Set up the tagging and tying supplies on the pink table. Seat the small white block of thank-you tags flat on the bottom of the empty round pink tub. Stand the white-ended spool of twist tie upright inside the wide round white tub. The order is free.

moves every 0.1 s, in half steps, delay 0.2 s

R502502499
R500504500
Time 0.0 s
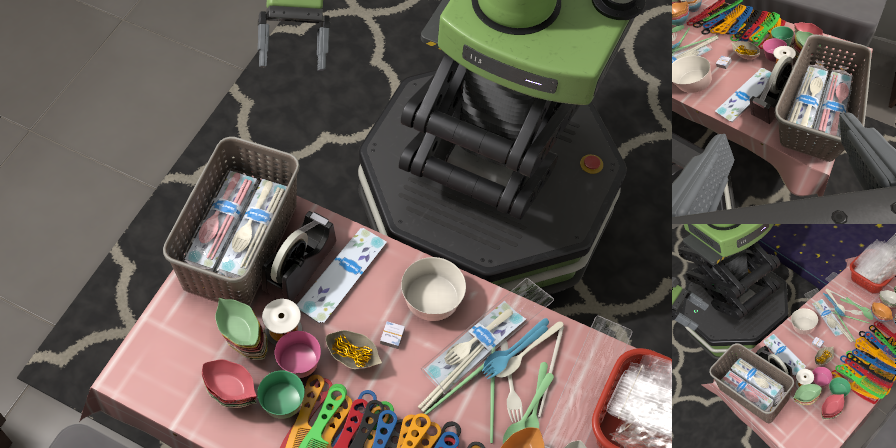C558 R472865559495556418402481493094e505781615

R500512500e502504499
R500516500
R502512499
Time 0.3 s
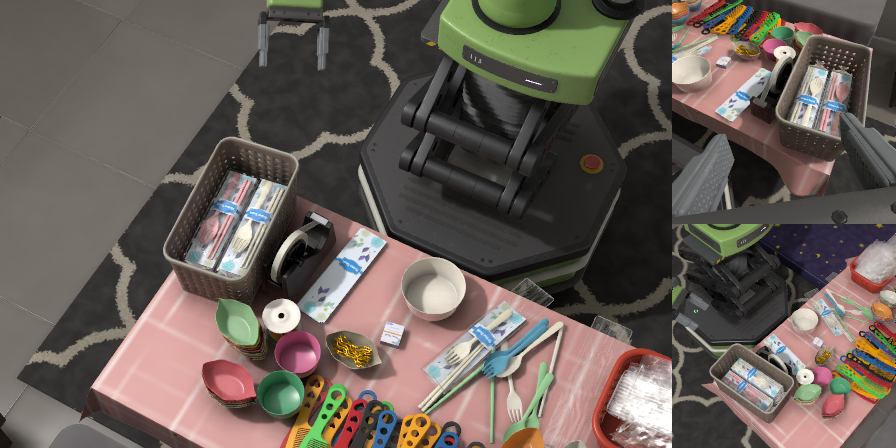C558 R472866559495556418402481493094e505782615

hold
hold
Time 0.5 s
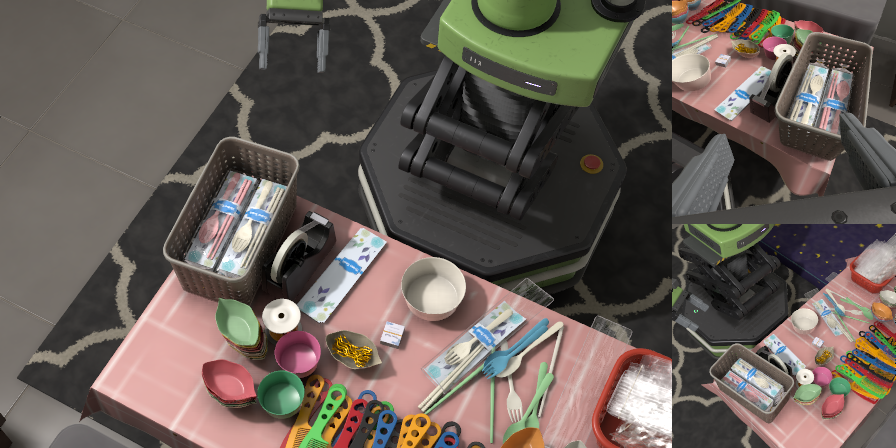C558 R472867559495556418402481493094e505783615

hold
R499510472502504499490
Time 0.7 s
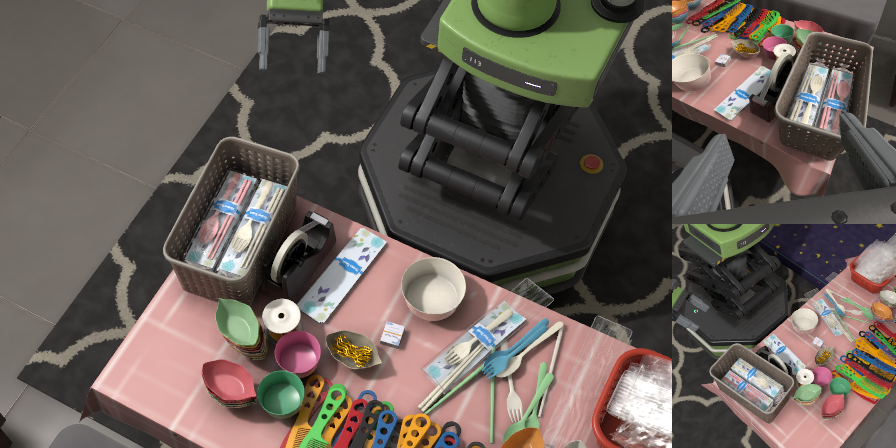C558 R472867558495556417402481493094e505783615

R497518443503508498500
R497524415507512496500
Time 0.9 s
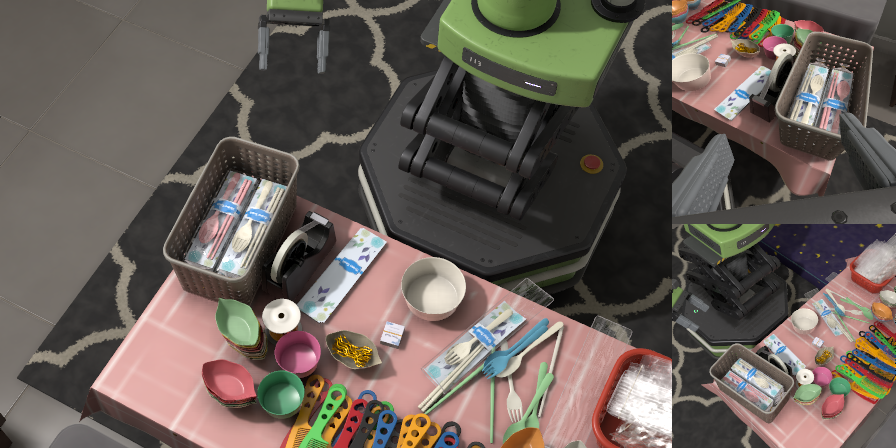C558 R472868557494557418402481494094e504783614

R495528402509514492500
R494530388511518491500
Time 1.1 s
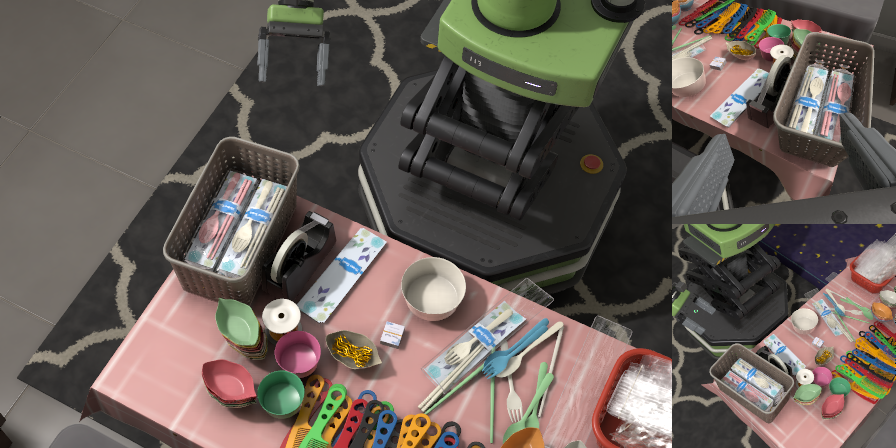C558 R471870548492558419402483498094e501783610

R492532385511522491500
R495534386513524490500
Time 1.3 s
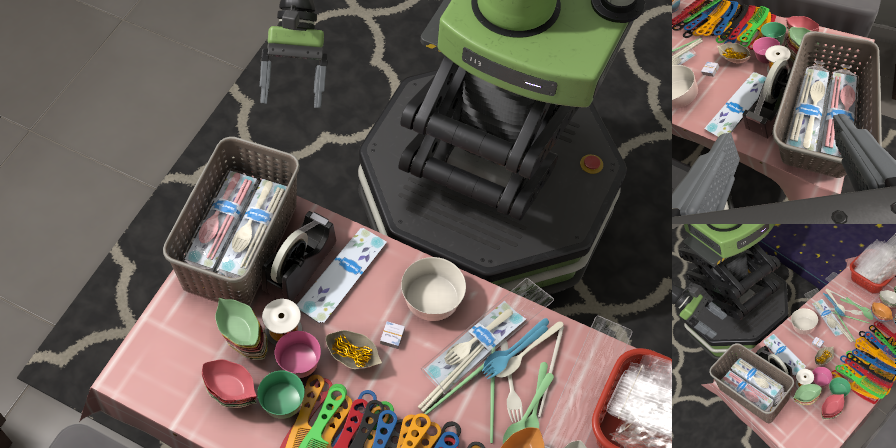C558 R471873540490561421401486501084e499783606

R495534386513524490500
R494532384513526490500
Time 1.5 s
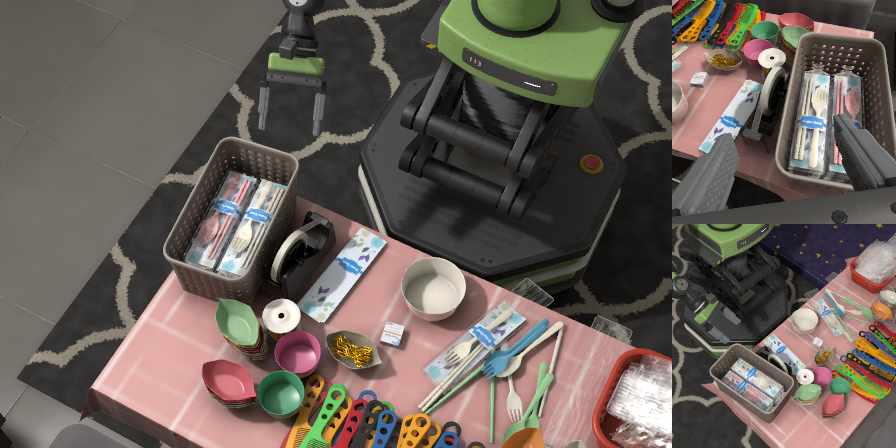C558 R470876528486564425401489509084e495783598

R492534385513526490500
R493534387513526490500
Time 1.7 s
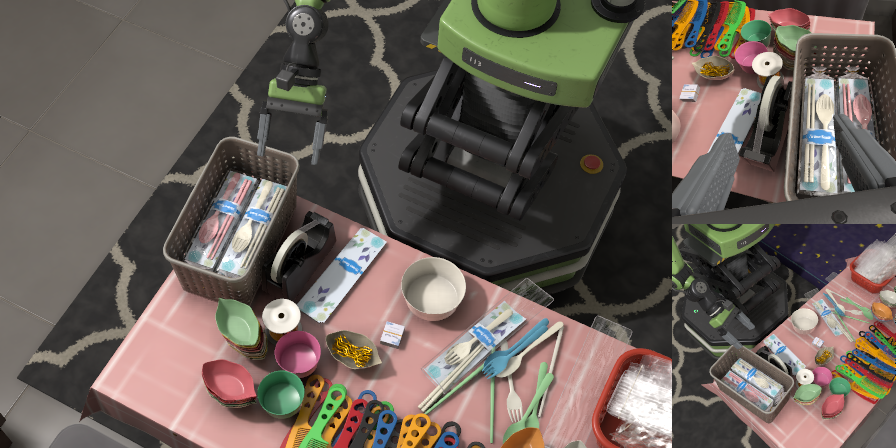C558 R470880516482568429402492517084e491784587

R493534387514526492500
R493536389514524492500
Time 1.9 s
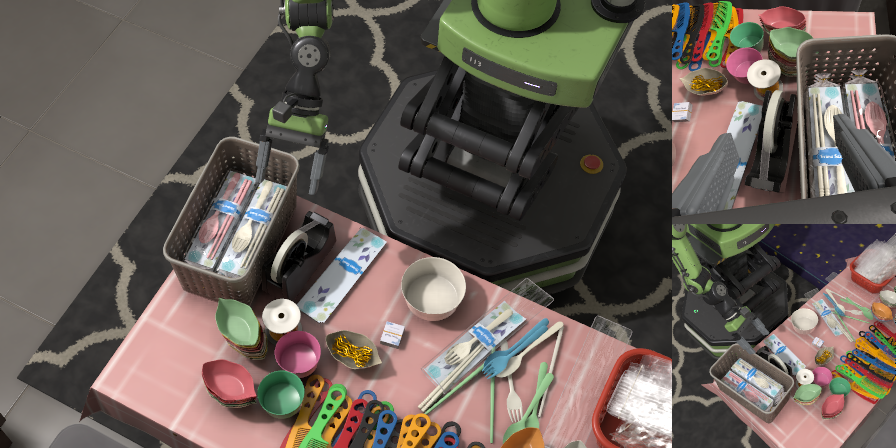C558 R469883504479572434404495526084e489785575

R491540390513522490500
R491544402511520491500
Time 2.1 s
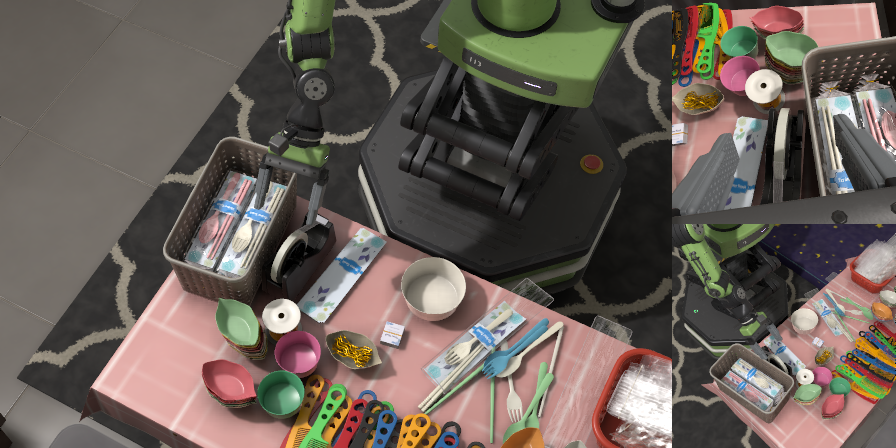C558 R469887491475576439406497534084e489787562

R490548412510518494500
R487552430507514496500
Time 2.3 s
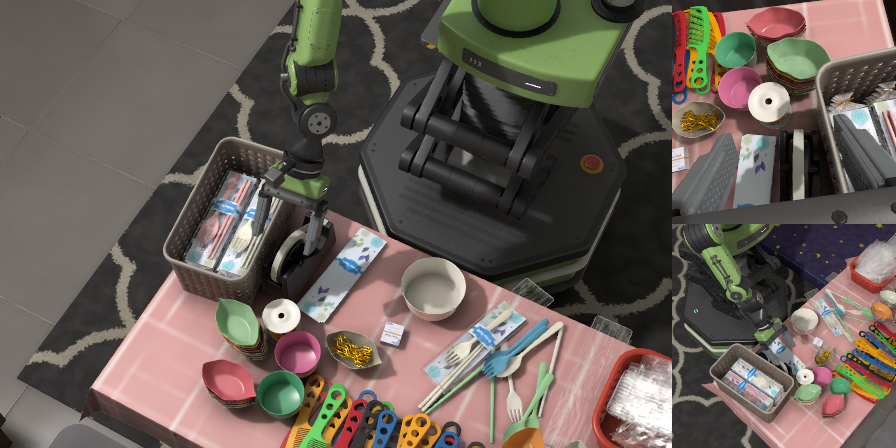C558 R468891480474579445409499541084e490789549

R488552446505512497500
R488550465503508498500
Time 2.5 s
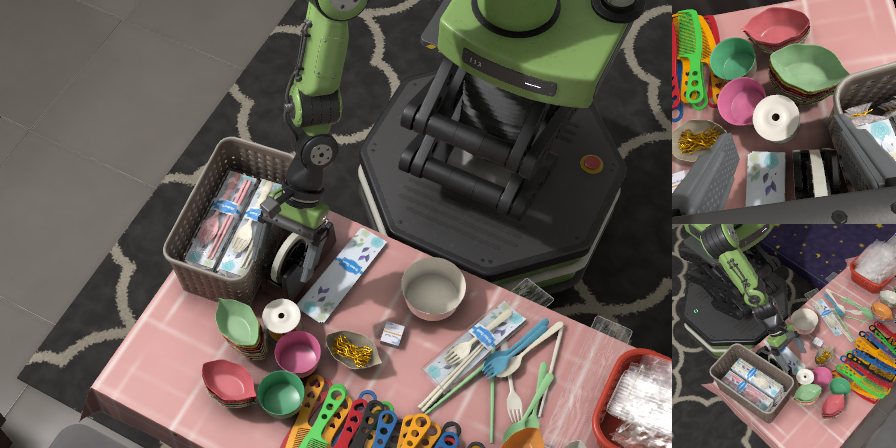C558 R467896471473581449411499546084e493794539

R490542476
R493526488
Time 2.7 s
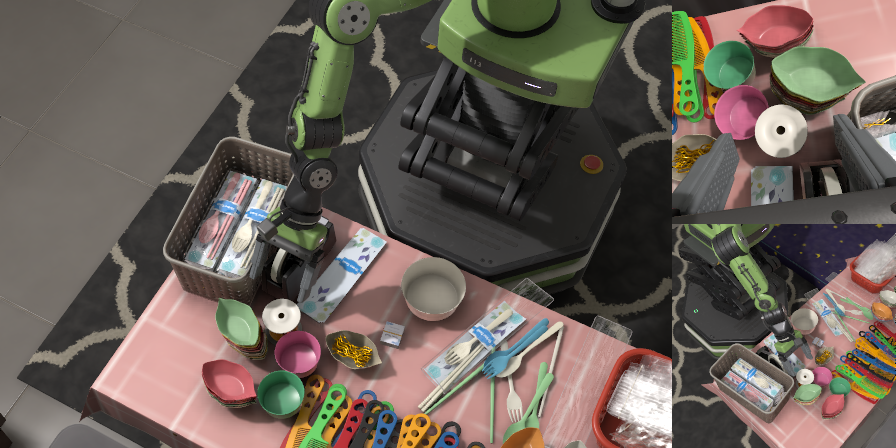C558 R465903465472583451413500550084e497804531

R498510497500500500500
hold
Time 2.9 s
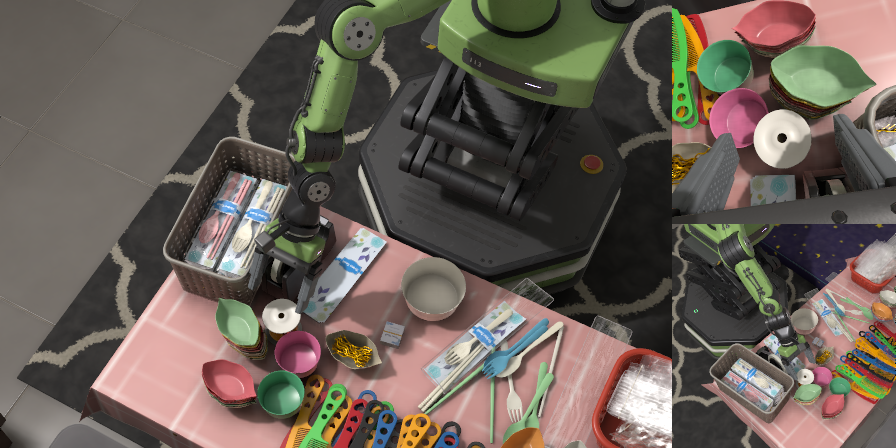C558 R465905464472583452414500550084e498806530

hold
hold
hold
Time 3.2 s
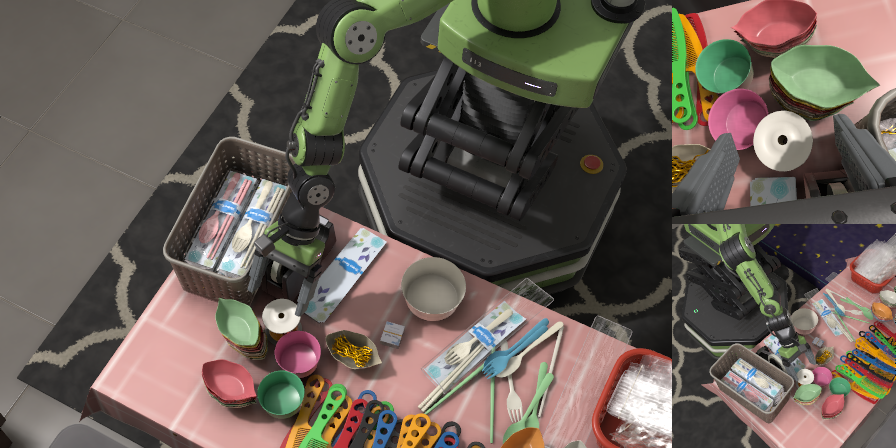C558 R465906464472583452414500550084e498808529

R504526500508498495500
R508552497519498488500
R508562495520498487500
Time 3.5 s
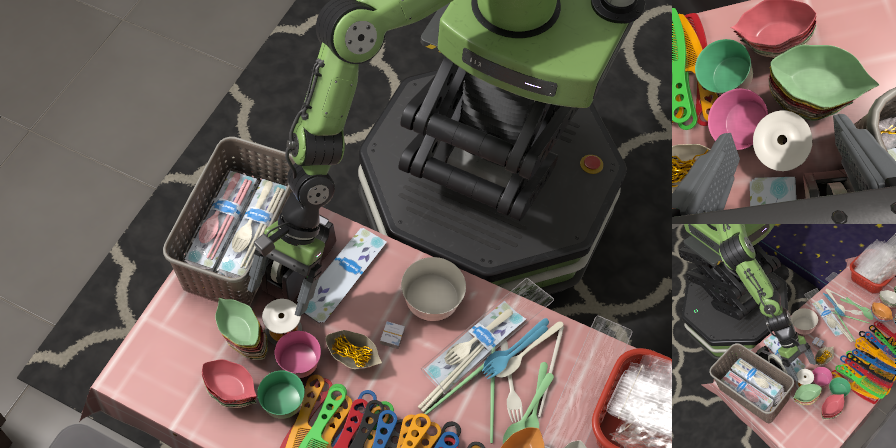C558 R465906464472583452414500550084e498808529

R503554493515498491500
R499542491
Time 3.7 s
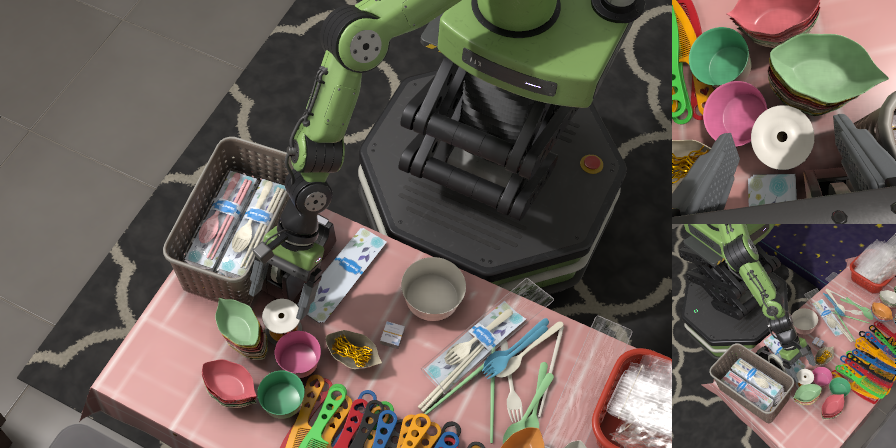C558 R466913463477588459413500549084e503816524

R497530492
R497518495
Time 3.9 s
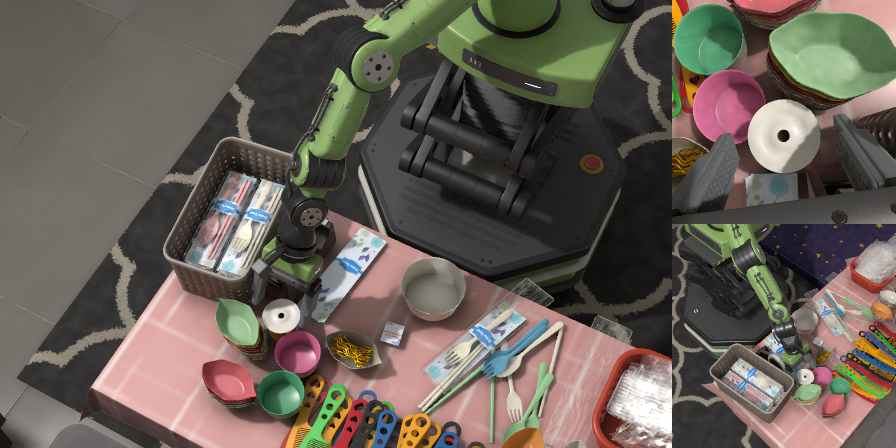C558 R466917463479590462413500549084e506819522

hold
hold
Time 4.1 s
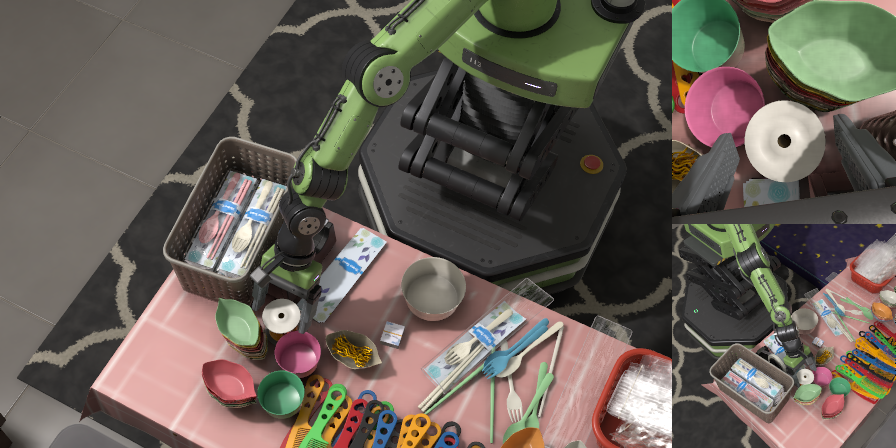C558 R466920462480591463413500549084e509825521

hold
R500500500500500500479
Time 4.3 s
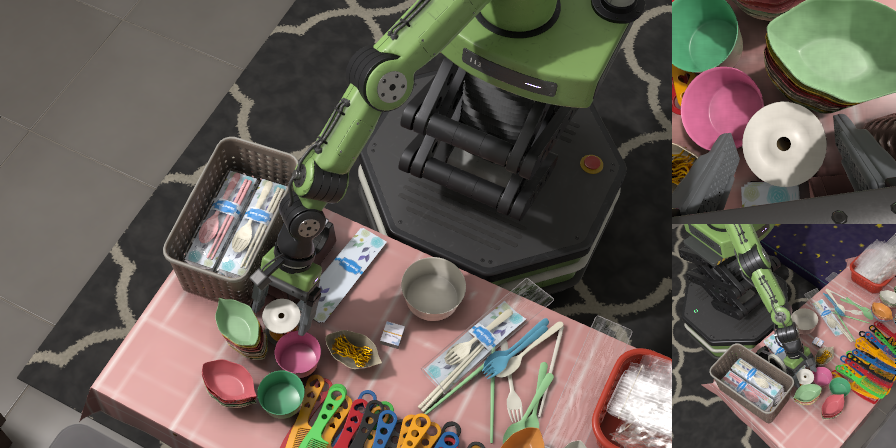C558 R465921462480591463413500549084e510826521

hold
hold
hold
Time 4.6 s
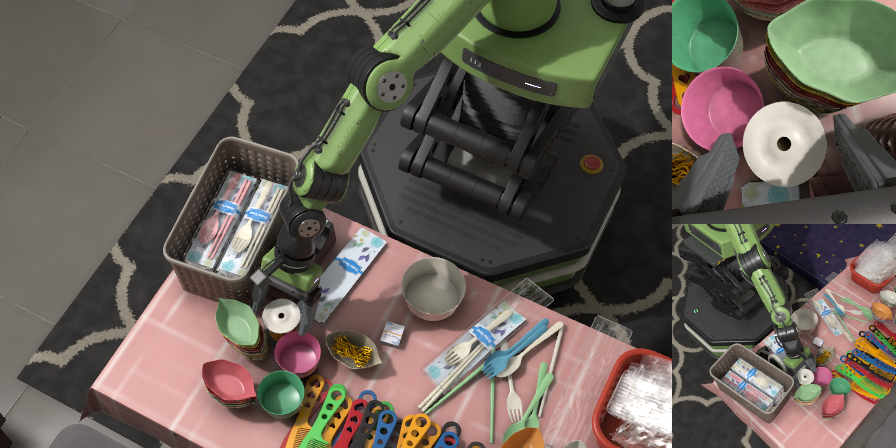C558 R465921462480591463413500549084e510826520

hold
hold
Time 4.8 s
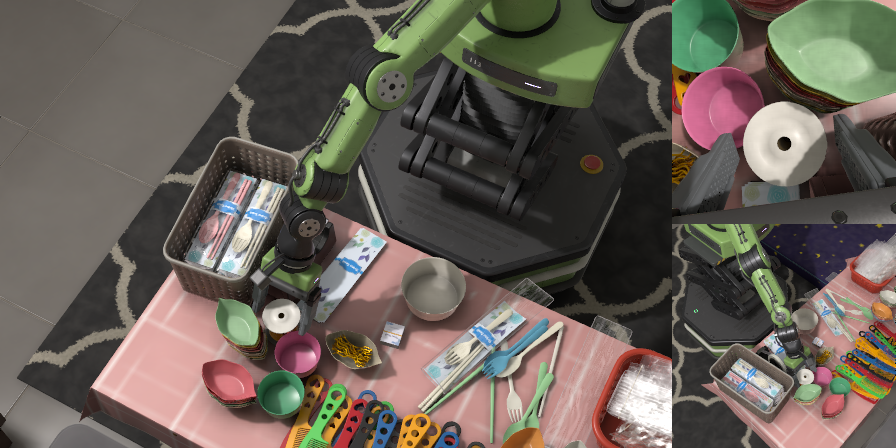C558 R465921462480591463413500549080e510826520

hold
R500502500500500500494
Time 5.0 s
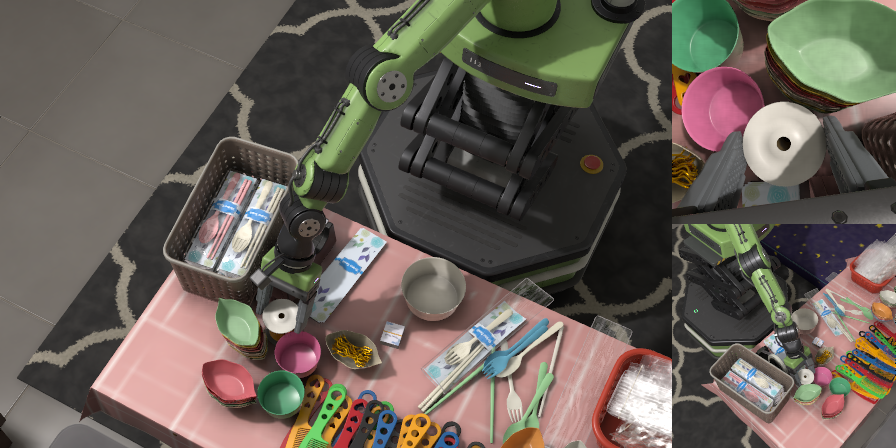C558 R465921462480591463413500549067e510826520

R498490504
R494468509
R496438509
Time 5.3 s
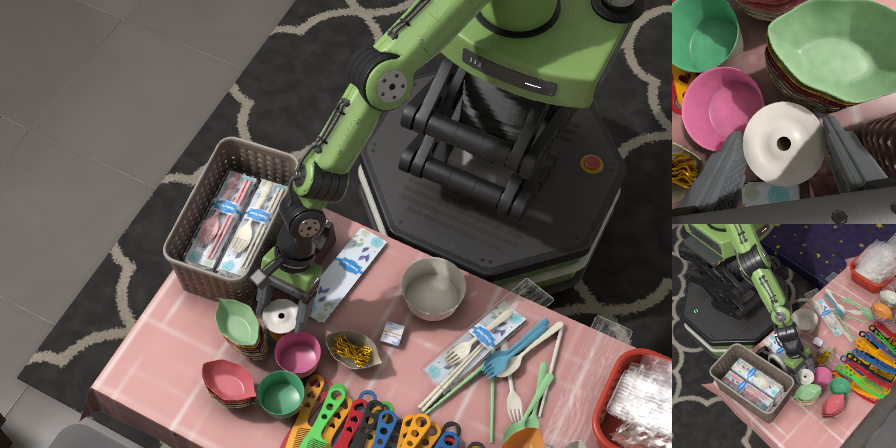C558 R466920462480591463413500549067e509825521

R510418505500498500500
R545424493500490500500
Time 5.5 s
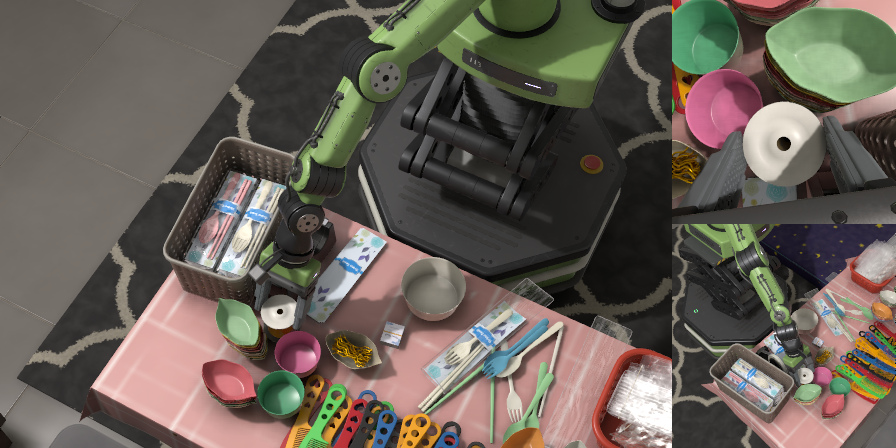C558 R465916463479591463413500549067e507822521

R590454477500480500500
R625482477500472500500
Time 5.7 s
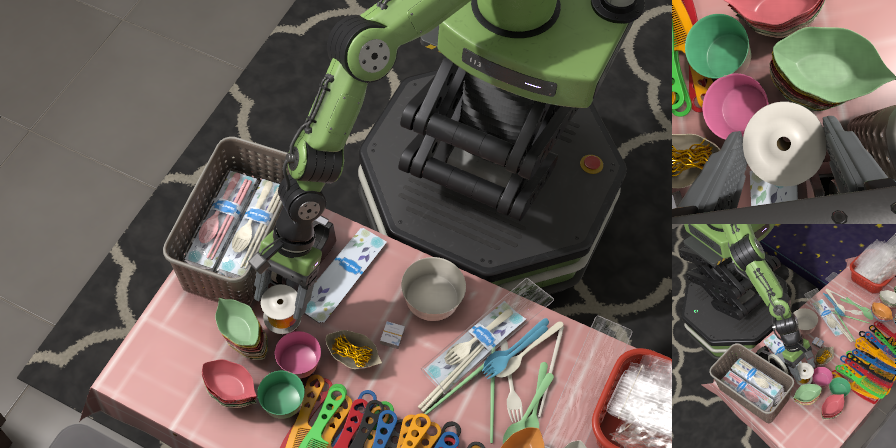C558 R466907463479590463412500548067e503812523

R638494492502466499500
R637498516502464499500
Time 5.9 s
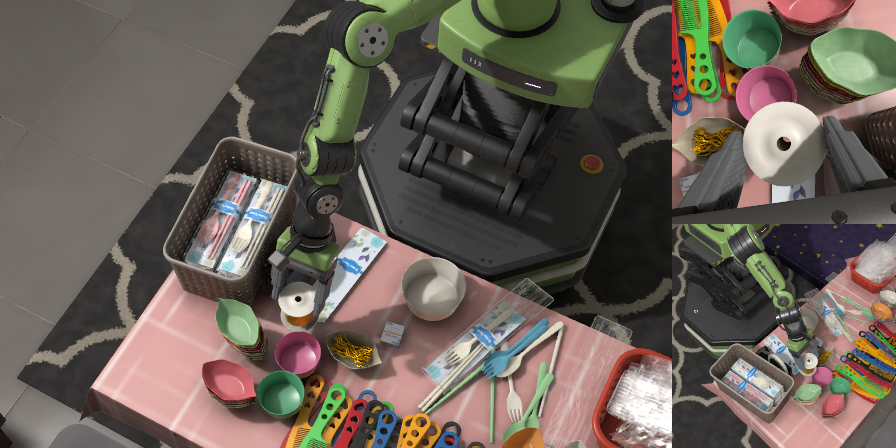C558 R477903460483590461408500540067e502803523

R634500534499464498500
R627502546499464498500
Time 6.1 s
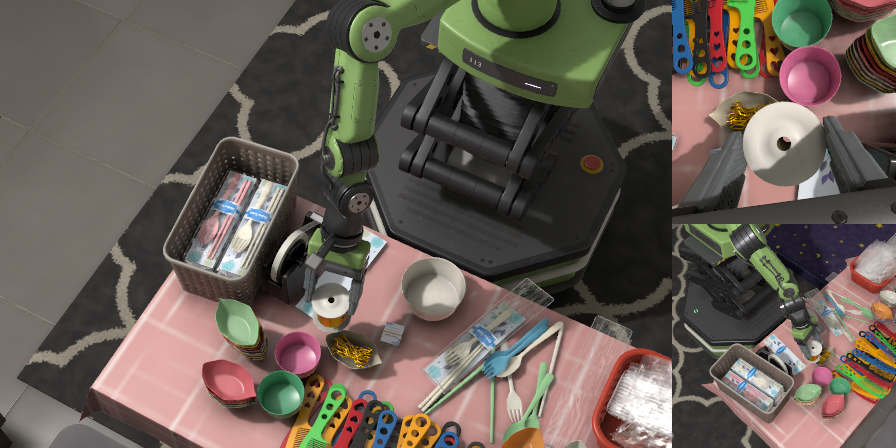C558 R495903461489591459403499525067e503797521

R620502550501468497500
R608502546502472499500
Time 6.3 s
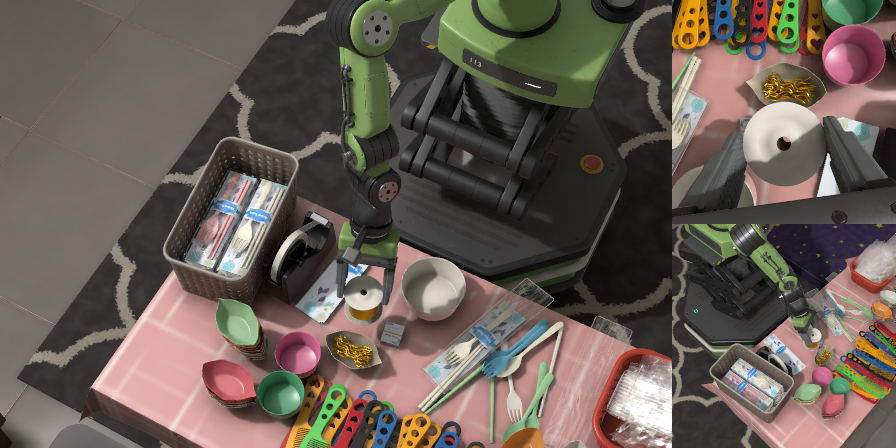C558 R505903465493590458401499516067e503795521

R594504541502478499500
R578508534500484500500
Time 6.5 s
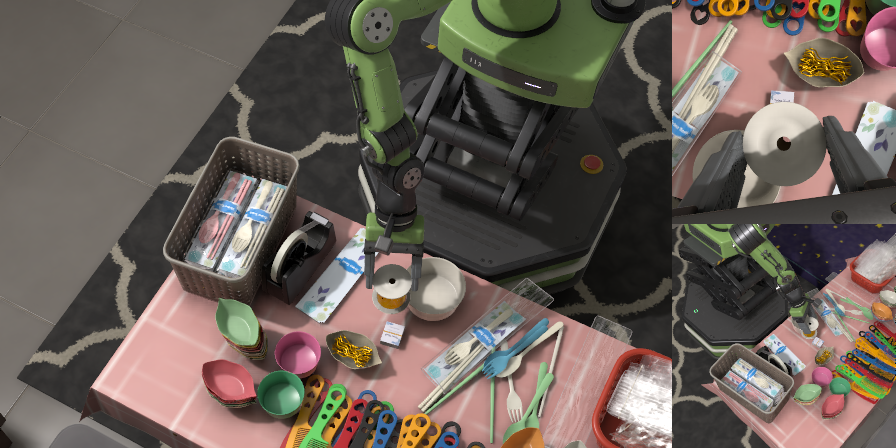C558 R520903471498591458400500503067e503793521

R559514527499490498500
R539514518
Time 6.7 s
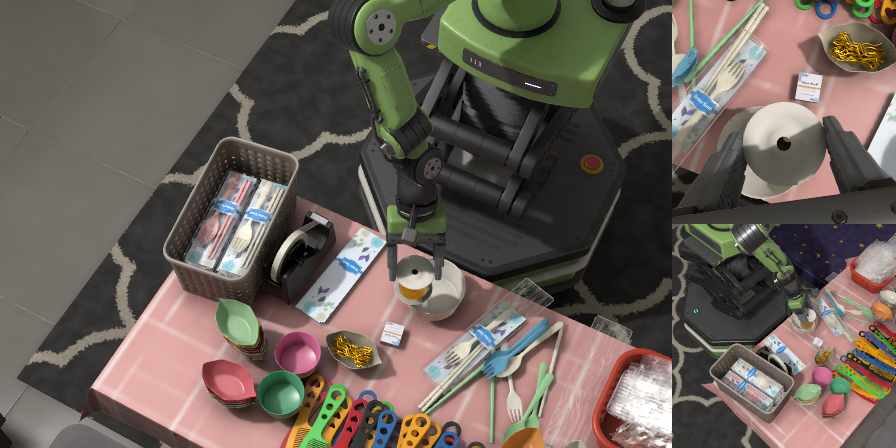C558 R528903475501591458400499496067e504794519

R518508510
hold
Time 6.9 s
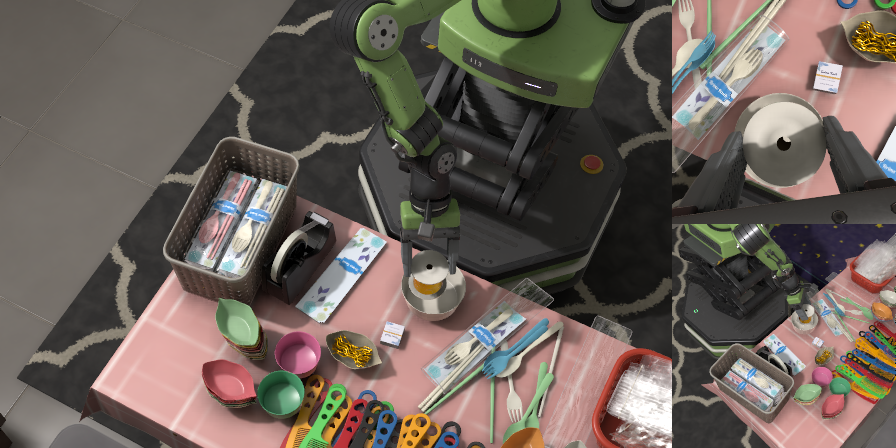C558 R532904477502591458400500494067e504795519

R500502500
hold
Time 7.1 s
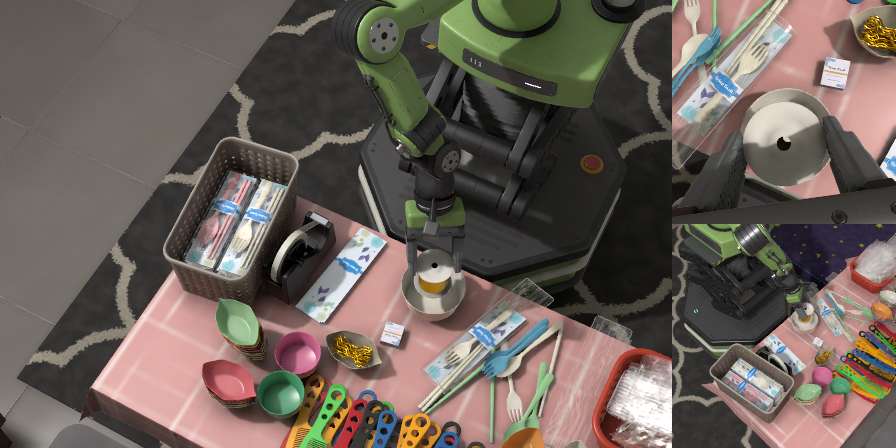C558 R533905477502591458400500494067e505796519

R503516501
R504542502
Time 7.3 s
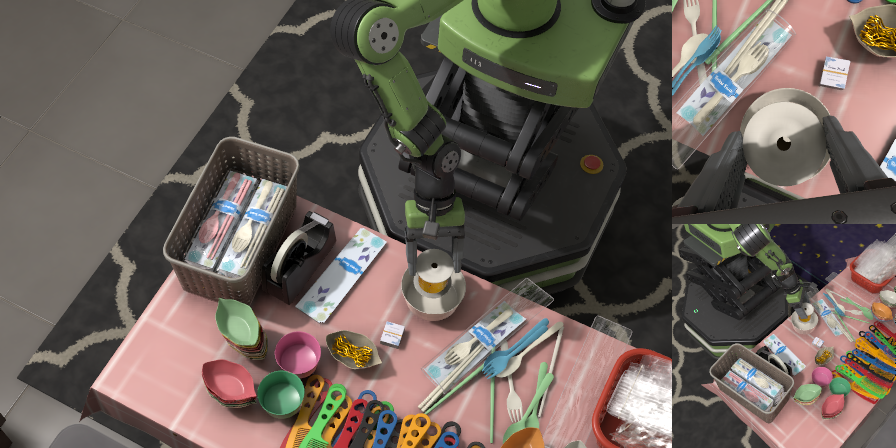C558 R533905477503591458400500494067e505796519

R504558500
R503558501
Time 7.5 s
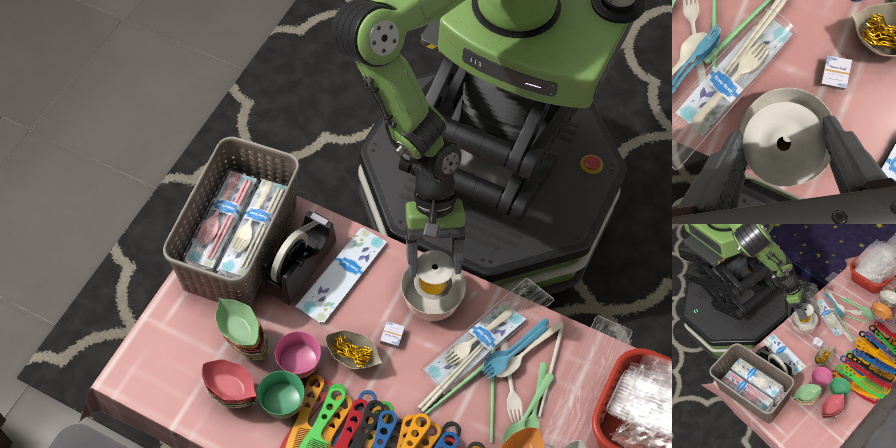C558 R534907477503591458400500494067e505797518

R501548502
R499536503
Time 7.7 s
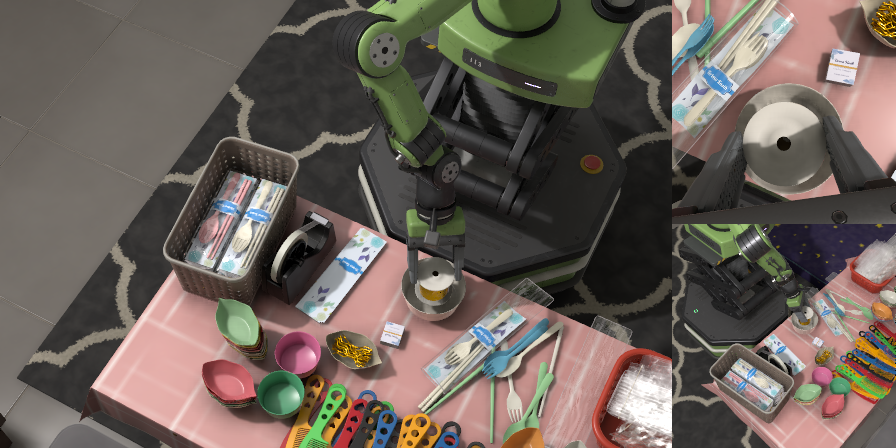C558 R534913477503591458400500494067e505803518

R498522501
R498512501
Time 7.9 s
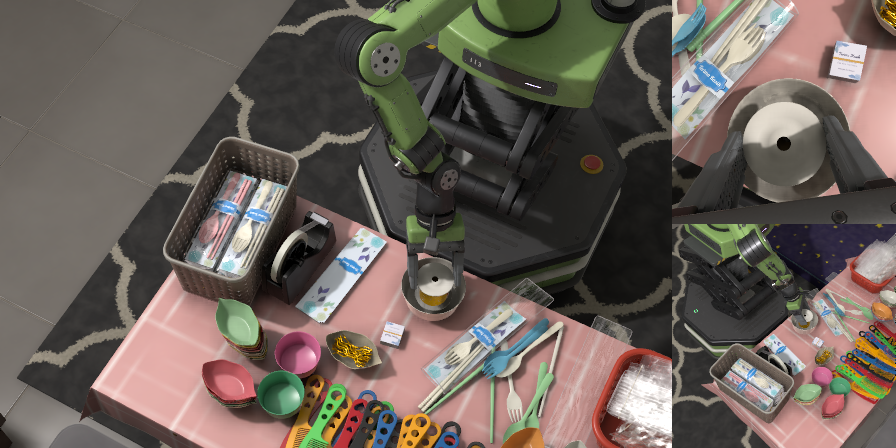C558 R534918477503591458400500494067e506808518

hold
hold
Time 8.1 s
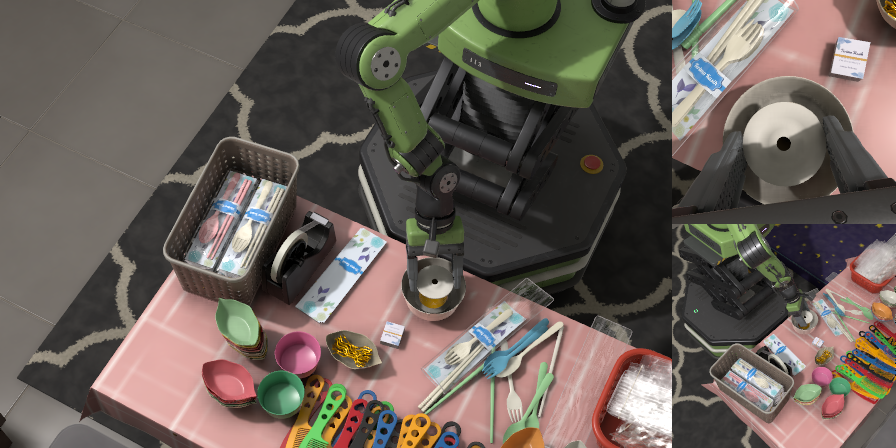C558 R534920477503591458400500494067e506811518

R499506503501500502510
R499506503501500502509
hold
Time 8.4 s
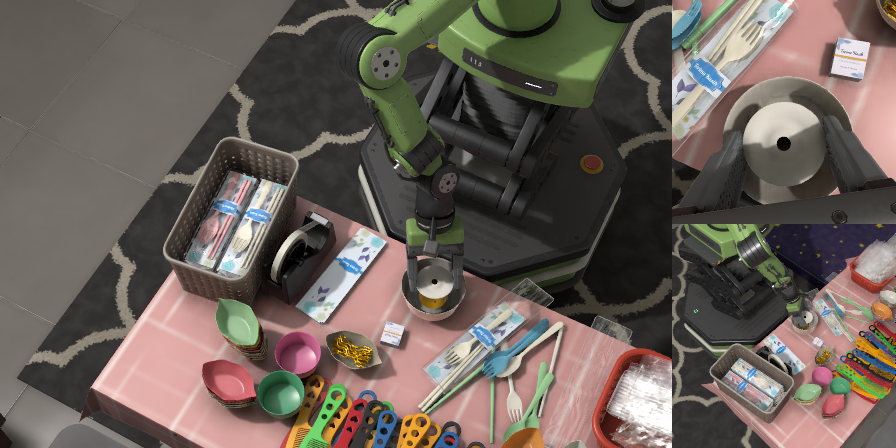C558 R534920477503590457400500494067e506811519

hold
hold
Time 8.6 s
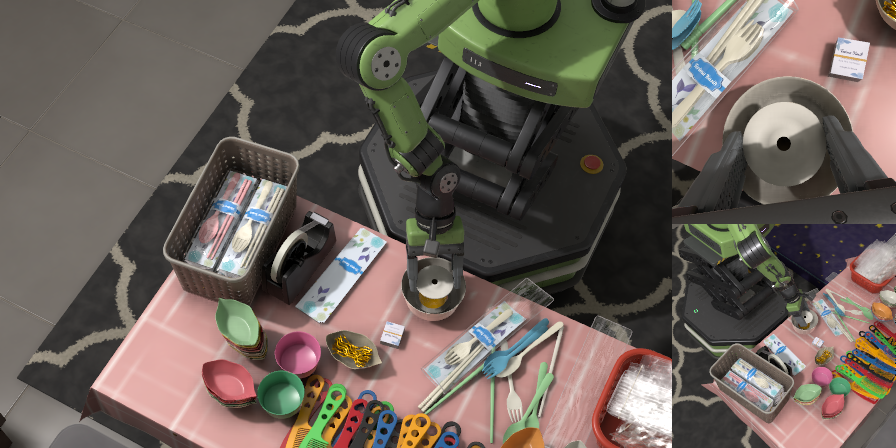C558 R534919477502590458400500494067e506811518

R500502500
R498496501
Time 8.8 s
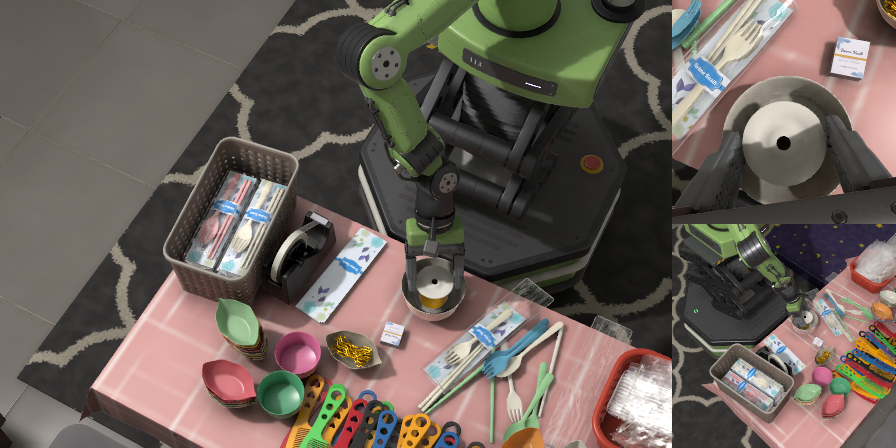C558 R534920477502591458400500494076e506811518

R491474501
R480454498500506500500
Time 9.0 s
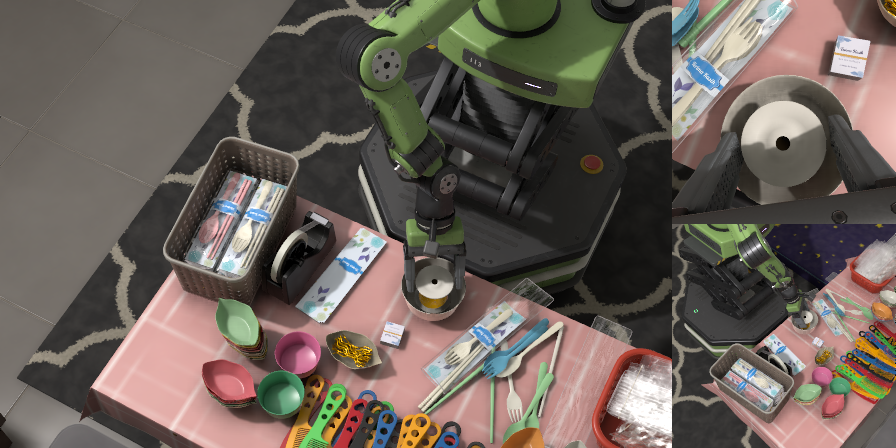C558 R534920477502591458400500494076e506811518

R457456473497522499500
R436474446496536500500
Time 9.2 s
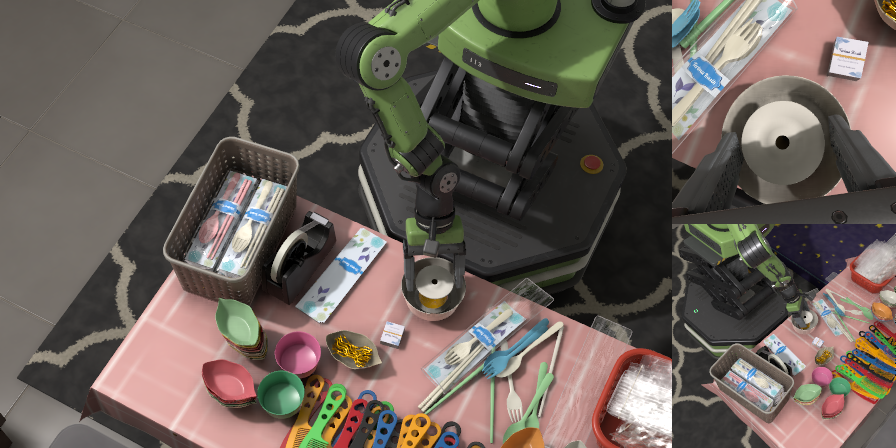C558 R533917477502591458400500495076e505806519

R430494433496542500500
R438510437498540501500
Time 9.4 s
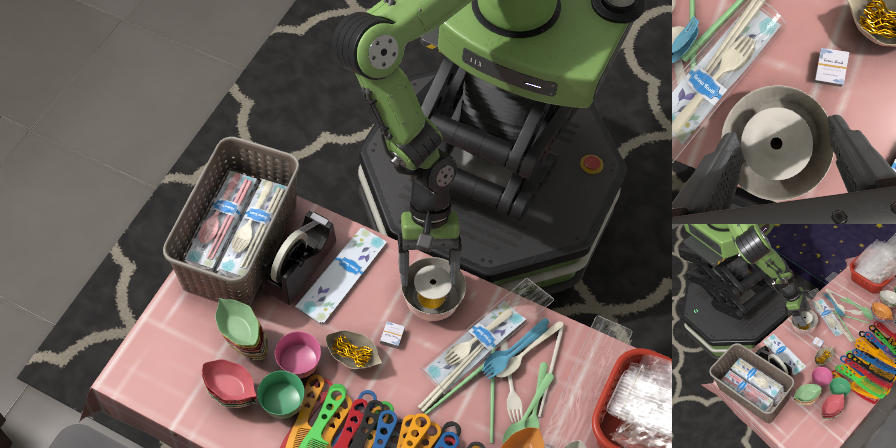C558 R528912473498590457400500504076e505803518

R457526454498528501500
R474534469498518501500
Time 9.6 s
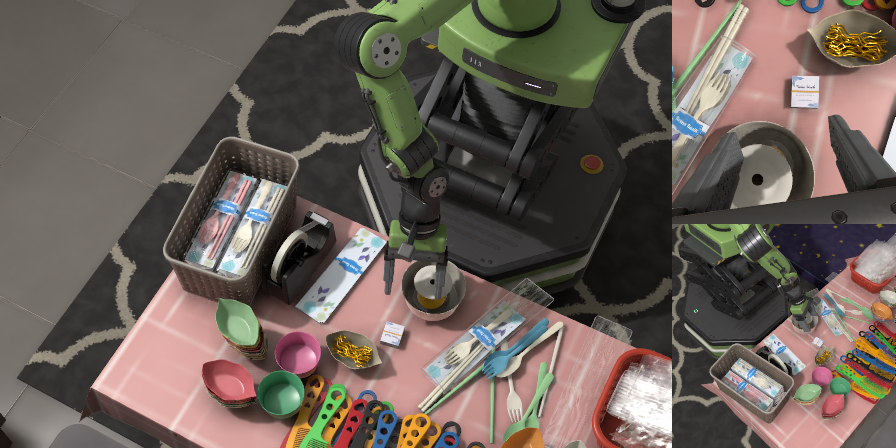C558 R520912466491590457402500520076e508804516

R487526487
hold
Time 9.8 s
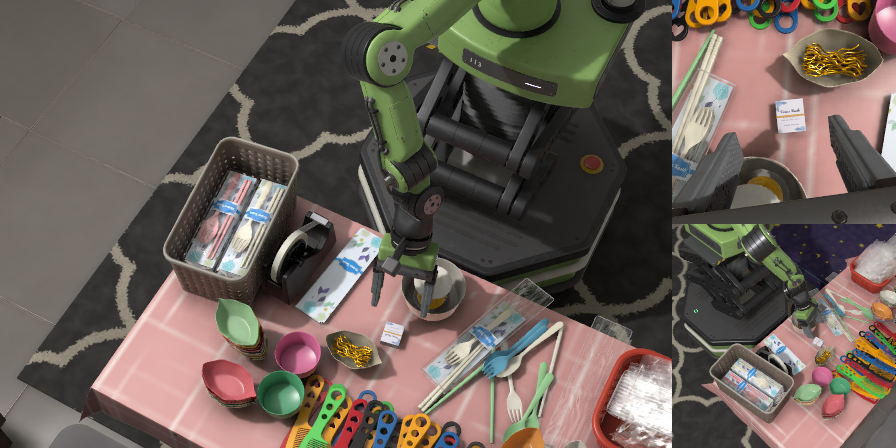C558 R517914462488590457404500527076e509806515

hold
hold
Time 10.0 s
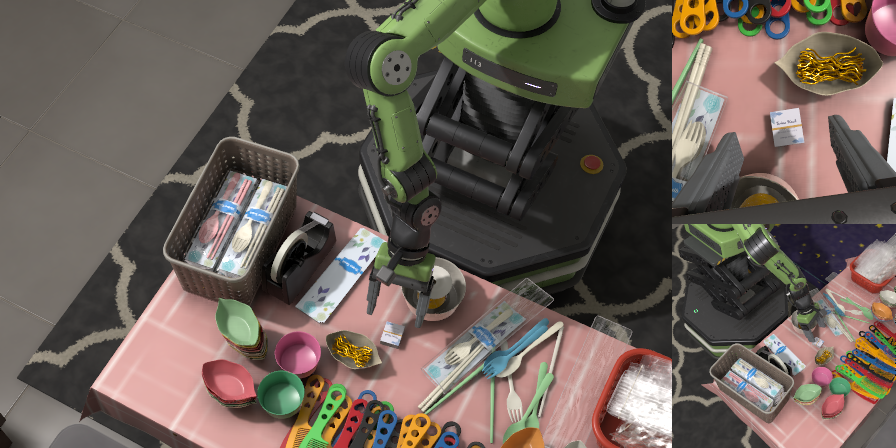C558 R516917460486590458405500531076e510809514

R499522494498502501468
R497542488
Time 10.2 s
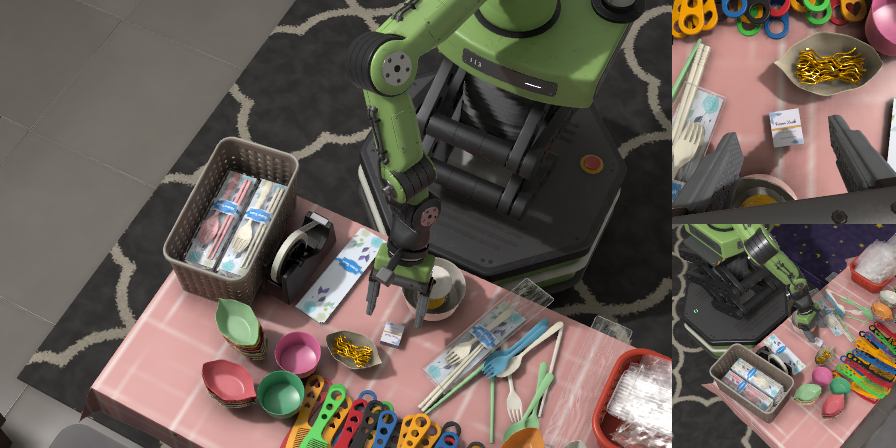C558 R516917460486589458405500531076e510810514

R497550488500502500500
R496542486
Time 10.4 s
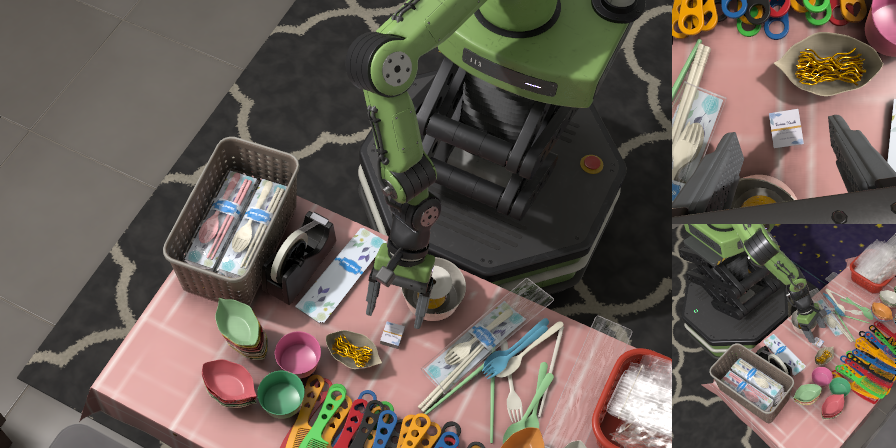C558 R515918460486589457405500531076e510811514

R497532488
R496524490
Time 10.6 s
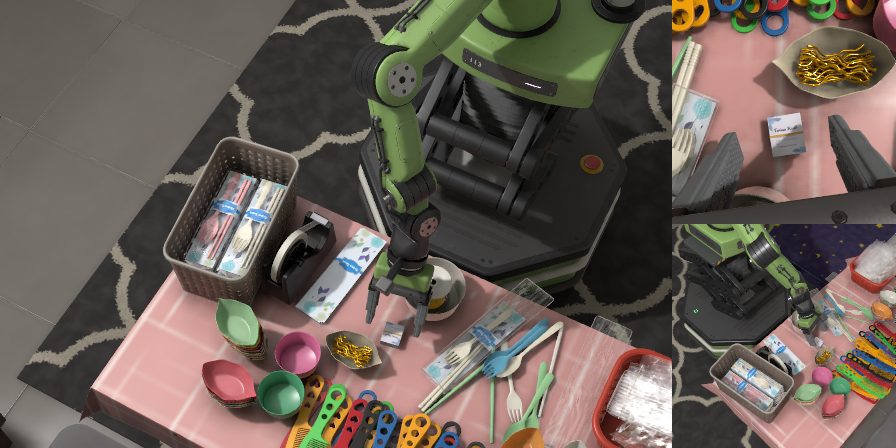C558 R515925458485589458405500532068e513818513

R498514497
R499506498
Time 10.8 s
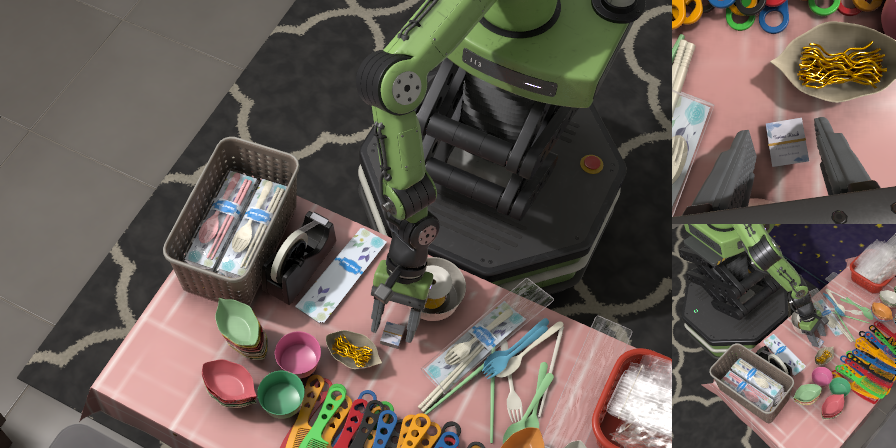C558 R515928457485589458405500532044e515821512

hold
hold
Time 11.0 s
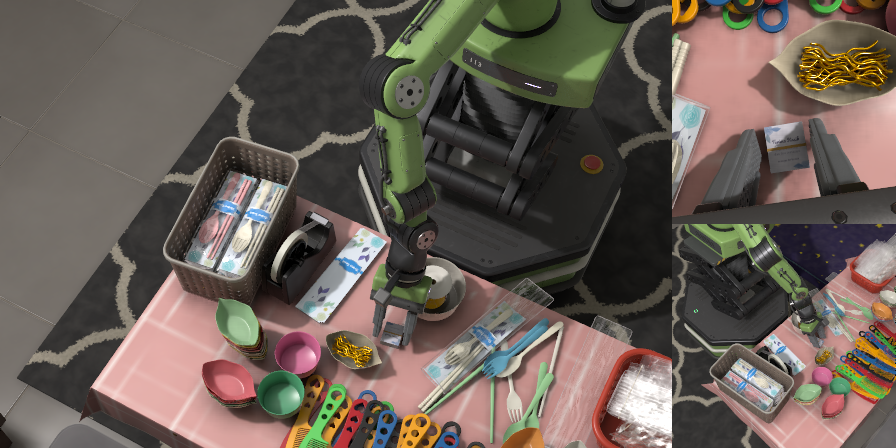C558 R514929456485589458405500532044e515821512

R500502500500500500485
hold
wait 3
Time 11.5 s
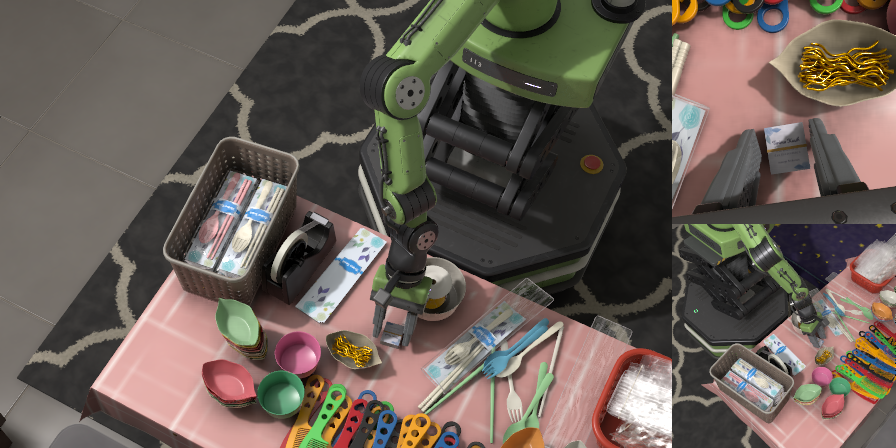C558 R514929456485589458405500532044e515822512

hold
R500496500
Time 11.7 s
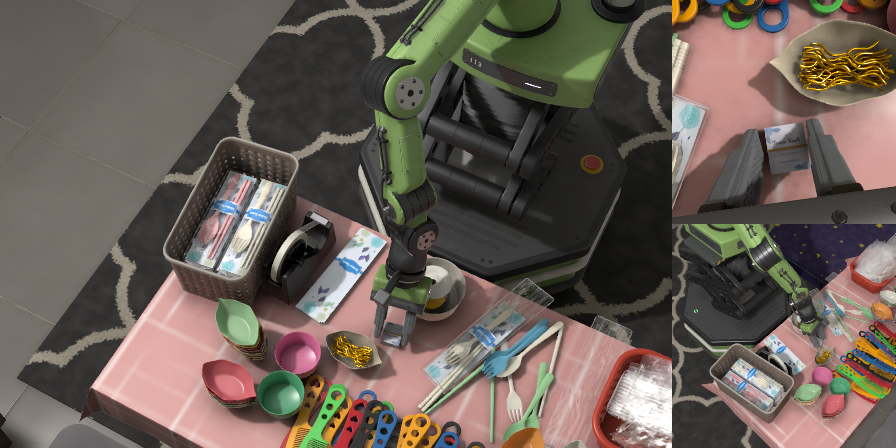C558 R515929456485589458405500532034e515822512

R500478500498500501494
R496456500497502499500
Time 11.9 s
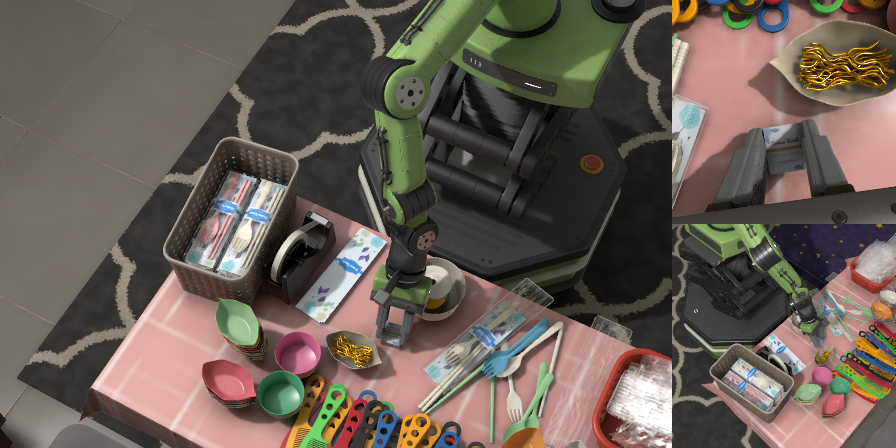C558 R515929456485589458405500532033e515822512

R477436498497510499500
R454428493495516503500
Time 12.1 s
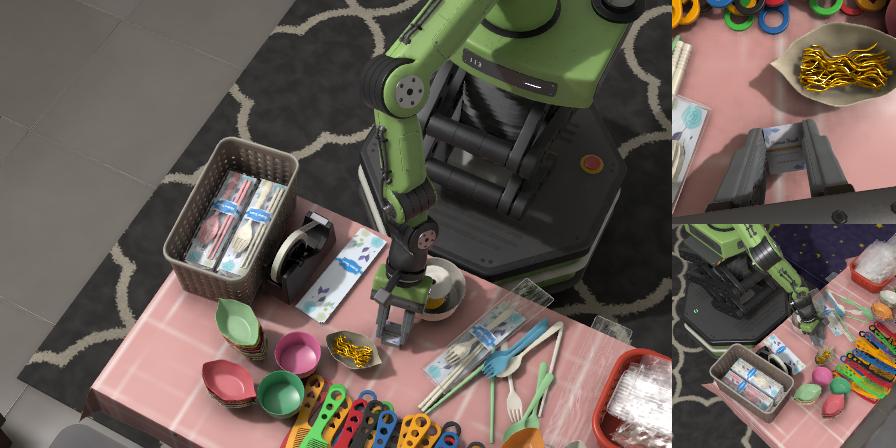C558 R515927456485589457405499532033e515820512

R422446487493524504500
R395474483492528505500
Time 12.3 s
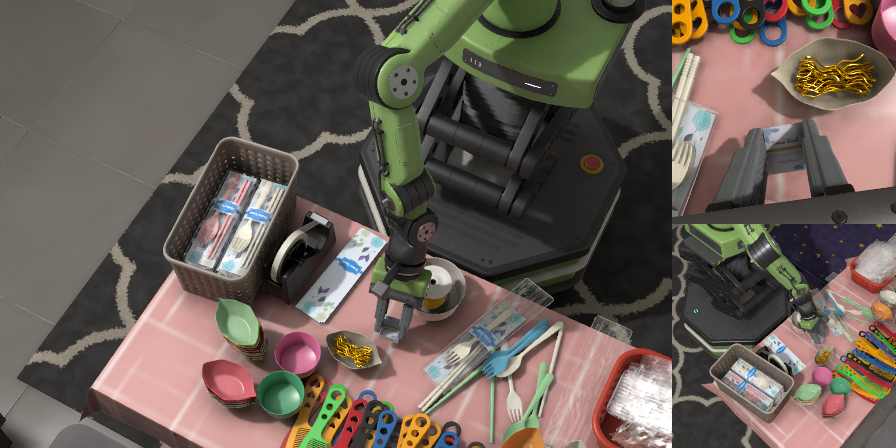C558 R513921456484589457406500535033e512814513

R387492481492528505500
R395498483492524505500
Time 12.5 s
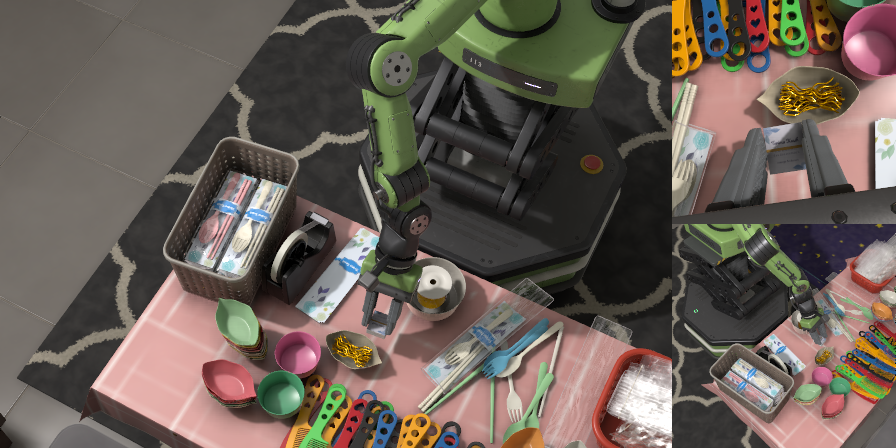C558 R506914455479587456409499542033e510810514

R408500484490520504500
R421502486493516504500
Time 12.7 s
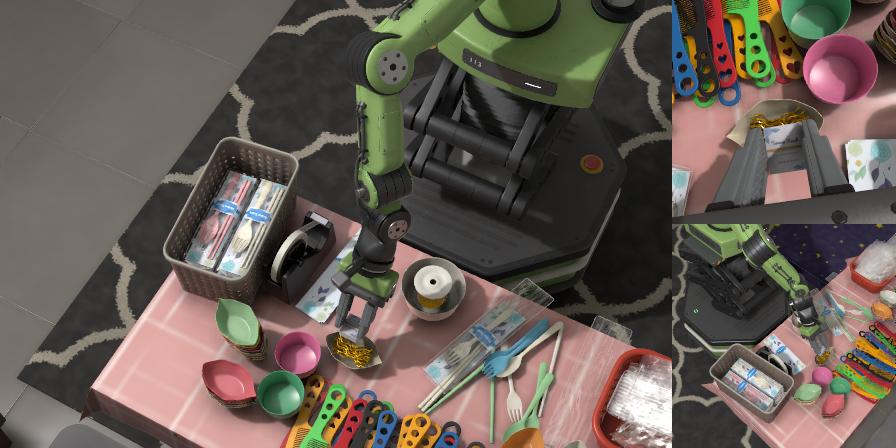C558 R491913452472585456415499553033e509813516

R438508487497512502500
R454510484
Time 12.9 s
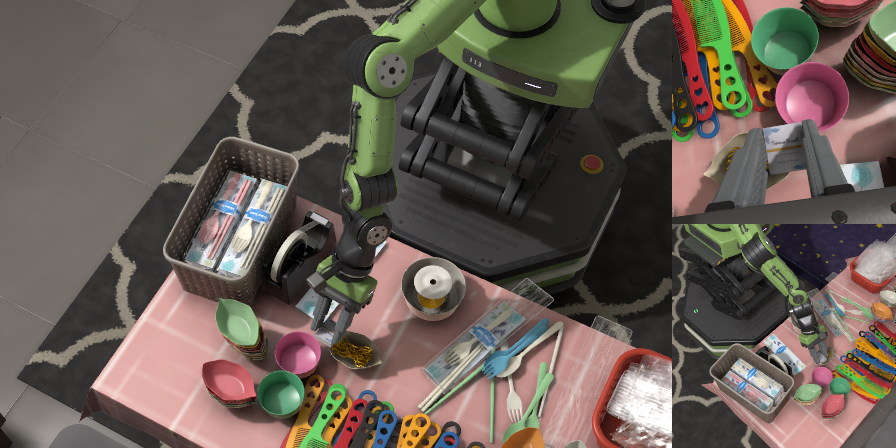C558 R482913450468584455419500559033e509816516

R475508490498502501500
hold
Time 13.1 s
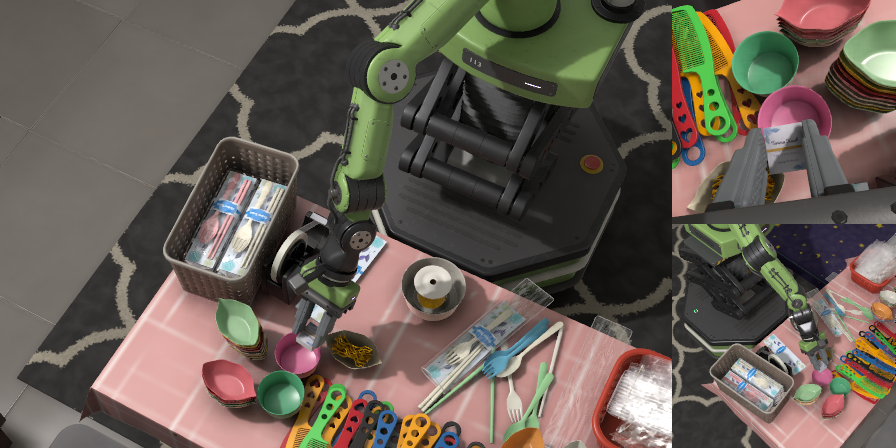C558 R477914449466583456421500561033e510818516

hold
hold
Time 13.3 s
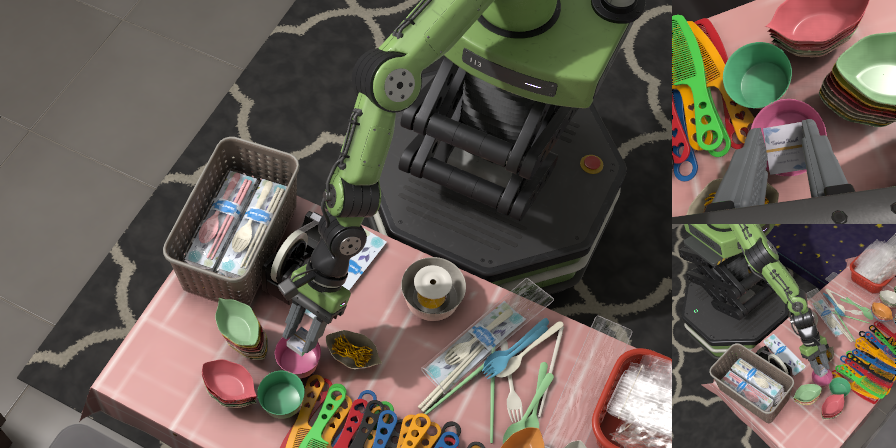C558 R473914448466583456421500562033e512821515

R499516498
R499532498
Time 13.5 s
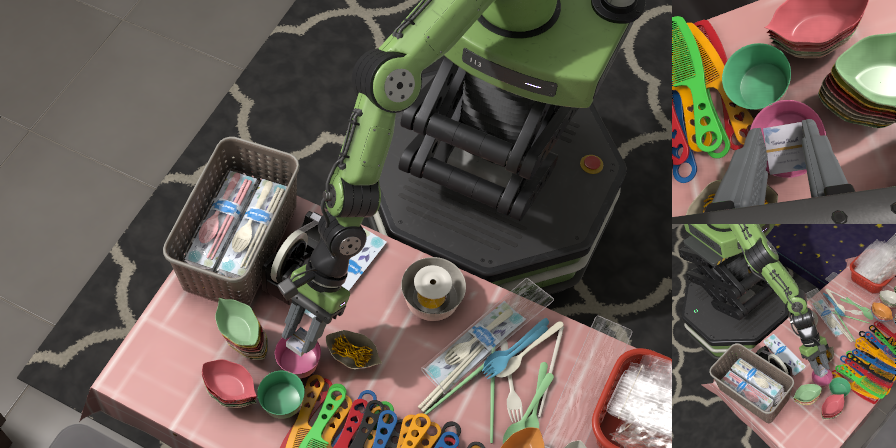C558 R473914448466583456421500562033e512821515

R502542499
R501540502
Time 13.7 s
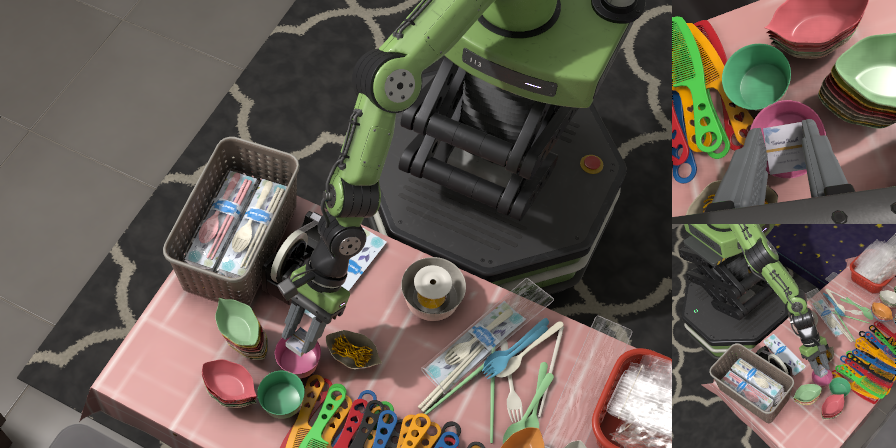C558 R473916448466583456421500562033e514825514

R504536502
R502530503
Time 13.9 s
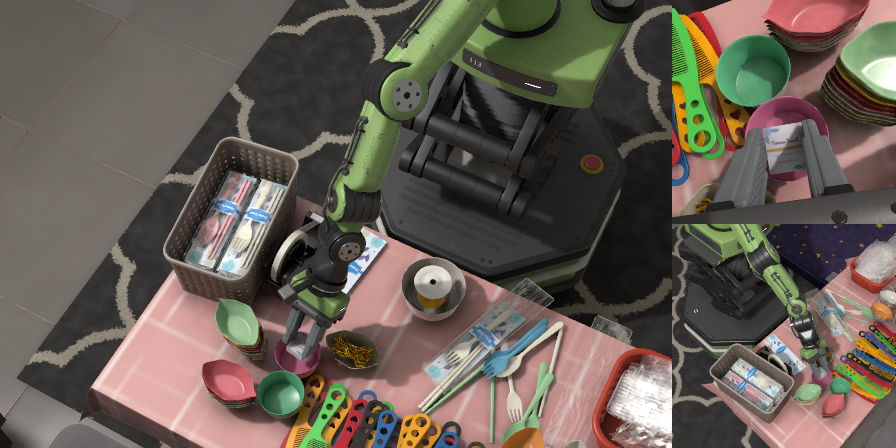C558 R473919447466583456421500562033e516827514

R500524500e521526496
R496520498e523526495
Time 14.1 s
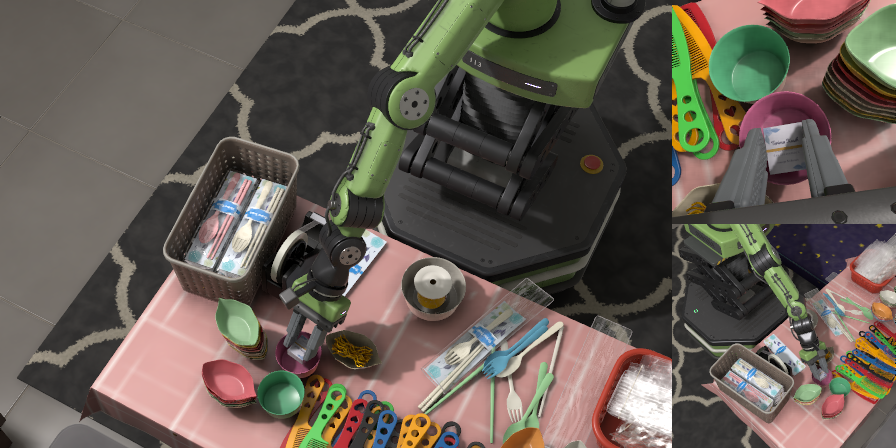C558 R474923448466583456421500562033e519832514

Re516516495
hold
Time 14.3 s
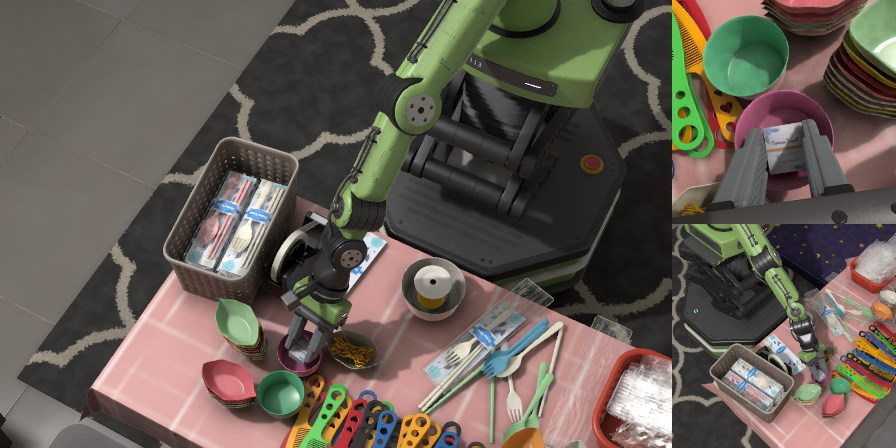C558 R474926448466583456421500562033e521835514

hold
hold
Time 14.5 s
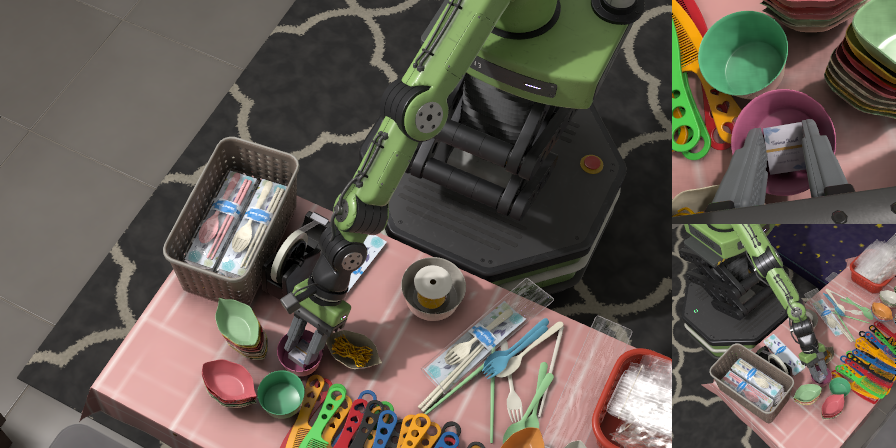C558 R474927448466583456421500562033e523838514

hold
hold
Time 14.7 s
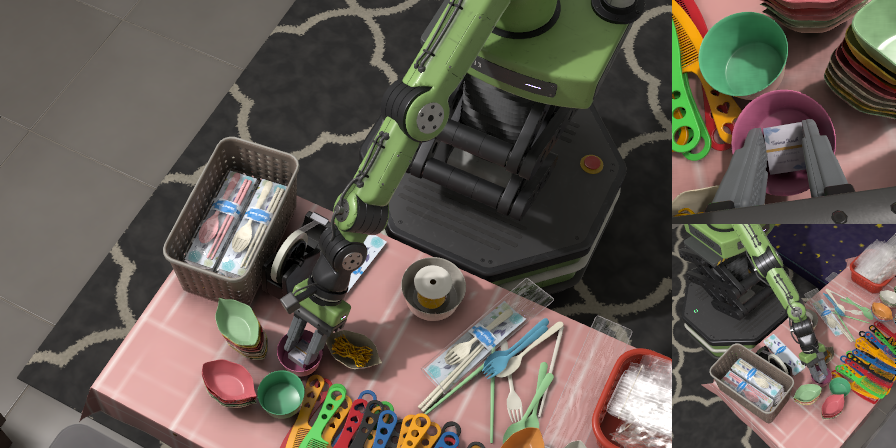C558 R474927448466583456421500562033e524838514

hold
R499504498
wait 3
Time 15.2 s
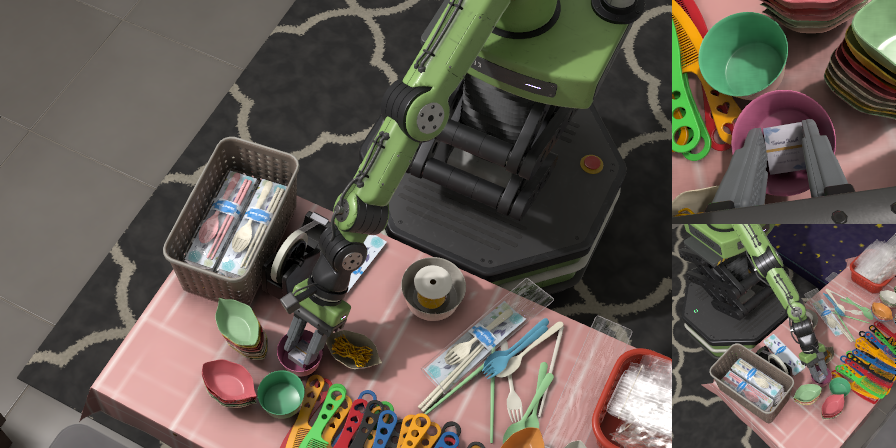C558 R474927448466583456421500562033e524838514

R498504501500500500510
R498504501500500500504
hold
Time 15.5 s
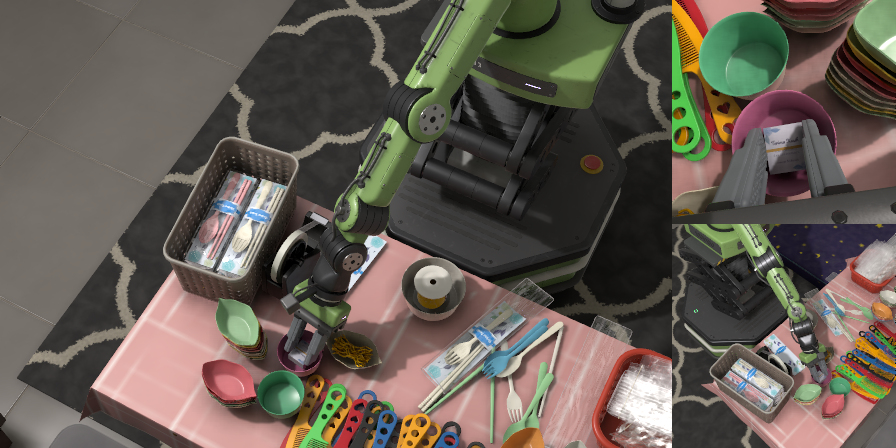C558 R474927447466583456421500562033e524839514

hold
hold
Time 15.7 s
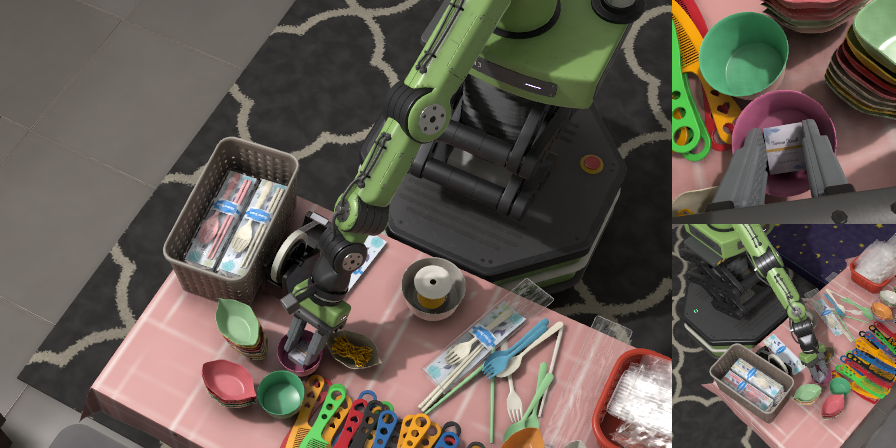C558 R474927448466583456421500562038e524839514

hold
hold
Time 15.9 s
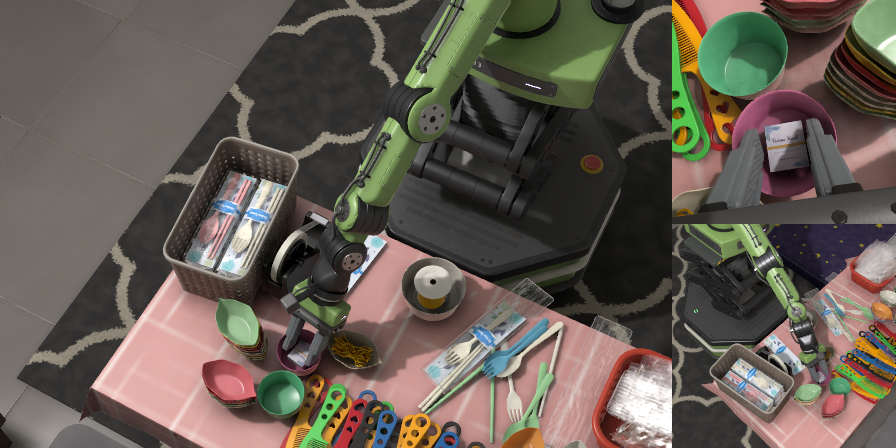C558 R474927448466583456421500562040e524839514

hold
hold
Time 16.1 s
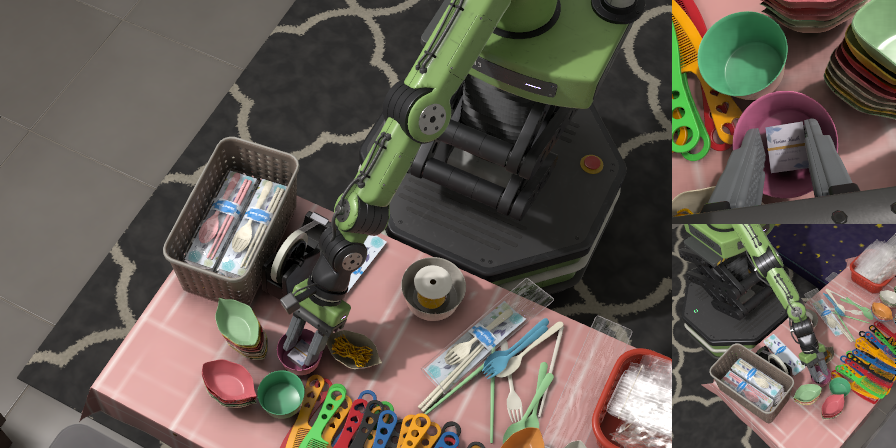C558 R474927448466583456421500562037e524839514

R500496500
R501484502
R502468503e446434508
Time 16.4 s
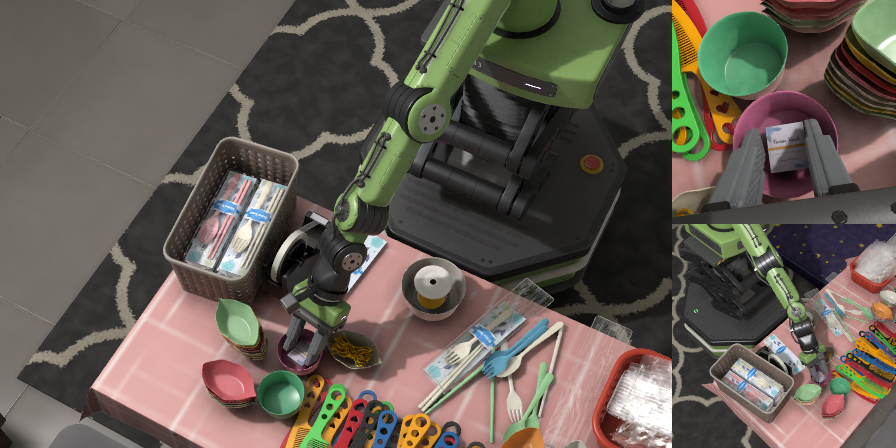C558 R474927448466583456421500562037e524839514

R504458507
R508448509
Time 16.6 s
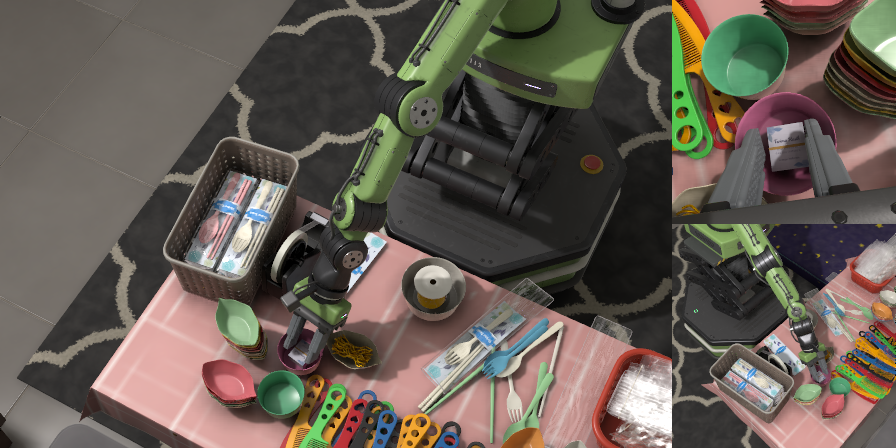C558 R474925448466583456421500562037e521835514

R511448514
R509464511
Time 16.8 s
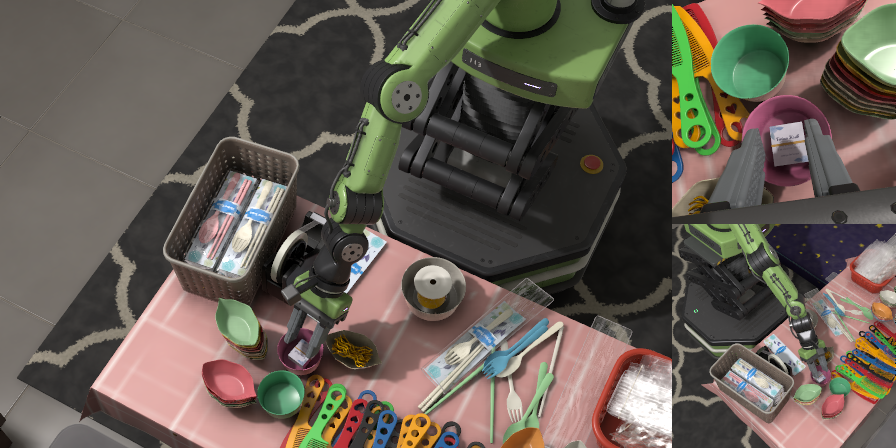C558 R475920449465583456421500562037e515828515

hold
R501502502
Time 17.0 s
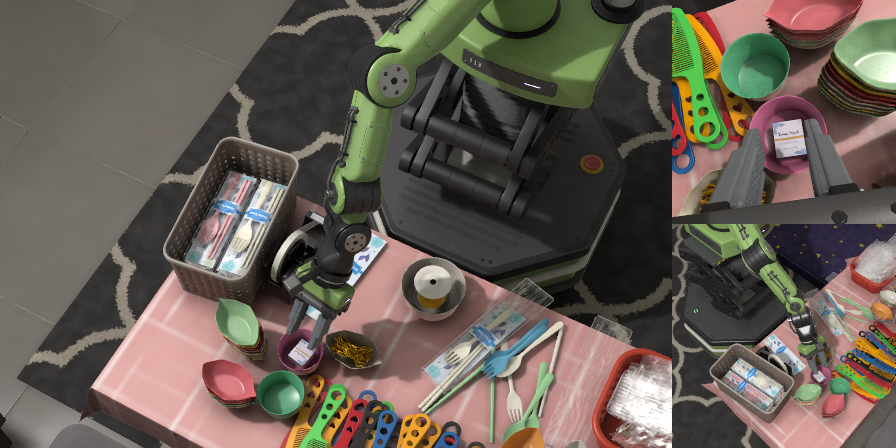C558 R476914450465583456421500562037e510820517

hold
R501496502500500500540
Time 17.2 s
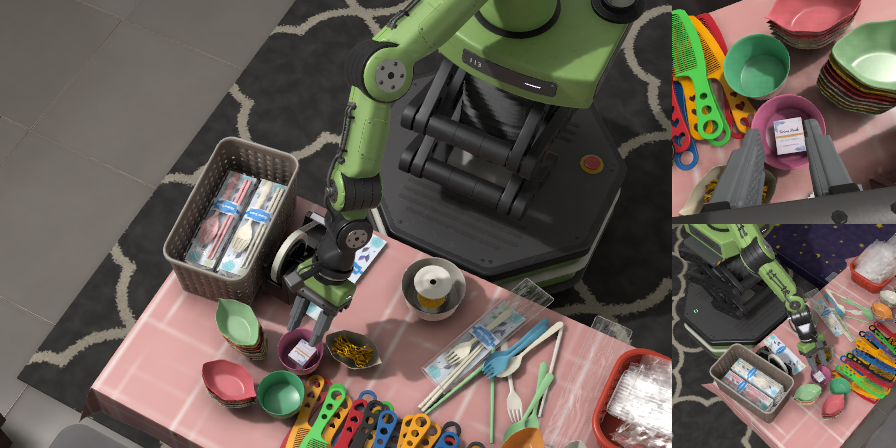C558 R476914450466583456421500562037e509818517

R511470514503500498540
R522442528507500493540
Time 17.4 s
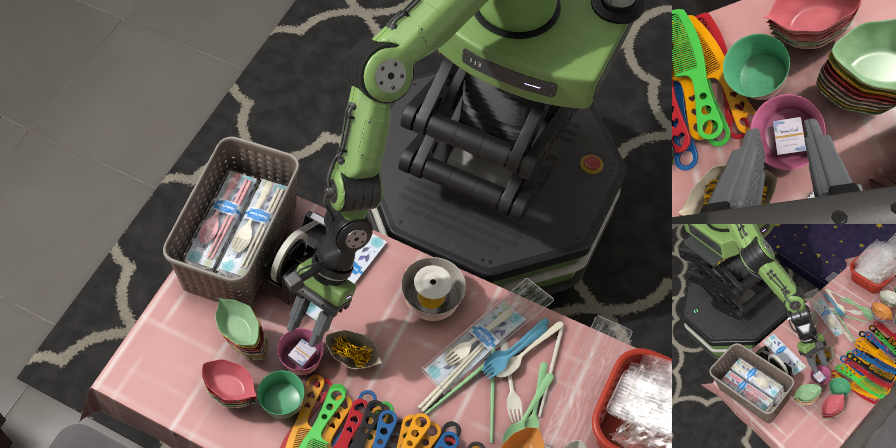C558 R476914451466583456421500562037e509818517

R529430539511500491540
R533436541511500491540
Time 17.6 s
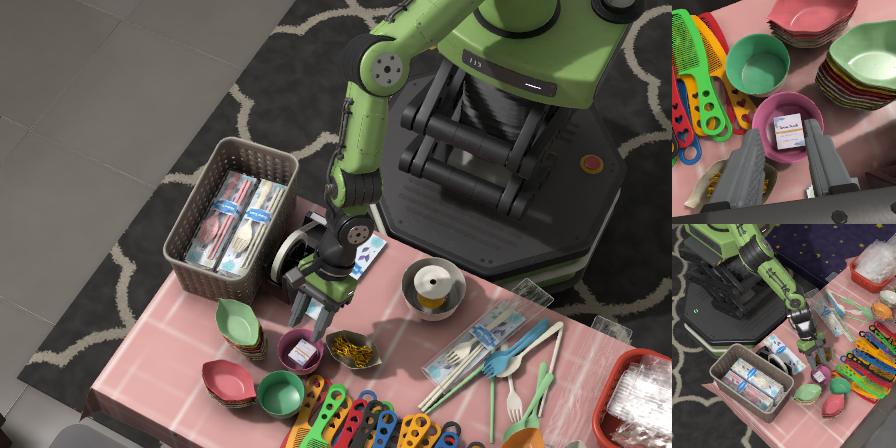C558 R477910452466584457421500562037e508815518

R530450538510500494540
R527464533508500495533
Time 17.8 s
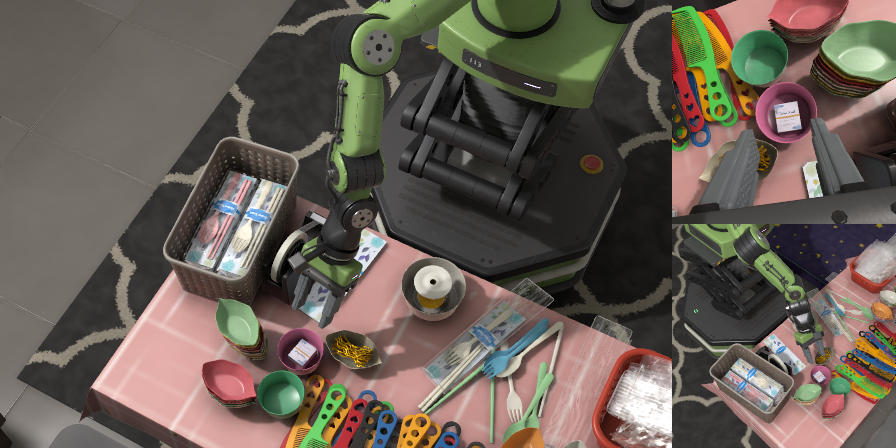C558 R481901458470587461421500562061e503802521

R515482521
R507494507
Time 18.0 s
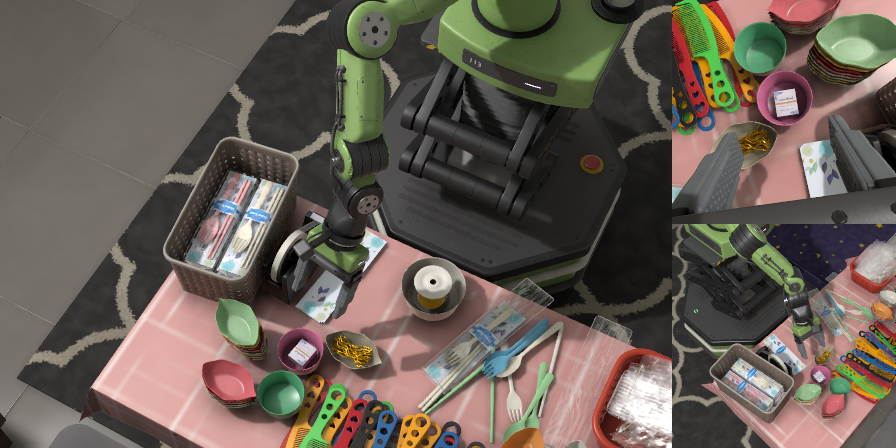C558 R484896461471589464421500562090e502796522

hold
hold
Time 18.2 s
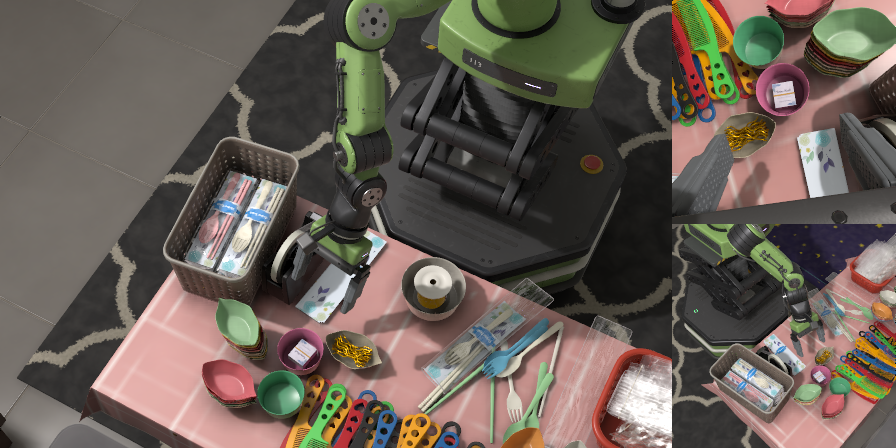C558 R485896462471589464421499562094e502795522

hold
hold
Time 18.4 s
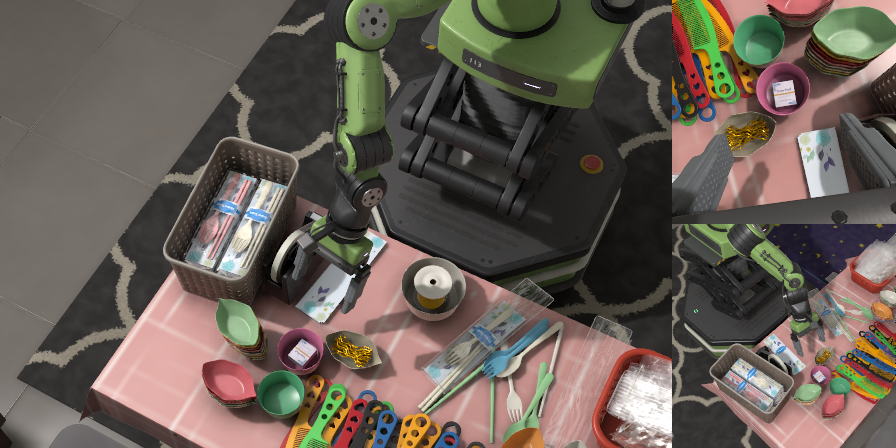C558 R485896462472589465421499562094e502795522

R501500502
hold
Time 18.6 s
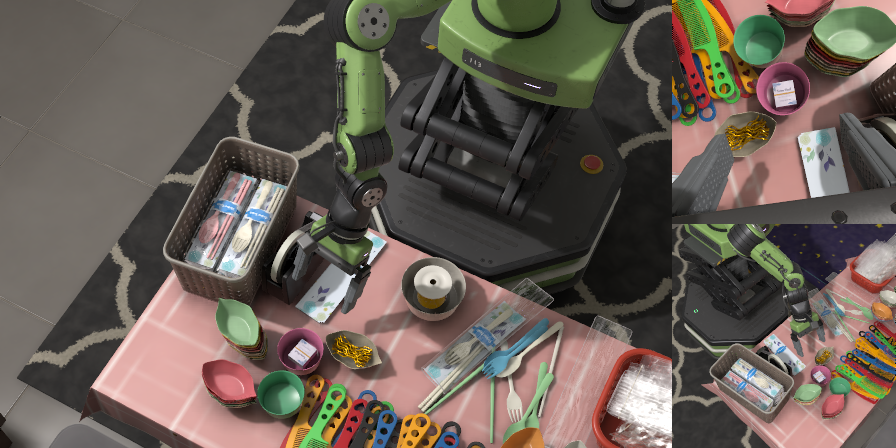C558 R485896462472589465421500562094e502795522

hold
hold
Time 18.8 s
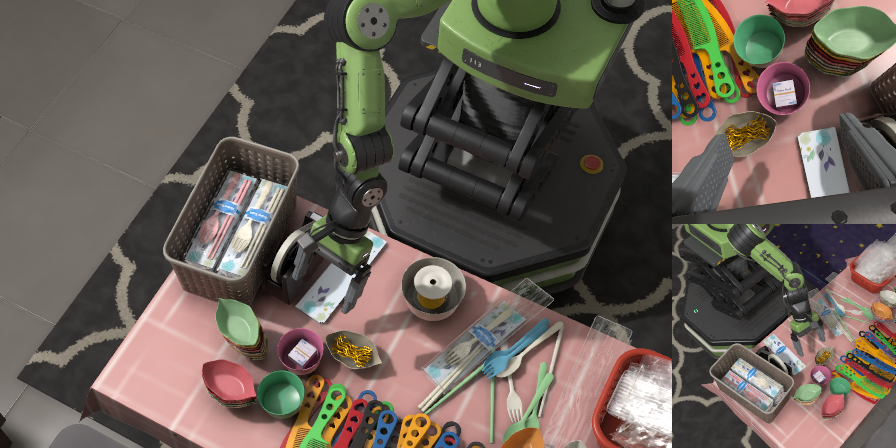C558 R485895462472589465421500562094e502795522

hold
hold
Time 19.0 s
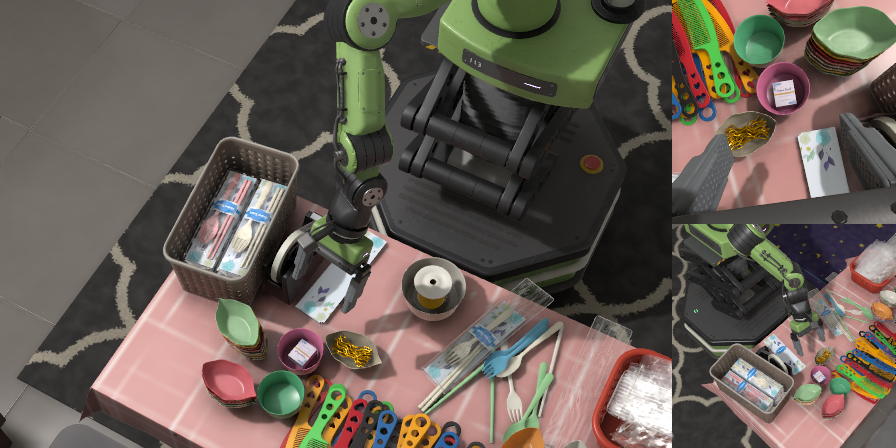C558 R485895462472589465421500562094e502795522

hold
hold
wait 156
done
